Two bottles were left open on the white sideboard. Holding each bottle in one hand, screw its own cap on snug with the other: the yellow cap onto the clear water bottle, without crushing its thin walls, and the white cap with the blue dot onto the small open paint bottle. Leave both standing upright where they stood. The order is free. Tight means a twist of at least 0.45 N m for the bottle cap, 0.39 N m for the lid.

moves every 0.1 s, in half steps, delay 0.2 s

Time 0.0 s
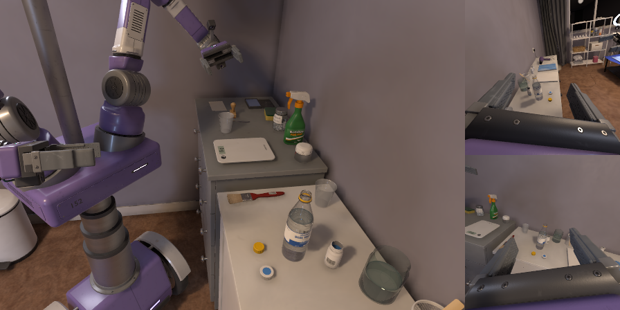C532 R440571362595507532532460414094e354506374 L495560478529507405409534475094e428507507

hold
R500504500 L500504500
R500516500e500516500 L500516500e500516500
R500532500e499534502 L500532500e497534501
R500546500e501544498 L500546500e503542499
R500552500e506546489 L500552500e514542494
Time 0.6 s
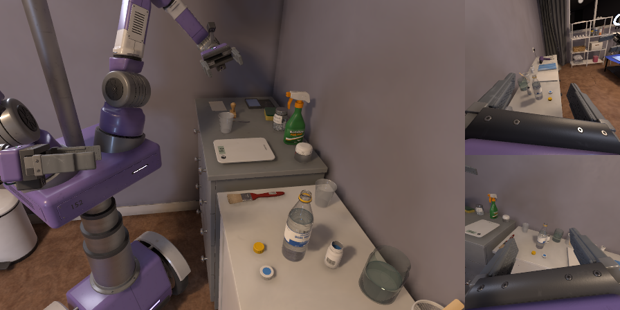C532 R440575362595507532532460414094e354510374 L495564478529507405409533475094e429511507

R500548500e504542493 L500546500e509540496
R500538500e499540502 L500538500e500540500
R500536500e498538504 L499538502e497540501
R500540500e500540500 L500542500e502540501
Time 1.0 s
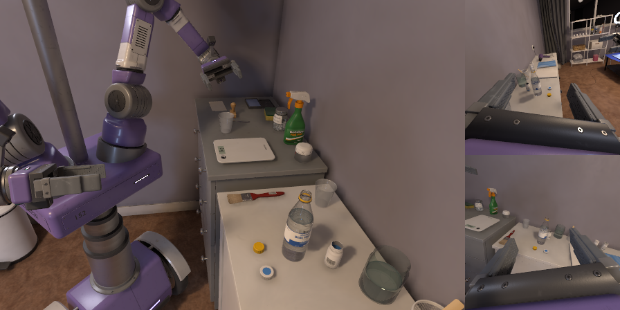C532 R440585362595507532532460414094e355519373 L495574478529507404409534475094e431520506

R500540500e500540500 L503540499e500540500
R500538500e499540502 L501538498e496540503
R500528500e494536511 L499528502e483540507
R500514500e494522512 L499514502e483526507
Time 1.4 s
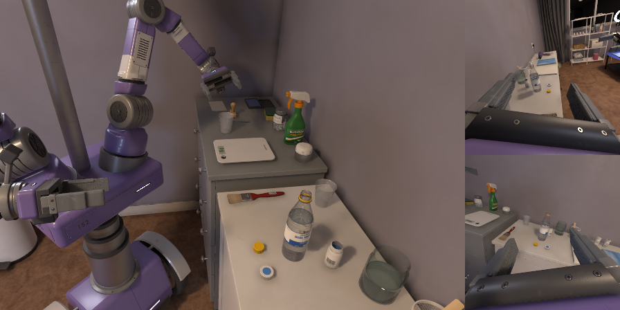C532 R440594362595507532532460414094e355528373 L495583478529507405409534475094e431529506

hold
hold
hold
hold
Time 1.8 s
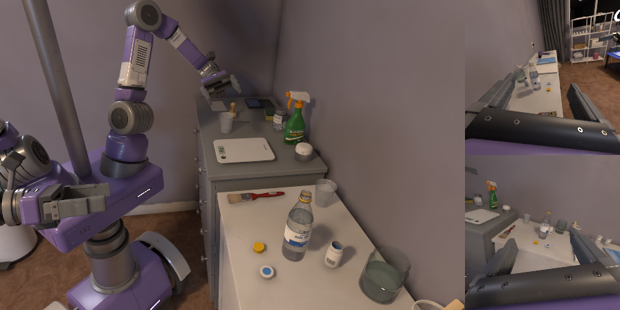C532 R440596362595507532532460414094e354531375 L495585478529507405409534475094e428532507

R504502500 L501506489502502501500
R511504501502500501500 L504514475506506501500
R521510502503500504500 L511526454513510505500
R529514504502500505500 L514538435520514508500
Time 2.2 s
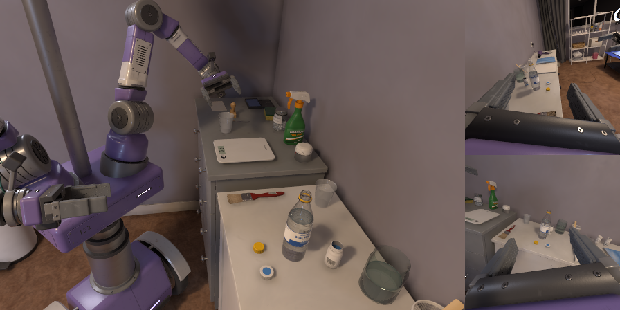C532 R441596362595507532532461414094e354531374 L496587476527509404409534478094e429532507

R539518507503502506500 L515546420528520512500
R548520507504502509500 L517554412535524516460
R557524507507502513500 L519556408537524519460
R562528507509504514500 L518556410541522521460
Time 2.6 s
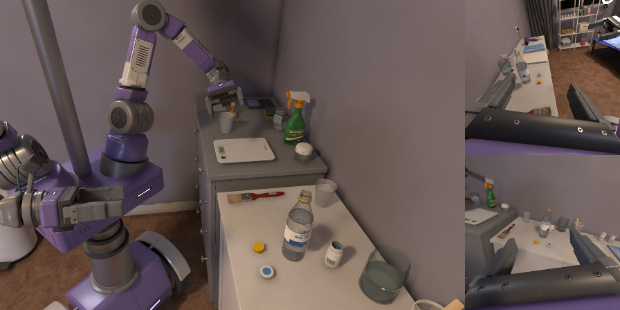C532 R450600364594511531533465413094e359532369 L499596459511530405404528498094e435532503

R563530508508504515500 L517556412543518520500
R563530508508504515500 L519554413543514520500
R563528508510504516500 L520554414544508519471
R564528507509506518500 L522556415547502513500
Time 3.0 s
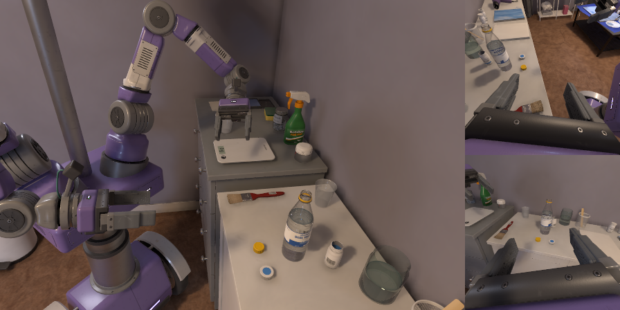C532 R464606366593520530535474410094e367535363 L503609439490559420402508519067e447532492

R562530507509506518500 L524554415549498510500
R561532509510506516500 L524552415550494504500
R562534507508506515500 L526552416551492497500
R559534508508506515500 L527552417548492494500e516524375
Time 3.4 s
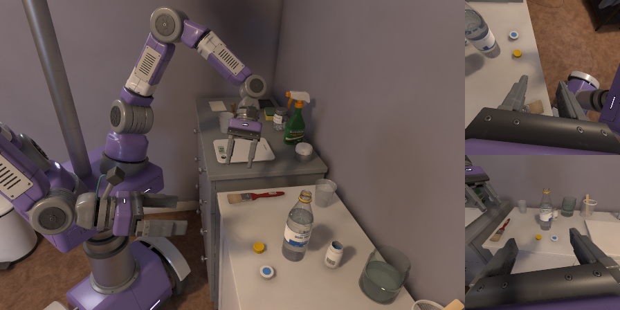C532 R478613367591530528534486407094e377538359 L508621420484583447402493519053e457535474

R557536507508506515500 L527554417546492490500
R554538508506506514500 L527554419545494487500
R549538510505506512500 L526560424543494486500
R541538508504504509500 L525566430537496485500
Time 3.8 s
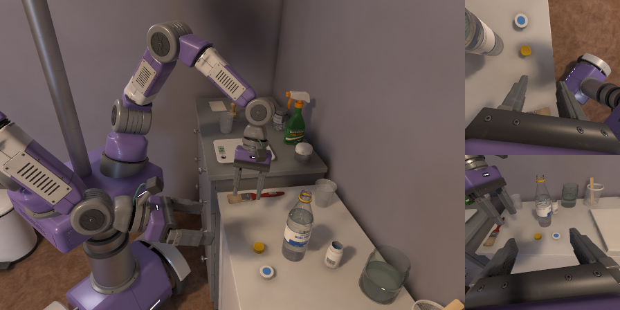C532 R491621369588539526531495405094e389543356 L514633401492598480401495511053e460543445

R531534505503504506500 L519568447523500490500
R521528504502504505500 L511566463512500495500
R512520504503502504500 L505552482
R508512502 L503534495
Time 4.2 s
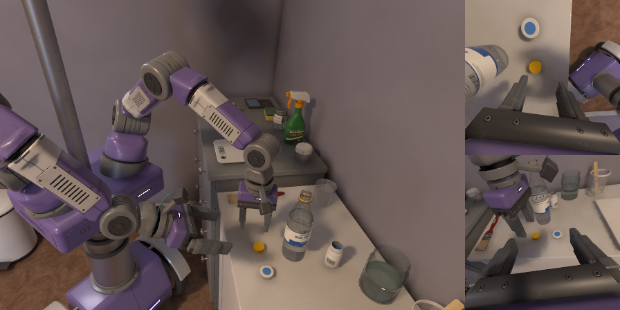C532 R499629371587543525528499404094e398548355 L519648388500600500400500510053e461558425

L500516500
hold
hold
hold
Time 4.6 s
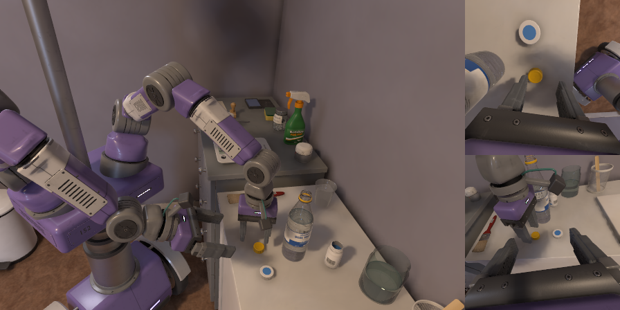C532 R500630371587543525528500404094e399549355 L519652388500600500400500509053e462560423

L507508499
L514516498
L517530498
L517540498
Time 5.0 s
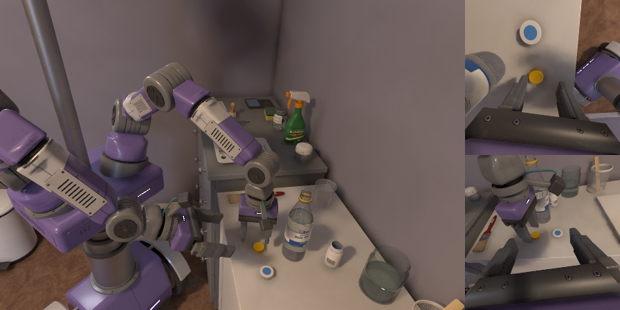C532 R500630371587543525528500404094e399549355 L520654388500600500400500509053e463562423

L511534497
L503524499
hold
L500504500
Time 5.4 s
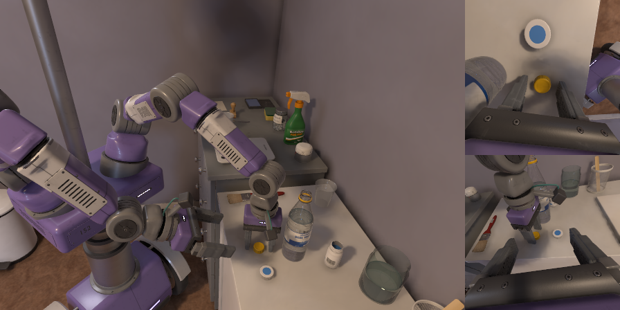C532 R500630371587543525528500404094e399549355 L523661387500600500400500510053e466567421

hold
L500500500500500500460
L500500500500500500460
L500500500500500500460
hold
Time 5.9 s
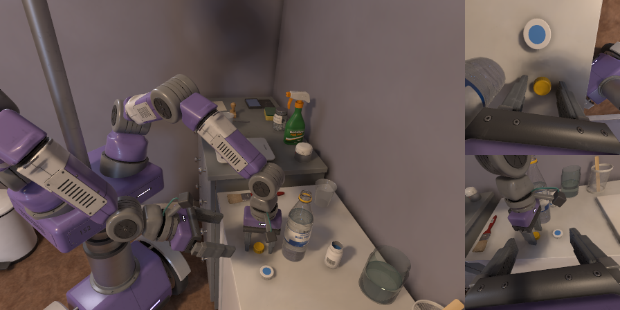C532 R500630371587543525528500404094e399549355 L523661387500600500400500510053e466567421

L500500500500500500460
hold
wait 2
R504502502 L500488500
R508502502 L500474500
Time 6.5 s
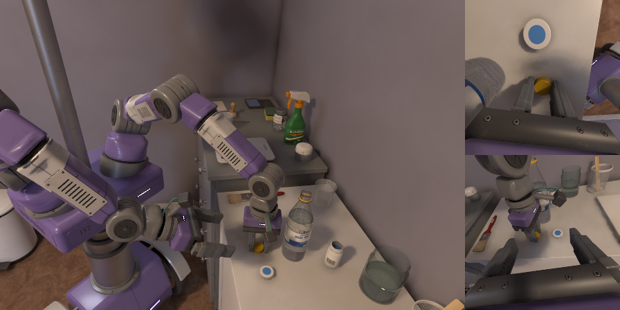C532 R500630371587543525528500404094e399549355 L522661387500600500400500510031e466567421

R516504504 L500452500
R523506508501500498500 L500432500500498500500
R533506510500500496500 L500412500500486500500
R539508511501500494500 L501398503502472501500
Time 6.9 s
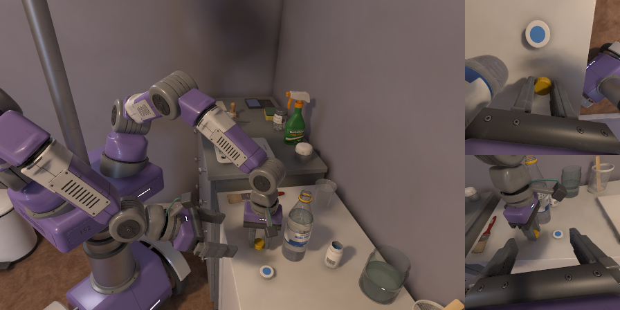C532 R502631372587543525528500404094e402550355 L523653387500600500400500509031e464562423

R547510513502500492500 L500394504502456501500
R552510513503502490500 L503396508500444500500
R555510515503500490500 L505396516500440500500
R553510514503500490500 L507396522499436502500
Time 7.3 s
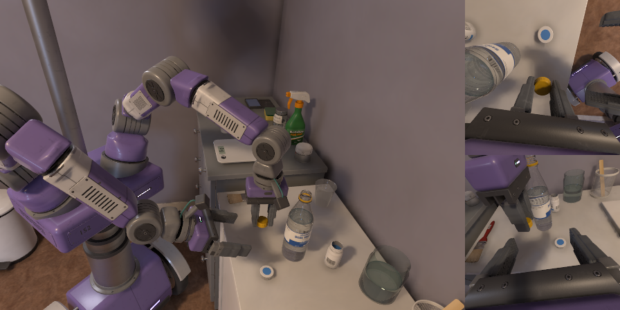C532 R512633374589538526528500404094e411556356 L523631388500600500401500483031e460555426

R549510514502500492500 L508400527499436502500
R543510513502500492500 L510404532502440501500
R534508509 L509414530502452501500
R526506507502502496500 L508428524500464500500
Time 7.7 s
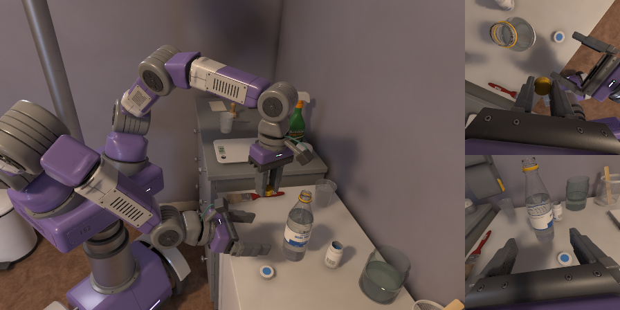C532 R523635378591532527528500404094e419563357 L524608393500600499421500439031e459551430

R518504505 L506450519500476500500
R510502503 L502472513500486500500
R504502500 L502488505
hold
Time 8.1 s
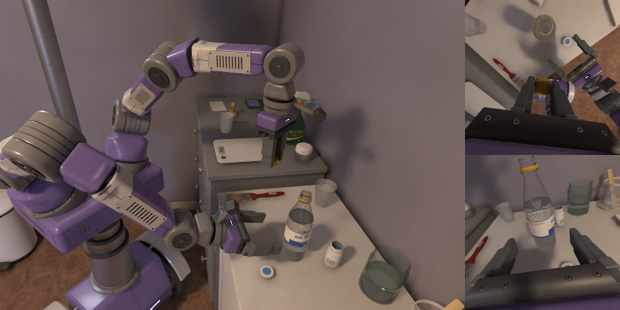C532 R528637379592529526527500404094e422566358 L526594398500600500438500421031e461551433

R500500500
hold
hold
hold
R510502503
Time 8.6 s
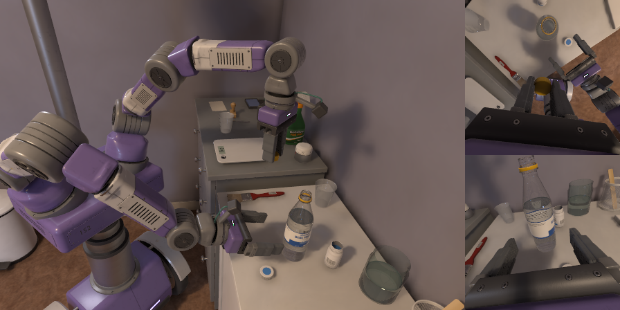C532 R529637379592529526527500404094e422566358 L526593399500600500439500421031e461551433

R520504506
R536510514
R552514518
R561516521
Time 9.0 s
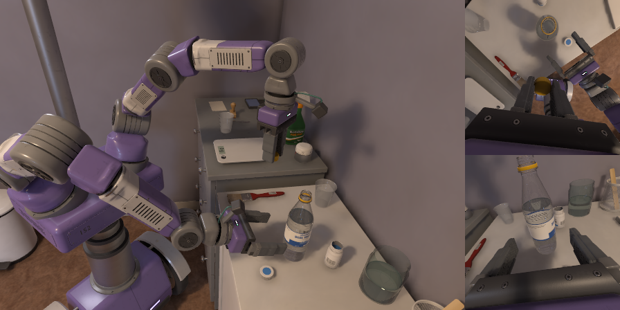C532 R533638381592529526527500404094e425569359 L526593399500600500439500421031e461551433

R563516517500500500486
R559516517
R551514515
R536510510
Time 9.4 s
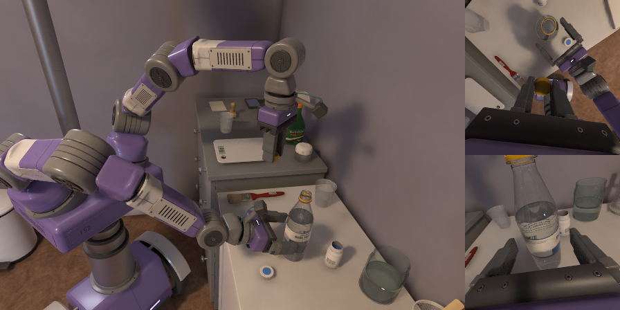C532 R547641385592529527528500404094e433579364 L526593399500600500439500421031e461551433

R522504505
R510500503
R504502502
hold
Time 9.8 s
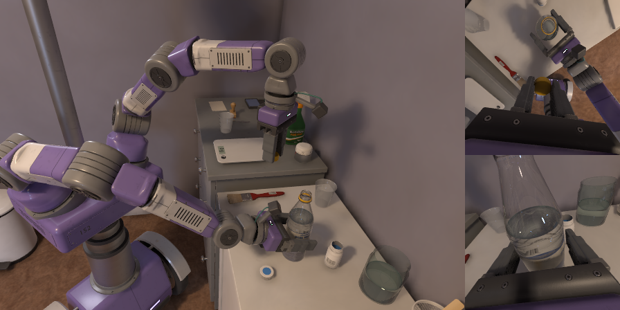C532 R552643387592529526527501404080e436584366 L526593399500600500439500421031e461551433

R500500500500500500478
hold
hold
hold
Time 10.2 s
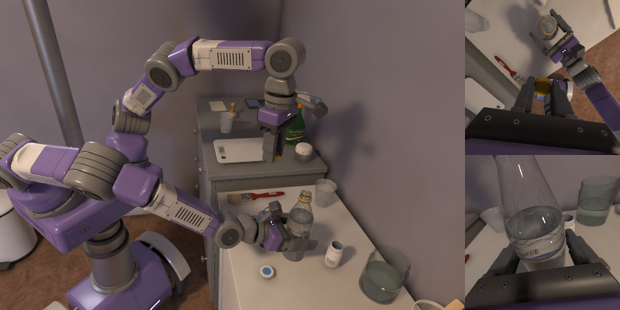C532 R553643387592529526527500404078e436584366 L526593399500600500439500421031e461551433

hold
hold
hold
hold
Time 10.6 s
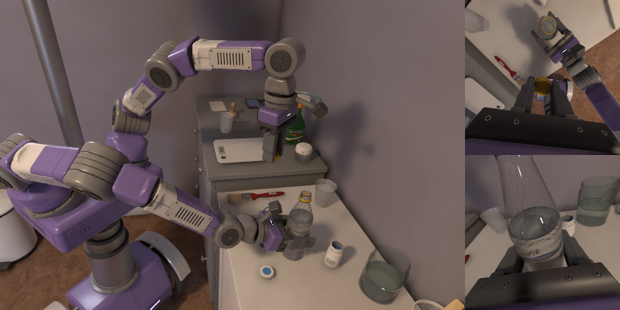C532 R553643387592529526527500404063e436584366 L526593399500600500439500421031e461551433

R500492500500500500494 L501500498500502500500
R498484499 L503500499500504500500
R494468503 L503500499500506500500
R486458513498498499500 L500500500500508500500
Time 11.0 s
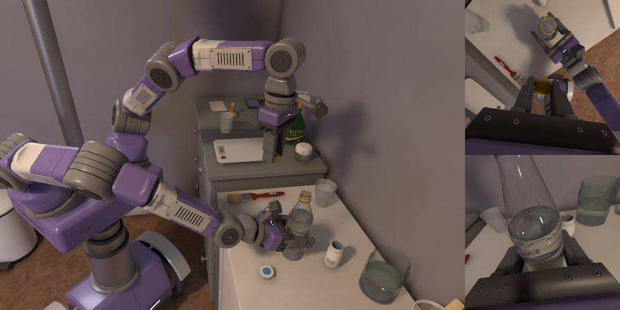C532 R553642386592530526527501404062e436583366 L526593398500600500438500422031e462551433

R470466523498496499500 L500500500500512500500
R457482530500494500500 L503498499500512500500
R453492534501494498500e481466497 L503500499500510500500
R452496536501494498500 L503500499500506500500
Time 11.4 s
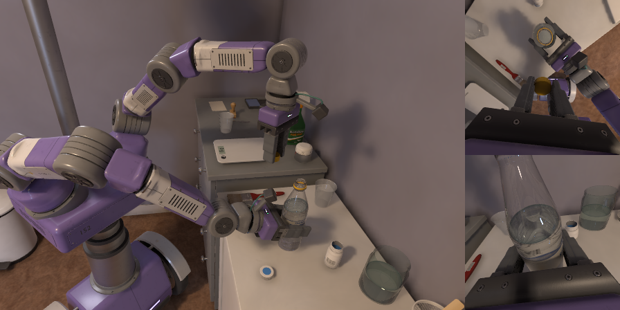C532 R546636391591530528530500405062e433574366 L527593398500600500432500427031e463552433

R453498534500494500500 L500500500500504500500
R460498529
R471498521500498500500 L500498500
R482498513
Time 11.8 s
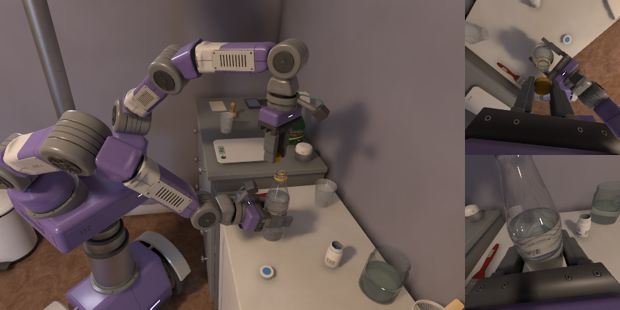C532 R536635398590529532533500406062e429568367 L527593398500600500429500429031e463552433

hold
hold
R500498500
hold
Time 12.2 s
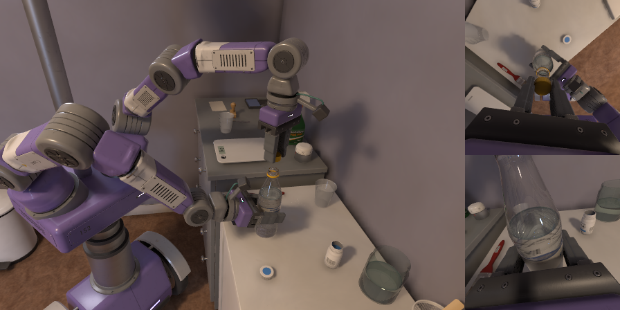C532 R534635400590529532534500406062e429566368 L527593398500600500429500429031e463553433

hold
L501504498
L502510496
L503516495
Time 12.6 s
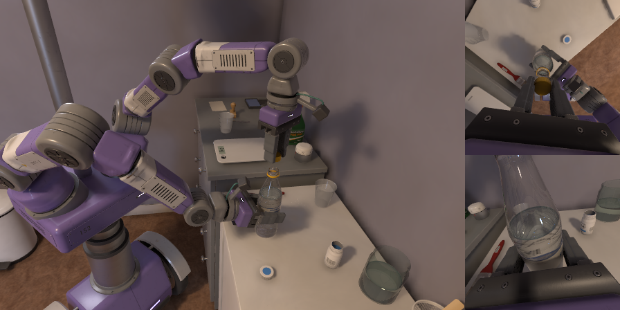C532 R534635400590529532534500406062e429566368 L527594398500600500429500429031e463553433

L502520496
L501526498
L500526500
L500522500
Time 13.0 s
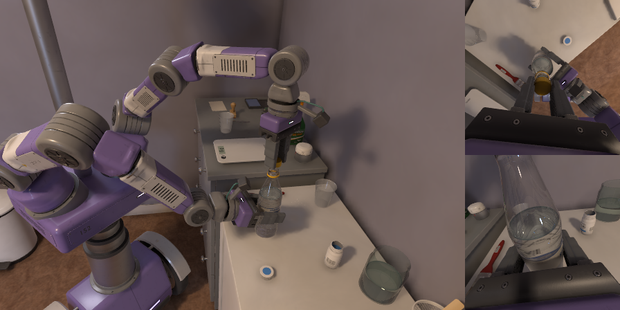C532 R534635400590529532534500406062e429566368 L528598397500600500429500429031e463553432

L499516502
L500508500
hold
hold
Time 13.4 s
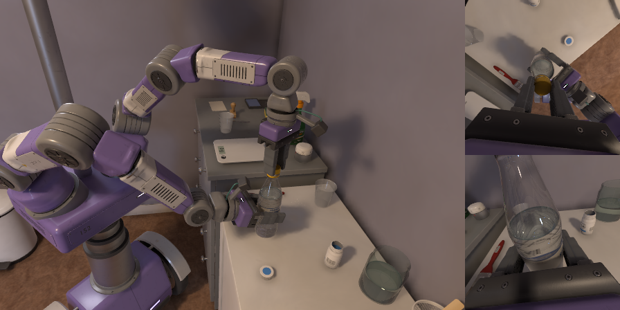C532 R534635400590529532534500406062e429566368 L528602397500600500429500429031e462552432

hold
L500504500
L500506500500504500500
L498504499500524500500
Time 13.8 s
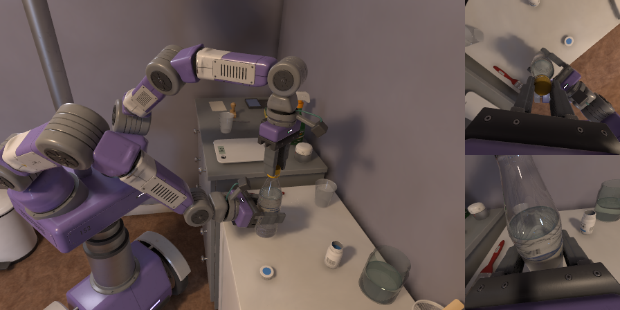C532 R534635400590529532534500406062e429566368 L528602397500600500429500429031e462553432

L498502499500550500500
L498502499500576500500
L500502500500596500500
L499502502500604500500
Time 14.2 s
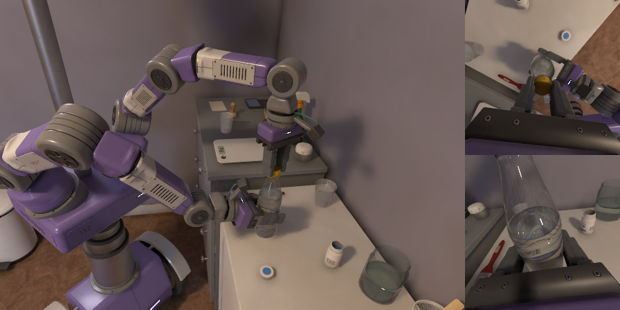C532 R534636400590529532534501406062e429566367 L528603397500600500409500459031e462552433

L499502502500606500500
L498502499500606500500
L500502500500606500500
L500502500500606500500
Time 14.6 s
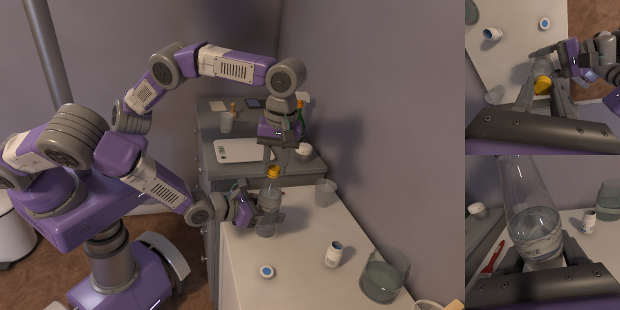C532 R534636400590529532534500406062e429566368 L528603397500600500407500537031e464551436

L499502502500606500500
L499502502500606500500e507498504
L500502500502606501500
L500502500502606501500
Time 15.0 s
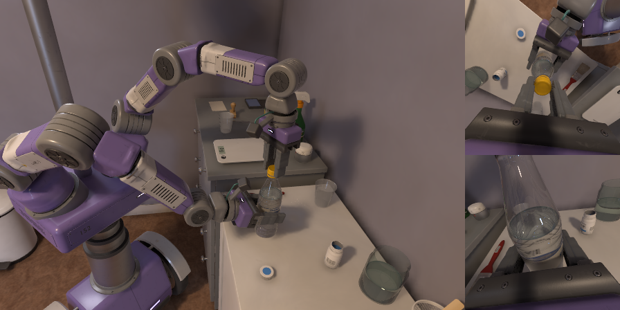C532 R534635400590529532534500406062e429566368 L528603397500600500463500593031e465550439

L499502502500606500500
L499502502500606500500
L500502500500606500500
L500502500500606500500
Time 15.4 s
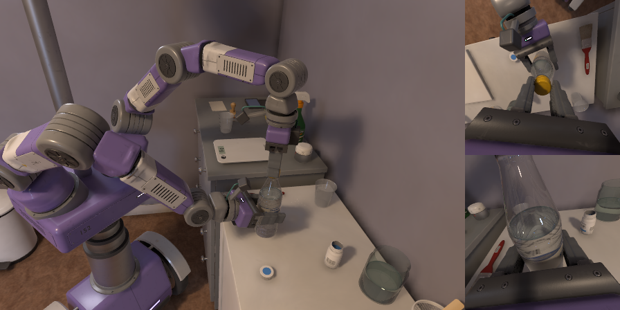C532 R534635400590529532534500406062e429566368 L527603397500600500542500591031e467550441

L500502500500606500500
L500502500500606500500
L500502500500606500500
L500502500500606500500
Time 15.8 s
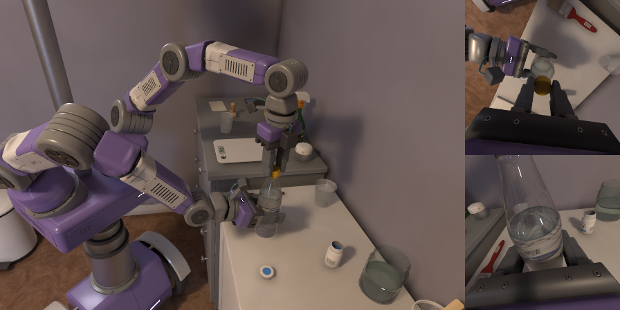C532 R534635400590529532534500406062e429566368 L528603397500600500595500532031e469550444

L500502500500604500500
L500502500500594500500
L500502500500582500500
L500502500500570500500
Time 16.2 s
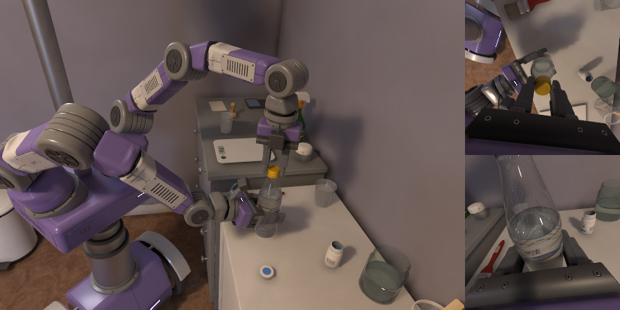C532 R534635400590529532533500406062e429566368 L528603397500600500590500457031e471551446

L500502500500558500500
R498500504500496500506 L500502500500546500500
R499500502500496500505 L500500500500536500500
L498500499500522500500
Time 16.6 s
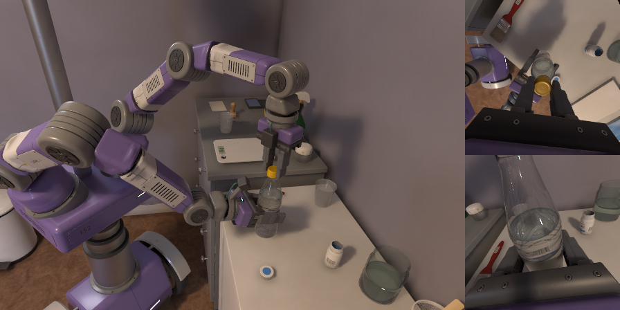C532 R534635400591529531532500405062e429566368 L528603397500600500564500423031e472552447

R497498501500496500500
hold
hold
hold
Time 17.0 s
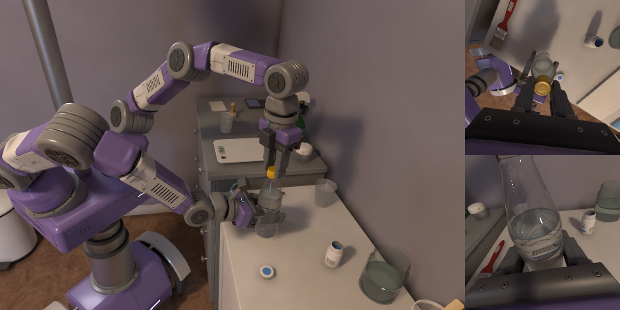C532 R534635399590529532534500406061e429566367 L528604397500600500557500418031e472552447

hold
L500500500499510502500
L500500500499518502500
L500500500500522500500
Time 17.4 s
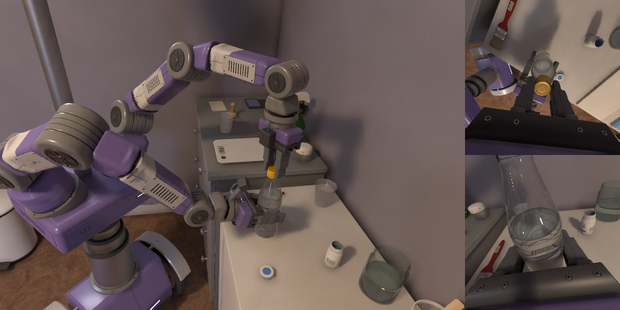C532 R534635399590529532534500406061e429566368 L528604397500600500555500416031e472552447

L499498502500524500500
R499498502502494501500 L500498500501524498500
L500500500501522498500
R497500501 L500500500500516500500
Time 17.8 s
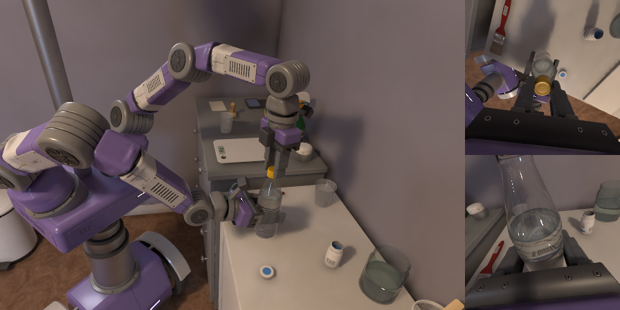C532 R534635400590529532533500406062e429566368 L528603397500600500543500409031e473552447

R496500503500496500500
hold
hold
R499498502 L498498499500500500520
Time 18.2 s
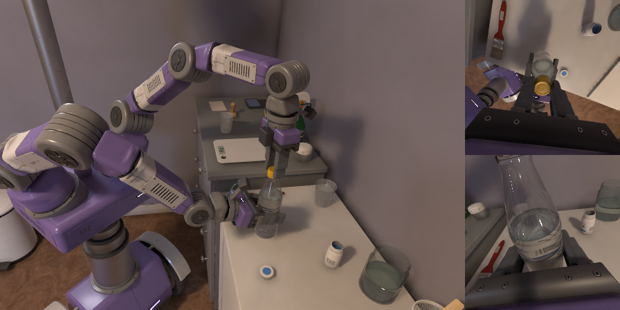C532 R534635400590529532534500406062e429566367 L528604397500600500537500407031e473552447

hold
hold
hold
L499500502
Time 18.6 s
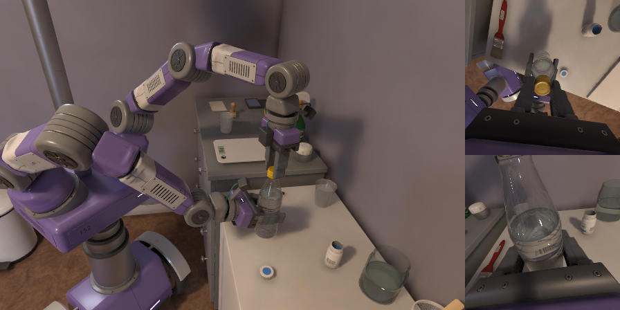C532 R534635400589529534535500406062e429567367 L528603397500600500538500408045e473552447

R500498500500502500500
hold
hold
hold
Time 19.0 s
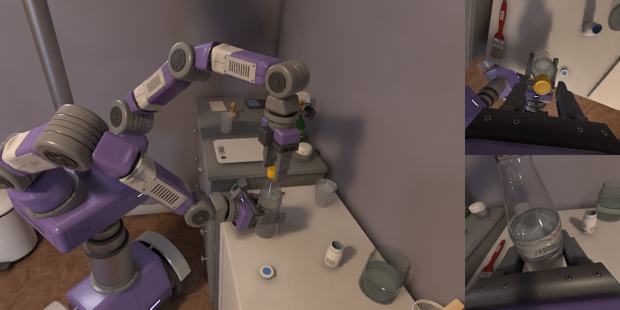C532 R534635400590529533535500406062e429566367 L528603397500600500537500407051e473552448

L500496500
R500498500 L500490500
R504498497500502500500 L498480499
R508498493 L497470501
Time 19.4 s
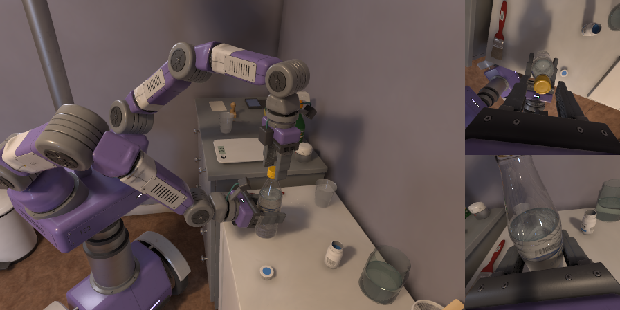C532 R534635400590529533535500406062e429566367 L528602397500600500537500407051e473552447

R520498483500504500500 L494458503
R534498473500506500500 L490452506
R544496467501508498500 L485454510
R549498462500508500500 L483460511
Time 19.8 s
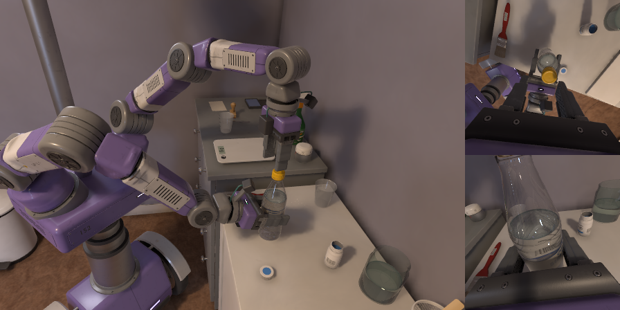C532 R539635396591530530532500405062e430569367 L527594398500600500537500407051e472552446

R549502462 L483468511
R545508465 L485478510
R530522473501502498500 L490488506
R515530485 L496494503
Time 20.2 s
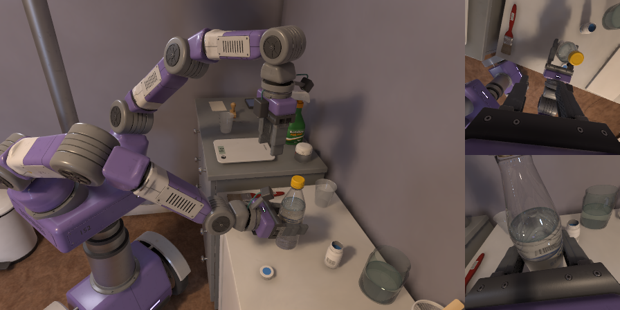C532 R550636388591530527529500404062e434578365 L523587401500600500537500407051e469548449

R506526497
R501518498500500500510
R498510499500500500504
hold
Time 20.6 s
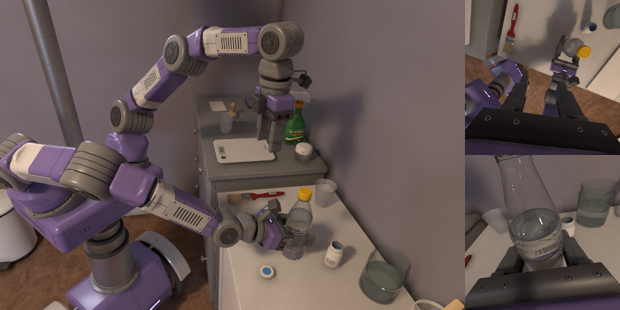C532 R552642386592529527528500404062e436584365 L523586401500600500537500407051e469548449

hold
R500502500 L500500500
hold
hold
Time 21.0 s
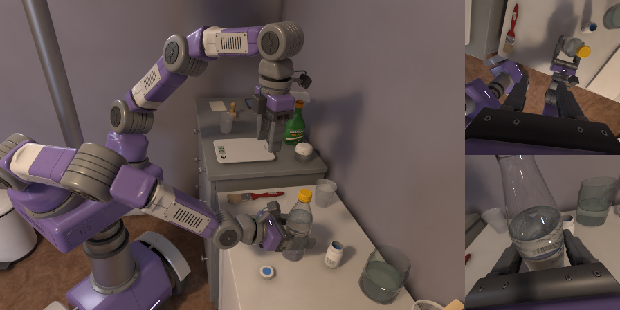C532 R552642386592529527528500404066e436584365 L523586401500600500537500407051e469548449

hold
R500502500499500502497
R500502500499500502509
R500500500500500500490
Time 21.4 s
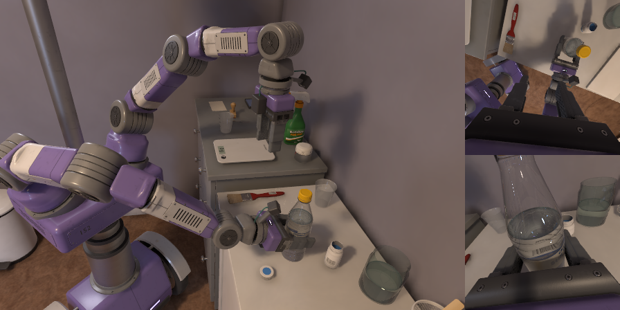C532 R552642386592529527528500404066e436584365 L523586401500600500537500407051e469548449

hold
L502502501500498500500
L507508504497488501500
R500500500500500500527 L515518506492476503500
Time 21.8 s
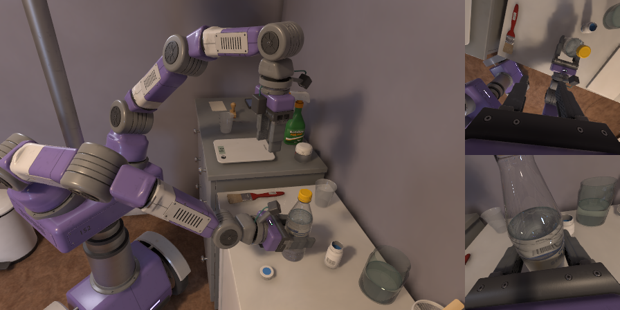C532 R552642386592529527528500404063e436584365 L523586401500600500538500407051e469548449

L527530509487454507500
L539538511480434512500
L544546512476420519500
L544546514476410524500
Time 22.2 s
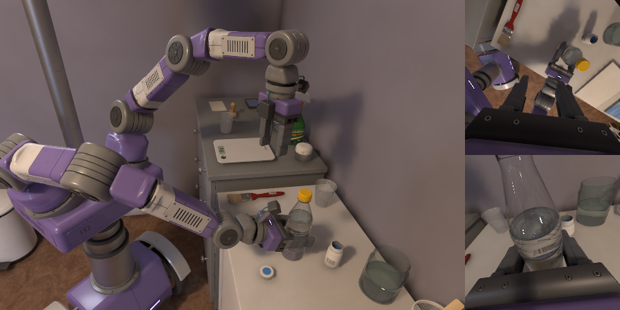C532 R552642386592529527528500404061e436584365 L528592403496599489567495426051e472549453

R498500499 L544544512478408529500
R492498498 L540540510479410532508
R477490492 L538538509481412537500
R461484489 L537538511481414540500
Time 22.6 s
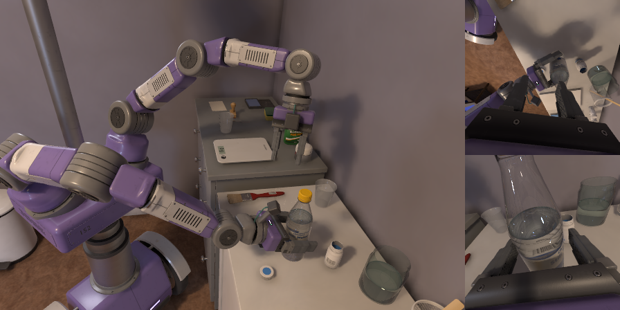C532 R551642386592529527528500404090e435583365 L538602405490594467599505486051e478553459

R452478488501496498500 L537538508482416543500
R447478488503490499500 L535536507482418547500
R452482488504484505500 L535538502483420550500
R460484490504480509500 L534540500484422552500e519526507
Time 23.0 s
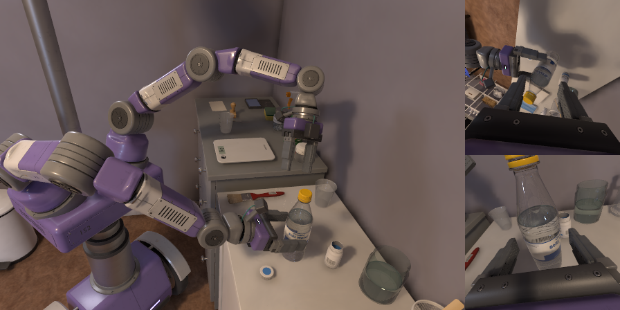C532 R541638384591529530531501405090e429575359 L546610407488584447581539544059e483559464

R465488489504478513500 L532540499485424555500
R469494486503478520500 L531540496484426557500
R471500482500480530500 L531544493481426558500
R471500482497482537466 L530544491480428560500
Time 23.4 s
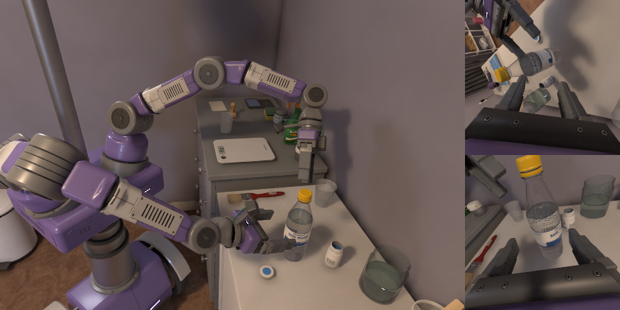C532 R533636381582536544545508411090e423572354 L553619407491572431521569569059e487565466

R475504475493488544500 L527544487478432563500
R481510467488494548500 L525546482477434565500
R484518467482502552500 L525548479474436568500
R486526466477510553500 L524550476470438570500
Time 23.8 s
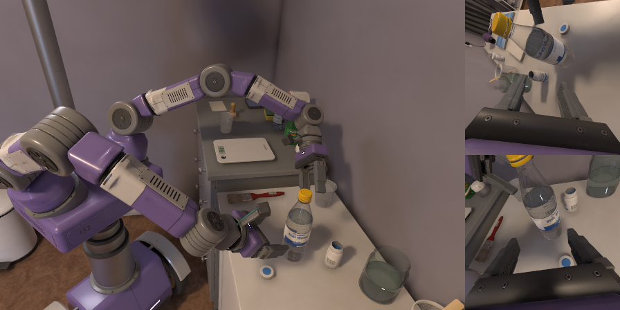C532 R527636375562562549549518415072e428566366 L560630404500557418452572550059e491571468

R488536471470520552500 L520552470467440571500
R489544474466526548500 L519554467466444573500
R492544480463530540500 L515552467467452568500
R496540487465530532500 L512548468467462559500
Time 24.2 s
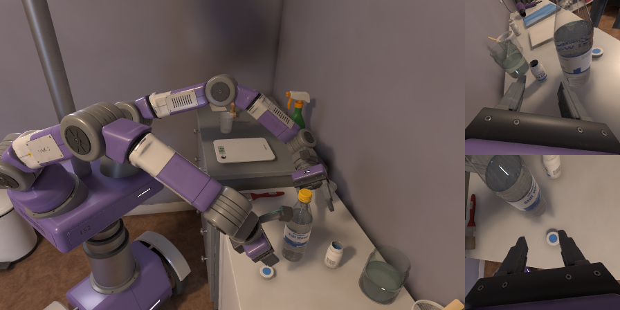C532 R524643368537589526531515406056e437569381 L564641397513540409407537502059e495580470

R497532494476522519500 L509538475475474543500
R497526496489512508500 L507524483484484526500
R499514497 L503510490494492511500
hold
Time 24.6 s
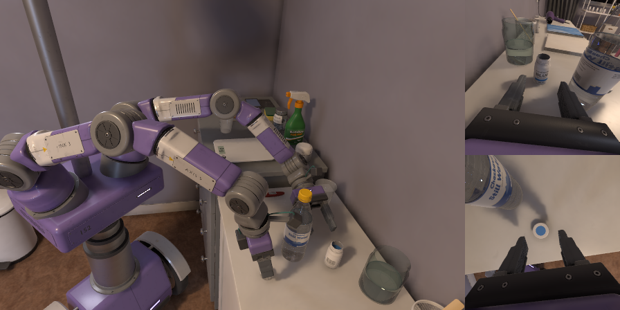C532 R523651366524597504513500401056e442575391 L567650392522528406403501478059e497590469

R501500503500500500500 L500500500500500500500
hold
R502502501
R505508503
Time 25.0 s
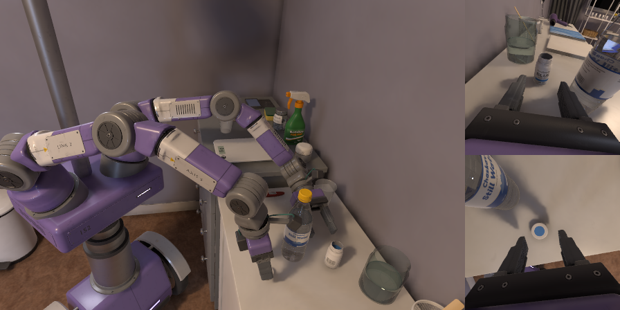C532 R523651366524597503513500401056e442575391 L567650392523528407403500476059e497590469

R510518507
R515532510
R516540508
R510536503
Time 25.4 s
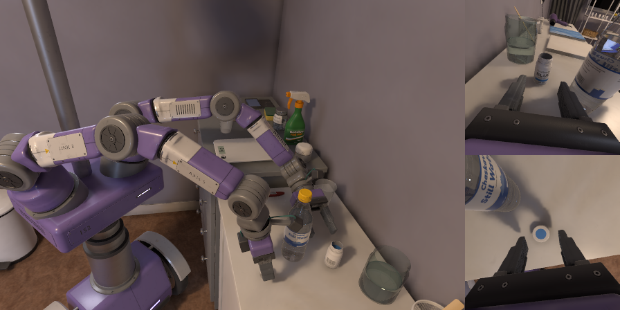C532 R526655367524597503513500401056e443580391 L567650392523528407403500476059e497590469

R504524502
hold
R500502500
hold
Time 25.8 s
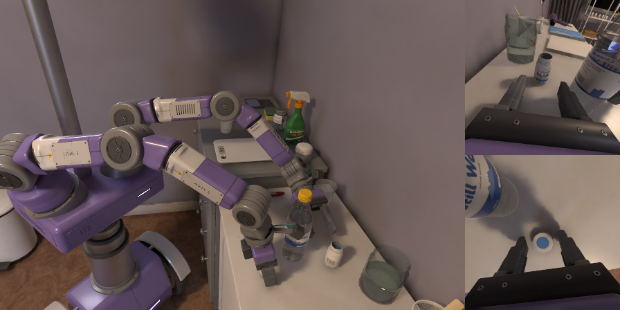C532 R527661368524597503513500401056e445584391 L567650392523528407403500476059e497590469

R501500498500500500460
R500500500500500500460
R498500499500500500460
R500500500
hold
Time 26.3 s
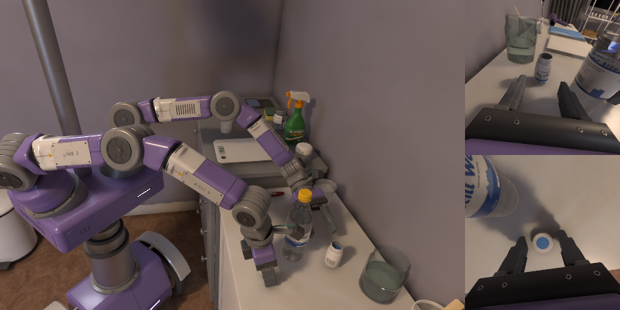C532 R527661368524597503513500401056e445584391 L567650391523528407403500476059e497590469

R500500500500500500460
R500500500500500500490
R500500500500500500490
R500500500500500500490
hold
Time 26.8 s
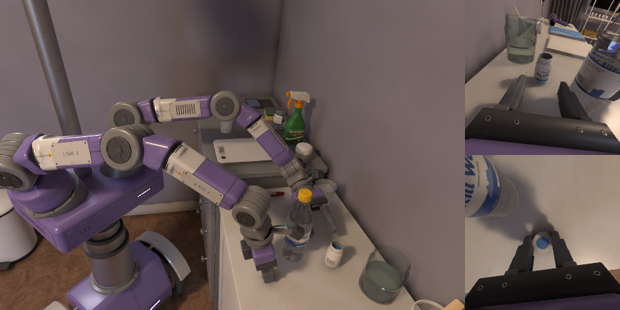C532 R527661368524597503513500401034e445584391 L567650391523528407403500476059e497590469

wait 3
R500488500
R498472499
R496446495
R488426496
R470412509
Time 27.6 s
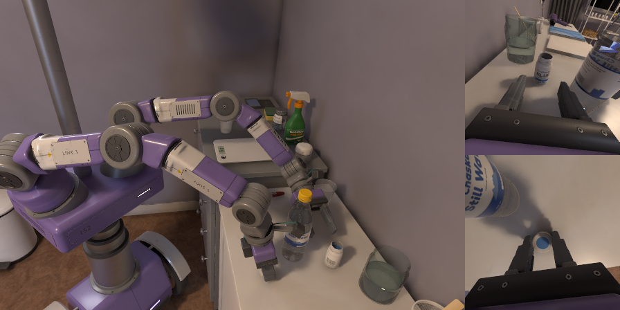C532 R527656368524597503513500401034e444580391 L567650391523528407403500476059e497590469

R452412527499502502500
R438420545
R431434554
R434446553
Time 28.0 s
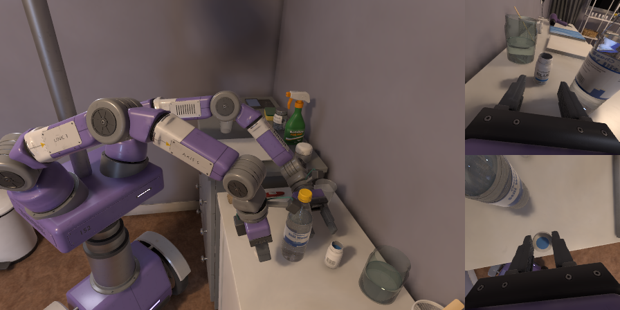C532 R519637371525597503512500401034e435561397 L567650391523528407403500477059e497590469

R442456546
R459470535
R475484521e478480520
R489494508e491492513
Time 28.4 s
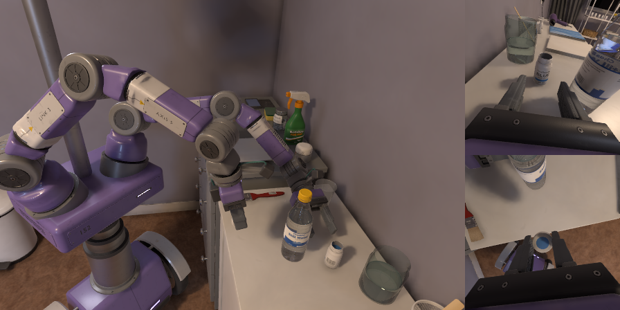C532 R505626382525597503512500401034e423546405 L567650391522528407403500477059e497590469

hold
R500500500
hold
L499500497
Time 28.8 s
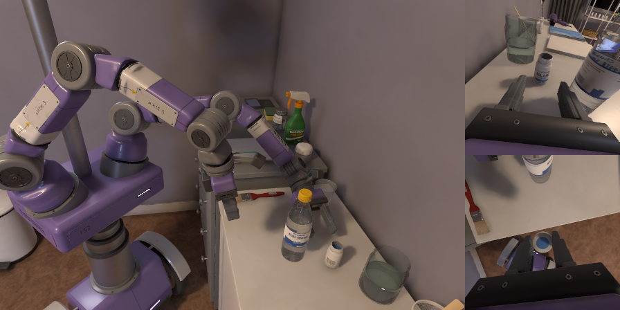C532 R503625384524597503512500401034e422545406 L567650391523528407403500476059e497590469

L501502489
L504506479
L509510462
L513514446
L515516440
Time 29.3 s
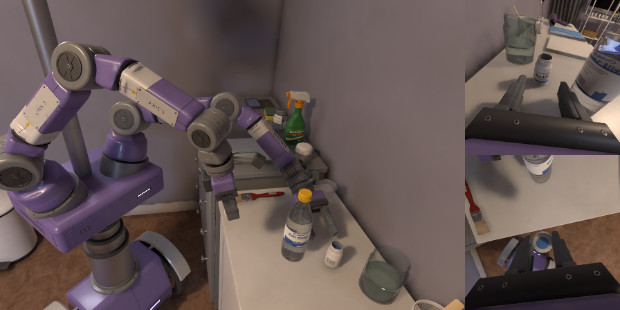C532 R503625384524597503512500401034e422545406 L567651388523528407403500476059e497593465

L513514448500500500496
L509510462
L504506475
L504502488
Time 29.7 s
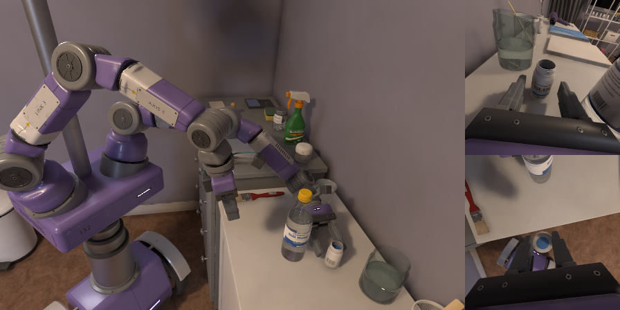C532 R503625384524597503512500401034e422545406 L570654376522528406403500477059e497603457

L502500496
hold
L500500500500500500460
L500500500500500500460
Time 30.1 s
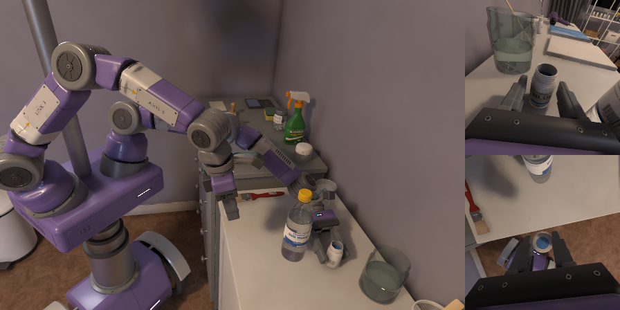C532 R503625384524597503512500401034e422545406 L571655374522528407403500477055e497604455

L500500500500500500460
hold
hold
hold
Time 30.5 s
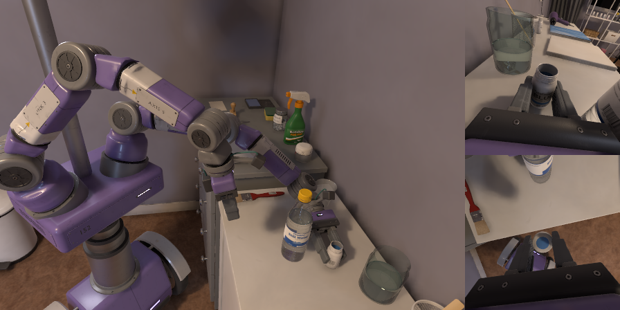C532 R503625384524597503512500401034e422545406 L571655374522528407403500477037e497604455

R500504500 L501492503
R500506500 L499482506
R500508500 L494476524
R500510500500498500500 L490474545
R499510502 L485474567
R500508500 L479476579
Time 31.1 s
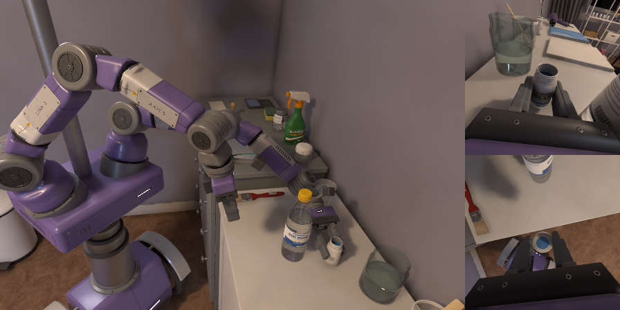C532 R503626384524597503512500401034e422546406 L570651378523528407403500476037e497596460

R500504500 L472476584e491436556
L460478581
L441484566500504500500
L424488546500506500500
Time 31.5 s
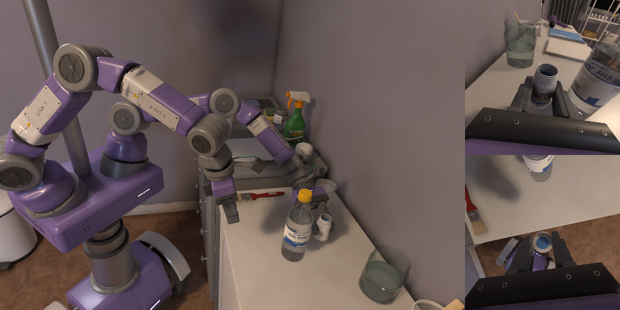C532 R503628384524597503513500401034e423546406 L565645395523528407403500476037e495582473

L412494522500508500500
L404498502500512500500
L403500483500512500500
L408500470500512500500
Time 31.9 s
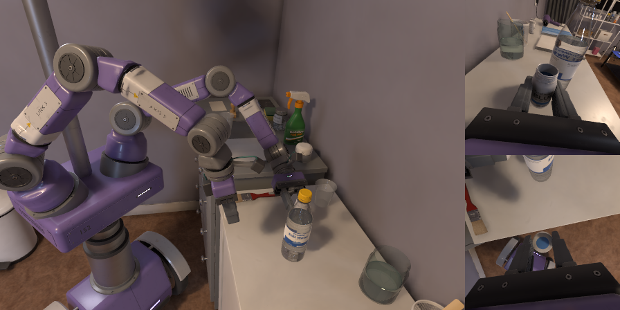C532 R503628384524597503513500401034e423546406 L547643403519528406402500480037e491571481

L412500456500514500500
L416500449499514502500
L420500447499512502500
L424500447500510500500
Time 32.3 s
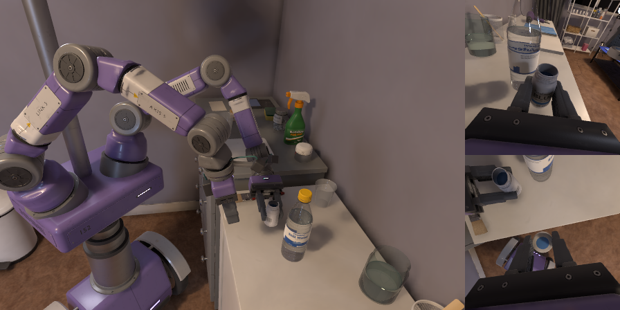C532 R503628384524597503513500401034e423546406 L527643396510528404401500490037e488566480

L435500452500508500500
L450500462500506500500
L466500475
L479500484500502500500
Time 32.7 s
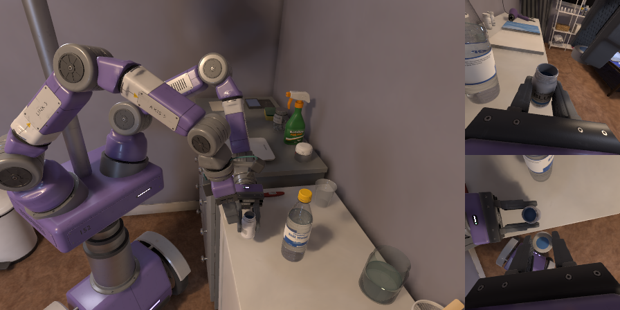C532 R503628384524597503513500401034e423546406 L512643385503528404400500496037e488565476

hold
hold
L500498500
hold
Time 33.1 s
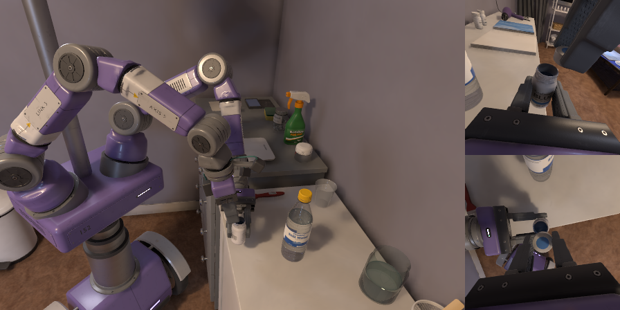C532 R503628384524597503513500401034e423546406 L508643382502528404400500498037e488565475

hold
hold
R512502502
R523504503
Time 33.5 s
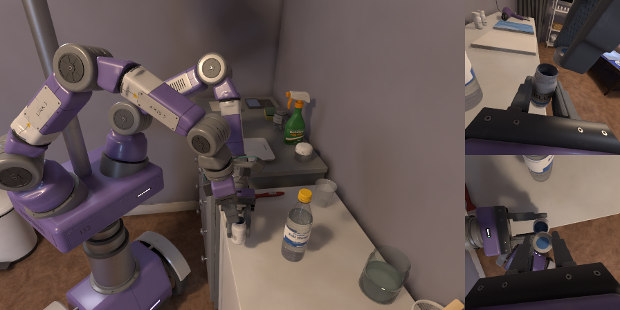C532 R503628384524597503513500401034e423546406 L508643382502528404400500498037e488564475

R525510504
R522512505
R512510504 L500500500
R502510501
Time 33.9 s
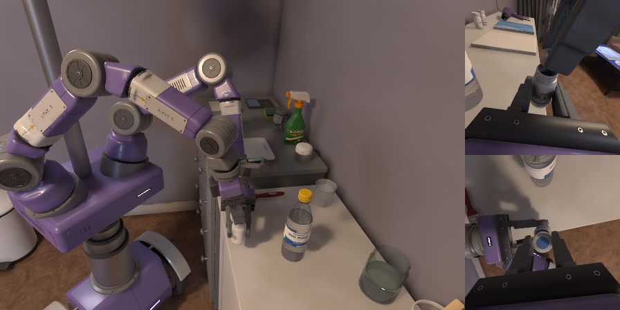C532 R508629385524597503513500401034e427550406 L508643382502528404400500498037e488564475

R500514500
R500516500
R500510500
hold
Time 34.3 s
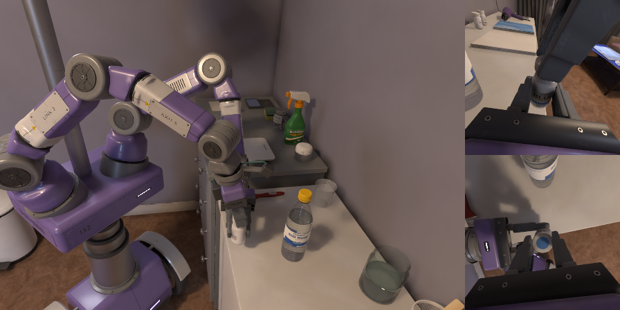C532 R509632385524597503513500401034e428551406 L508643382502528404400500498037e488565475

hold
R500500500500500500515
hold
hold
hold
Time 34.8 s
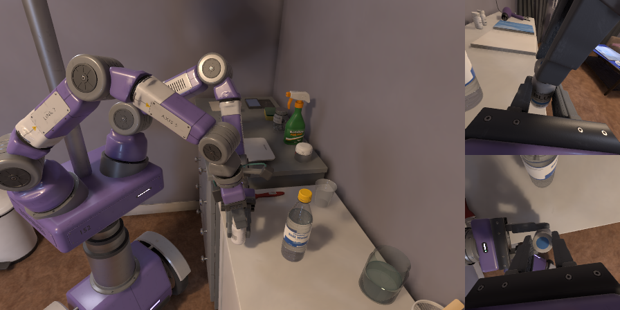C532 R509633385524597503513500401035e428551406 L508643382502528404400500498037e488565475

hold
hold
R500500500498488504500
R498502499492468511500
R498504499488446519500
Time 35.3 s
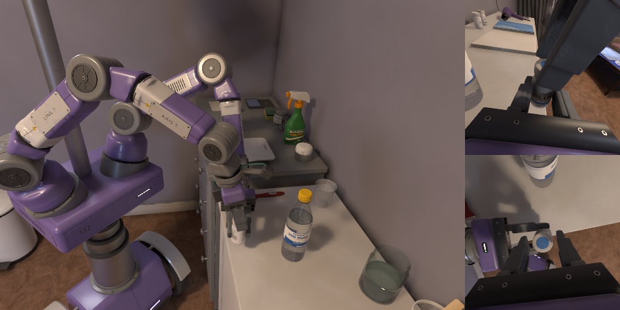C532 R509633385523597503514500401049e428551406 L508643382502528404400500498037e488565475

R497504501487428520500
R497502501488414519500
R497502501490402519500
R498502499493394514500
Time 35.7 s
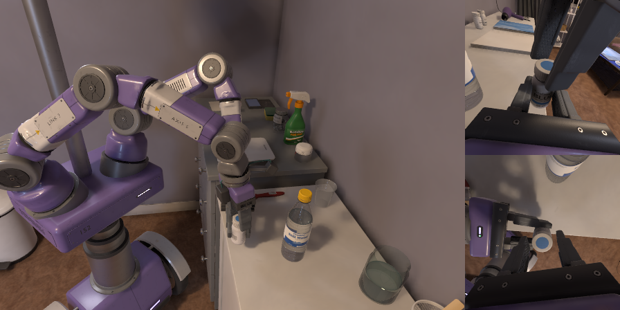C532 R508633385509600502557496418049e433558402 L508643382502528404400500498037e488565475

R499502497496392507500
R498500499499392502500
R500500500500392500500
R502500501500392500500
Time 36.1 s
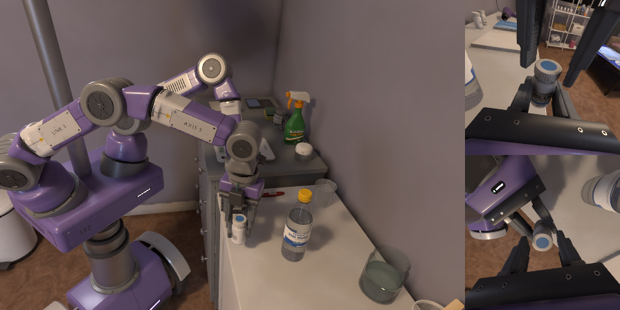C532 R508634385500600500599500485049e435561398 L508643382502528404400500498037e488565475

R500500500500392500500
R500500500502392501500
R500500500500392500500
R500500500500394500500
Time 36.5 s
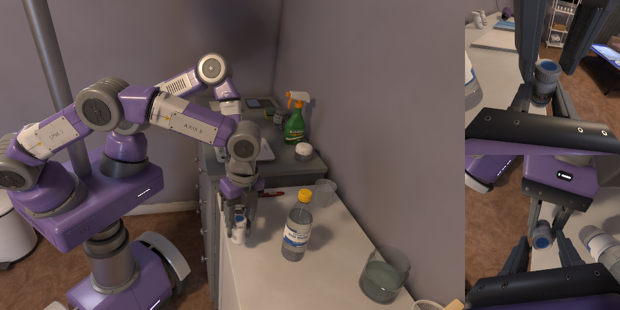C532 R508634385500600500578500563049e435561393 L508643382502528404400500498037e488565475

R500498500500392500500
R500500500500392500500
R500500500500392500500
R500500500500392500500
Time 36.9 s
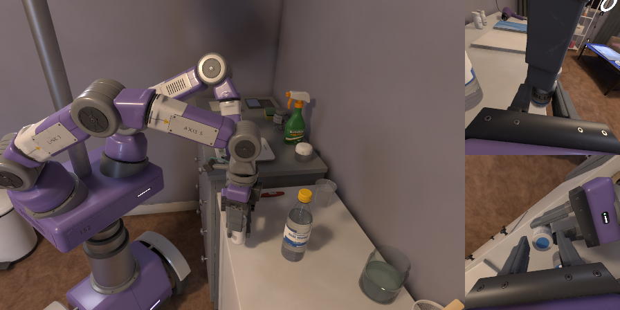C532 R508633385500600500507500600049e434561389 L508643382502528404400500498037e488565475

R500500500500392500500
R500500500500392500500
R500500500500392500500
R500502500500392500500
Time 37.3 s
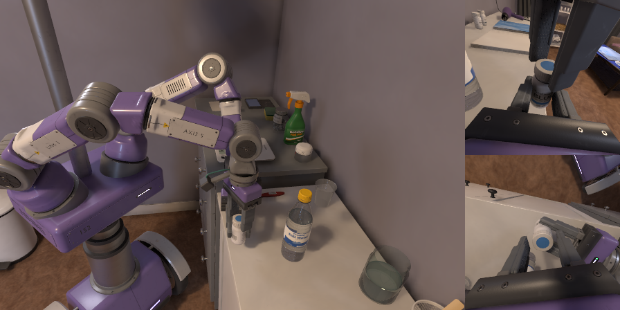C532 R508633385500600500431500572049e434563384 L508643382502528404400500498037e488565475

R499502502500392500500
R500500500500392500500
R500500500500392500500
R500500500500392500500
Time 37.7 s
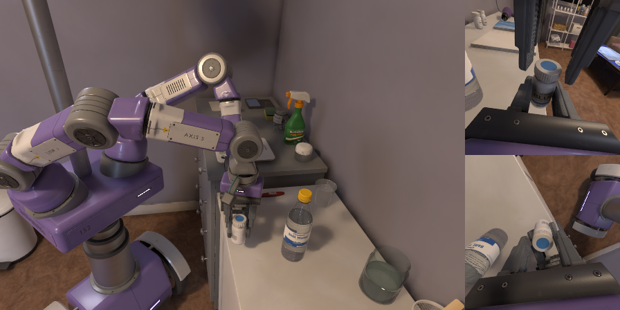C532 R508634385500600500400500498049e434564381 L508643382502528404400500498037e488565475

R500500500500392500500
R500500500500392500500
R500500500500392500500
R500500500500408500500
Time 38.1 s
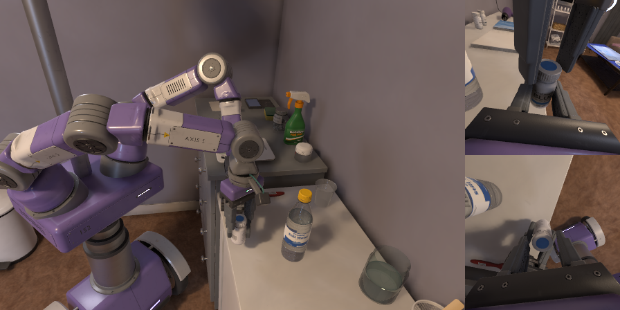C532 R508633385500600500434500425049e434566378 L508643382502528404400500498037e488565475

R500500500500434500500
R500500500500460500460
R500500500501484498460
R500500500501498498460
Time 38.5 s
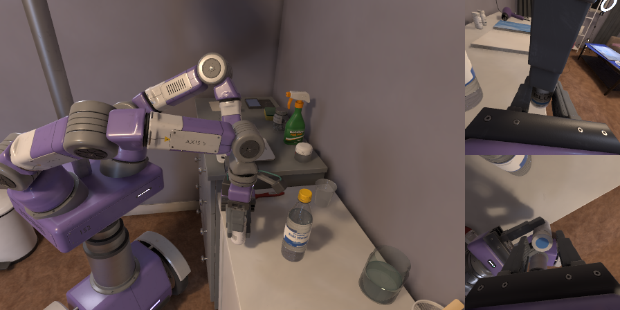C532 R508633385500600500489500401049e434568376 L508643382502528404400500498037e488565475

hold
R500500500500500500460
R500500500499500502490
R500500500500500500490
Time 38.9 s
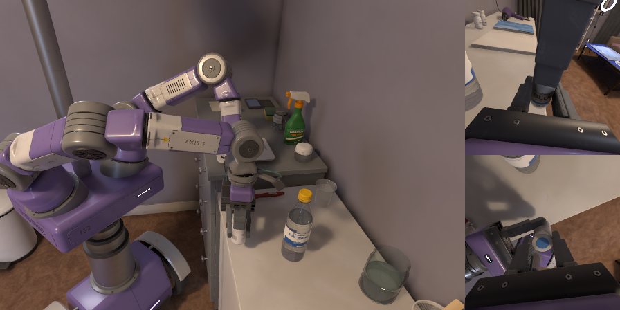C532 R508633385500600500493500400035e434567375 L508643382502528404400500498037e488565475

R500500500500500500490
hold
hold
hold
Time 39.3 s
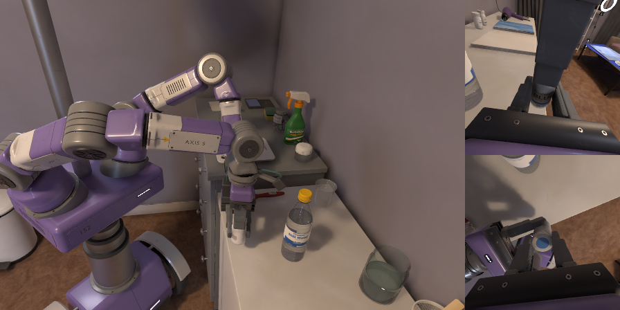C532 R508633385500600500493500400035e434568376 L508643382502528404400500498037e488565475

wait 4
R500502500
R500504500500504500500
R500504500500524500500 L500500500500498500500
R498502499500548500500 L500498500
R498502499500574500500 L500498500498496499500
R500502500500596500500 L502498501498494499500
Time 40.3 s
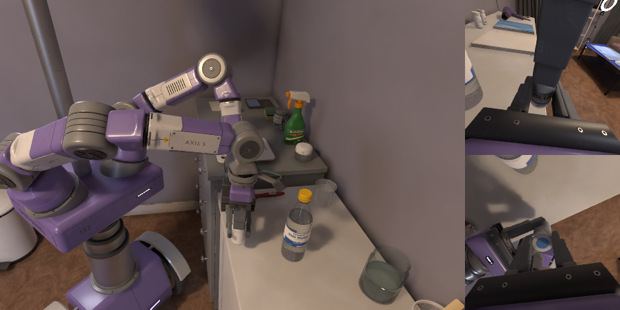C532 R508634385500600500480500402035e434567376 L508644382503528404400500497037e488565475

R500502500499604502500 L502498501500492500500
R500502500500606500500 L502498501500492500500
R500502500500608500500 L500498500498494499500
R500502500500608500500 L500498500500494500500
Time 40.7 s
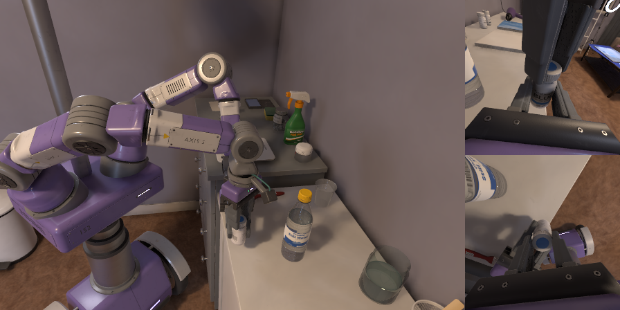C532 R508634385500600500420500439035e434565379 L508644382507528404400500492037e487564475

R500502500500606500500 L502498501500494500500
R500502500500606500500 L500498500498494499500
R500502500500608500500 L500498500498492499500
R500502500500608500500 L500498500500492500500
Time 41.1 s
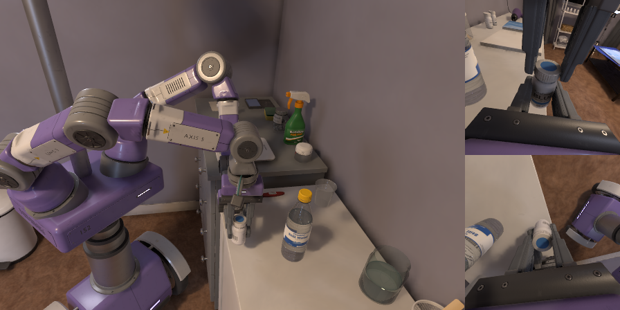C532 R508634385500600500401500517035e434563383 L508644382512528405401500488037e487564475

R500502500502606501500 L499498502500494500500
R499504502502606501500 L499498502500494500500
R500504500500608500500 L500500500500494500500
R500502500500608500500 L500498500498494499500
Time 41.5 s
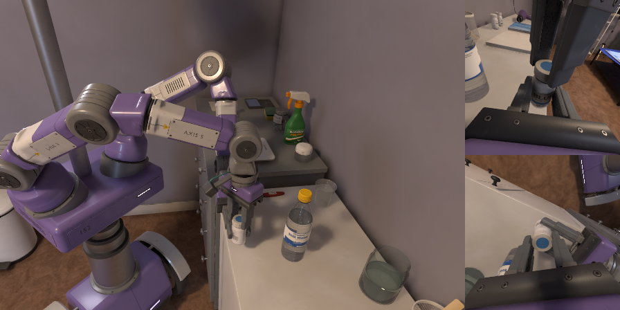C532 R508634385500600500445500584035e434562386 L508643382517528406402500482037e487563474

R500502500500606500500 L500498500498494499500
R502502501500606500500 L502498501500494500500
R502504501500608500500 L501498503500494500500
R500504500500608500500 L499498502498494499500
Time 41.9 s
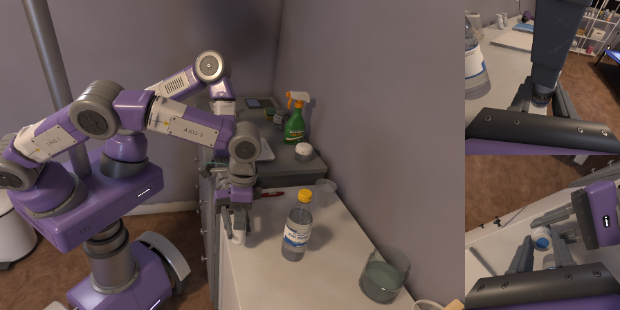C532 R508634385500600500524500597035e434561390 L508643382521528406403500478037e486562474

R501502498498606499500e502498526 L500498500498494499500
R501502498500606500500 L500498500500494500500
R500504500500608500500 L501498503500492500500
R500504500500608500500 L502498501500492500500
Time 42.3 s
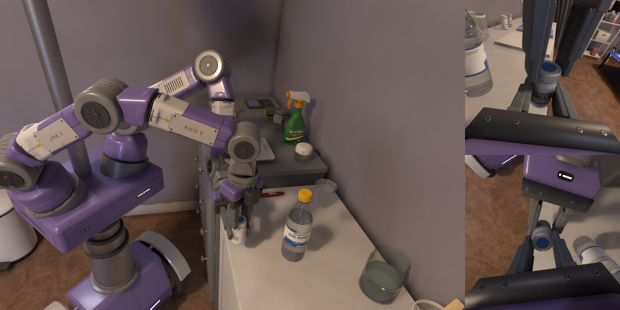C532 R508634385500600500587500549035e435561395 L509643382526528407404500473037e486562473

R500502500498606499500 L500498500498494499500
R498504499500606500500 L499498502498494499500
R500504500500606500500 L501500503500494500500
R501502498499604502500 L500498500500494500500
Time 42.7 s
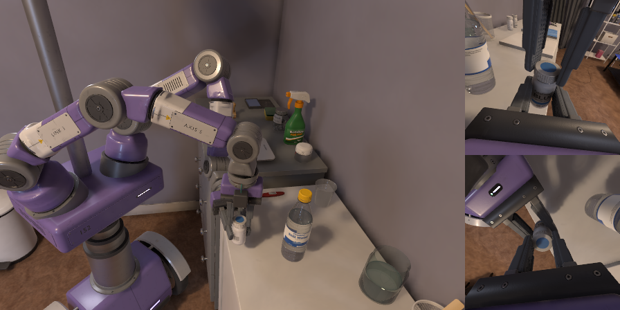C532 R508634385500600500595500470035e435561399 L509643382531527409405500468037e486562471

R500502500499594502500 L502498501500494500500
R498504499500580500500 L500498500500494500500
R498504499500566500500
R500502500500556500500 L502498501498494499500
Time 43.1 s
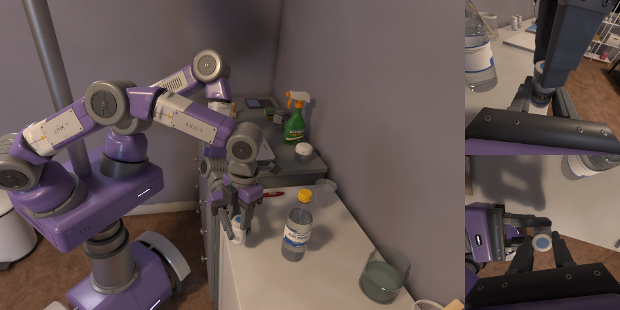C532 R508634385500600501550500413035e436562403 L509643382534528410406500465037e486561471

R500502500500546500500
R500504500499536502500 L501500503500492500500
R498502499499522502500 L502498501
hold
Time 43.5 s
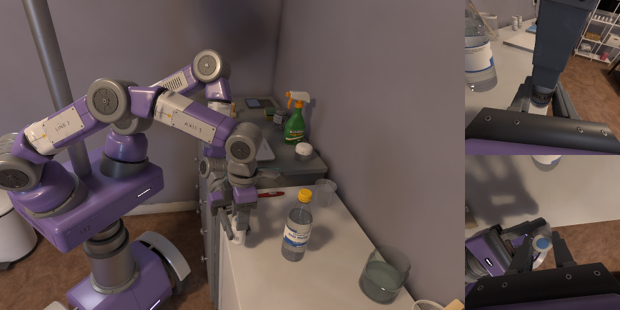C532 R508634385500600500516500401035e437563405 L509643382535528410407500464037e486561470

hold
hold
R500502500500506500520
hold
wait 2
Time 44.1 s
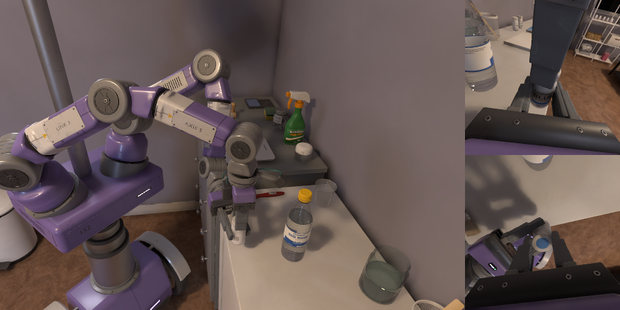C532 R508634385500600500511500401034e437563405 L509643382535528411407500464037e486561470

hold
hold
hold
hold
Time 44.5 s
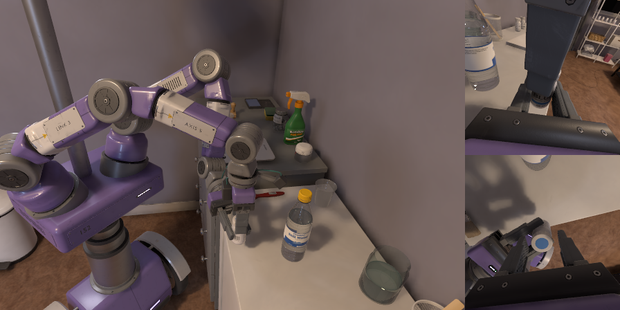C532 R508635385500600500509500400054e437563405 L509643382537528411408500461037e485561470

R500496500
R500490500
R500478500 L503500504
R500468500 L510500507
R495458502 L523500517500502500500
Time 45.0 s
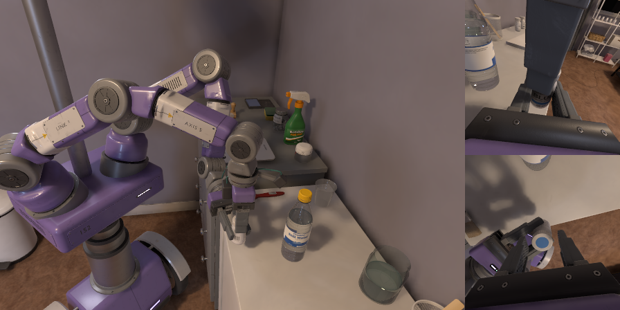C532 R508633385500600500509500400054e436563405 L509643382537528411408500461037e485561470

R488454501 L536500526500504500500
R483454502 L549498537500504500500
R478460502 L562500546500506500500
R478470502 L570500552500508500500
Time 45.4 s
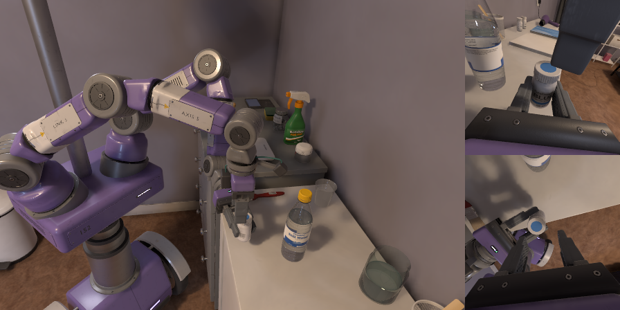C532 R506624385500600500509500400054e433558405 L515643387535528411407500463037e486561475

R483480502 L572500551500508500500
R490488502 L575500546500508500500
R496494500 L578502541500508500500
L583500532500508500500
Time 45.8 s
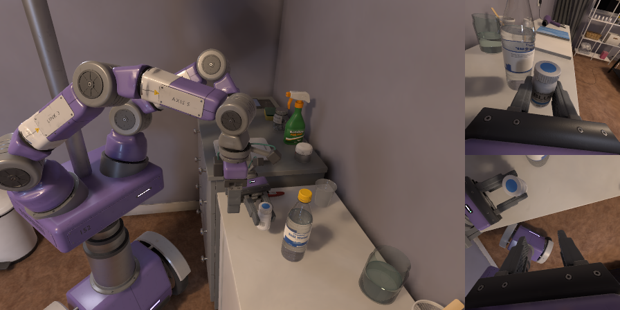C532 R502618386500600500509500400054e430553406 L531643398530528409405500469037e487565483

R500500500 L586500518500508500500
L587500502500506500500
L586502486498504499500
R500500500 L578506464498502499500
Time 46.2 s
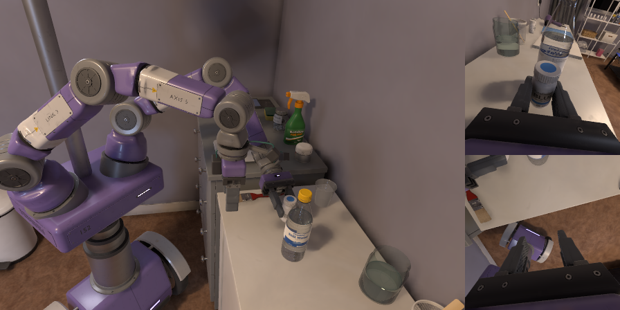C532 R502617386500600500509500400054e430553406 L549644404524528407403500475037e492573481

L565512444
L548518426
L532520417
L521520416
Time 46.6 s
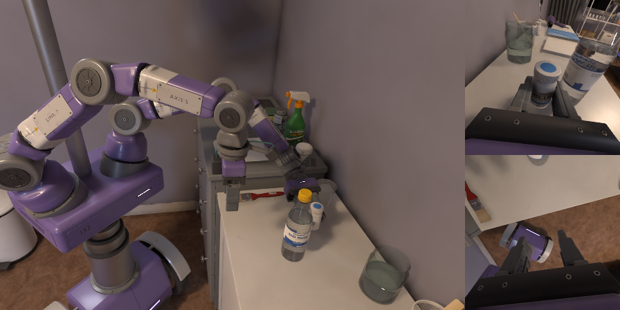C532 R502617386500600500509500400054e430553406 L565646395522528406403500477037e497587470

L517520423
L513520441
L508522463
L505520482
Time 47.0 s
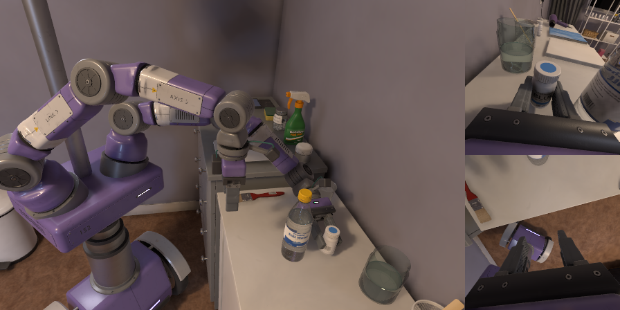C532 R502617386500600500509500400054e430553406 L570651377522527406403500477037e497599458

L503514495500500500516
L501508498
hold
hold
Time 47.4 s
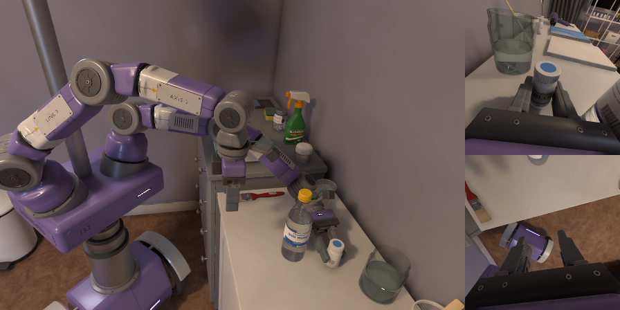C532 R502617386500600500509500400054e430553406 L571654374523527407403500477037e497604456

hold
hold
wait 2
L499496511
L495494522
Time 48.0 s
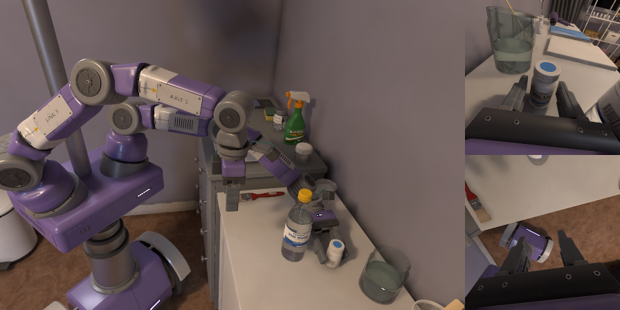C532 R502617386500600500509500400054e430553406 L571655374523527407403500477053e497604456

L490490540
L487484552
L486482558
L486484556
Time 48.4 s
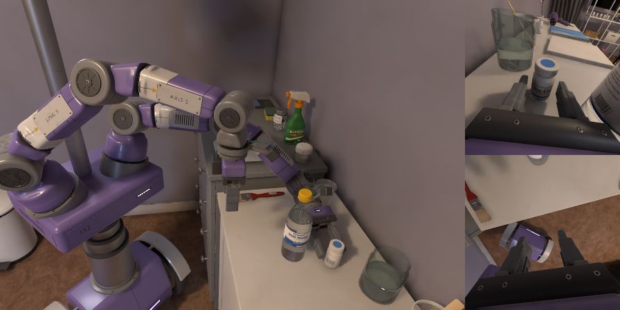C532 R502617386500600500509500400054e430553406 L569653380523527407403500476053e498597463

L490488545
L492492528
L496498512
hold
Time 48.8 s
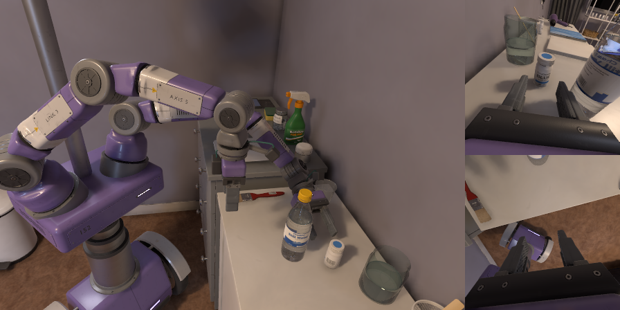C532 R502617386500600500509500400054e430553406 L567650391523527407403500476053e497590470

hold
L500500500
hold
hold
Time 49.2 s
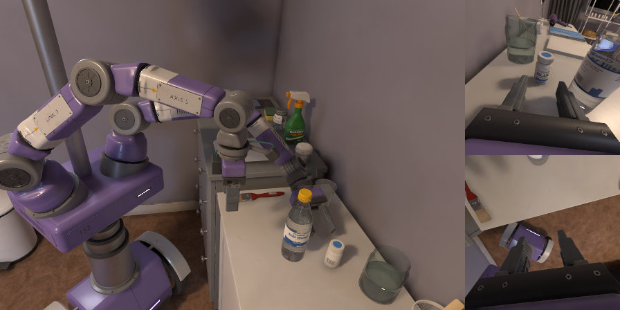C532 R502617386500600500509500400054e430553406 L567650392523527407403500476053e497590471

hold
hold
hold
hold
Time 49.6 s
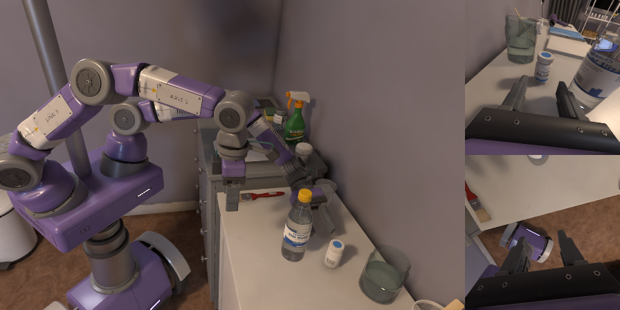C532 R502617386500600500509500400054e430553406 L566650392523527407403500477053e497590471

hold
hold
hold
hold
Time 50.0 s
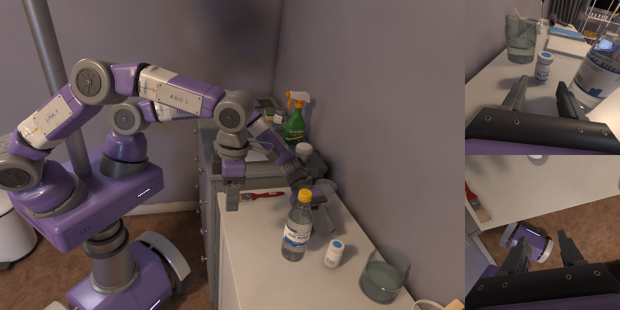C532 R502617386500600500509500400054e430553406 L566650392523527407403500477053e497590471

done
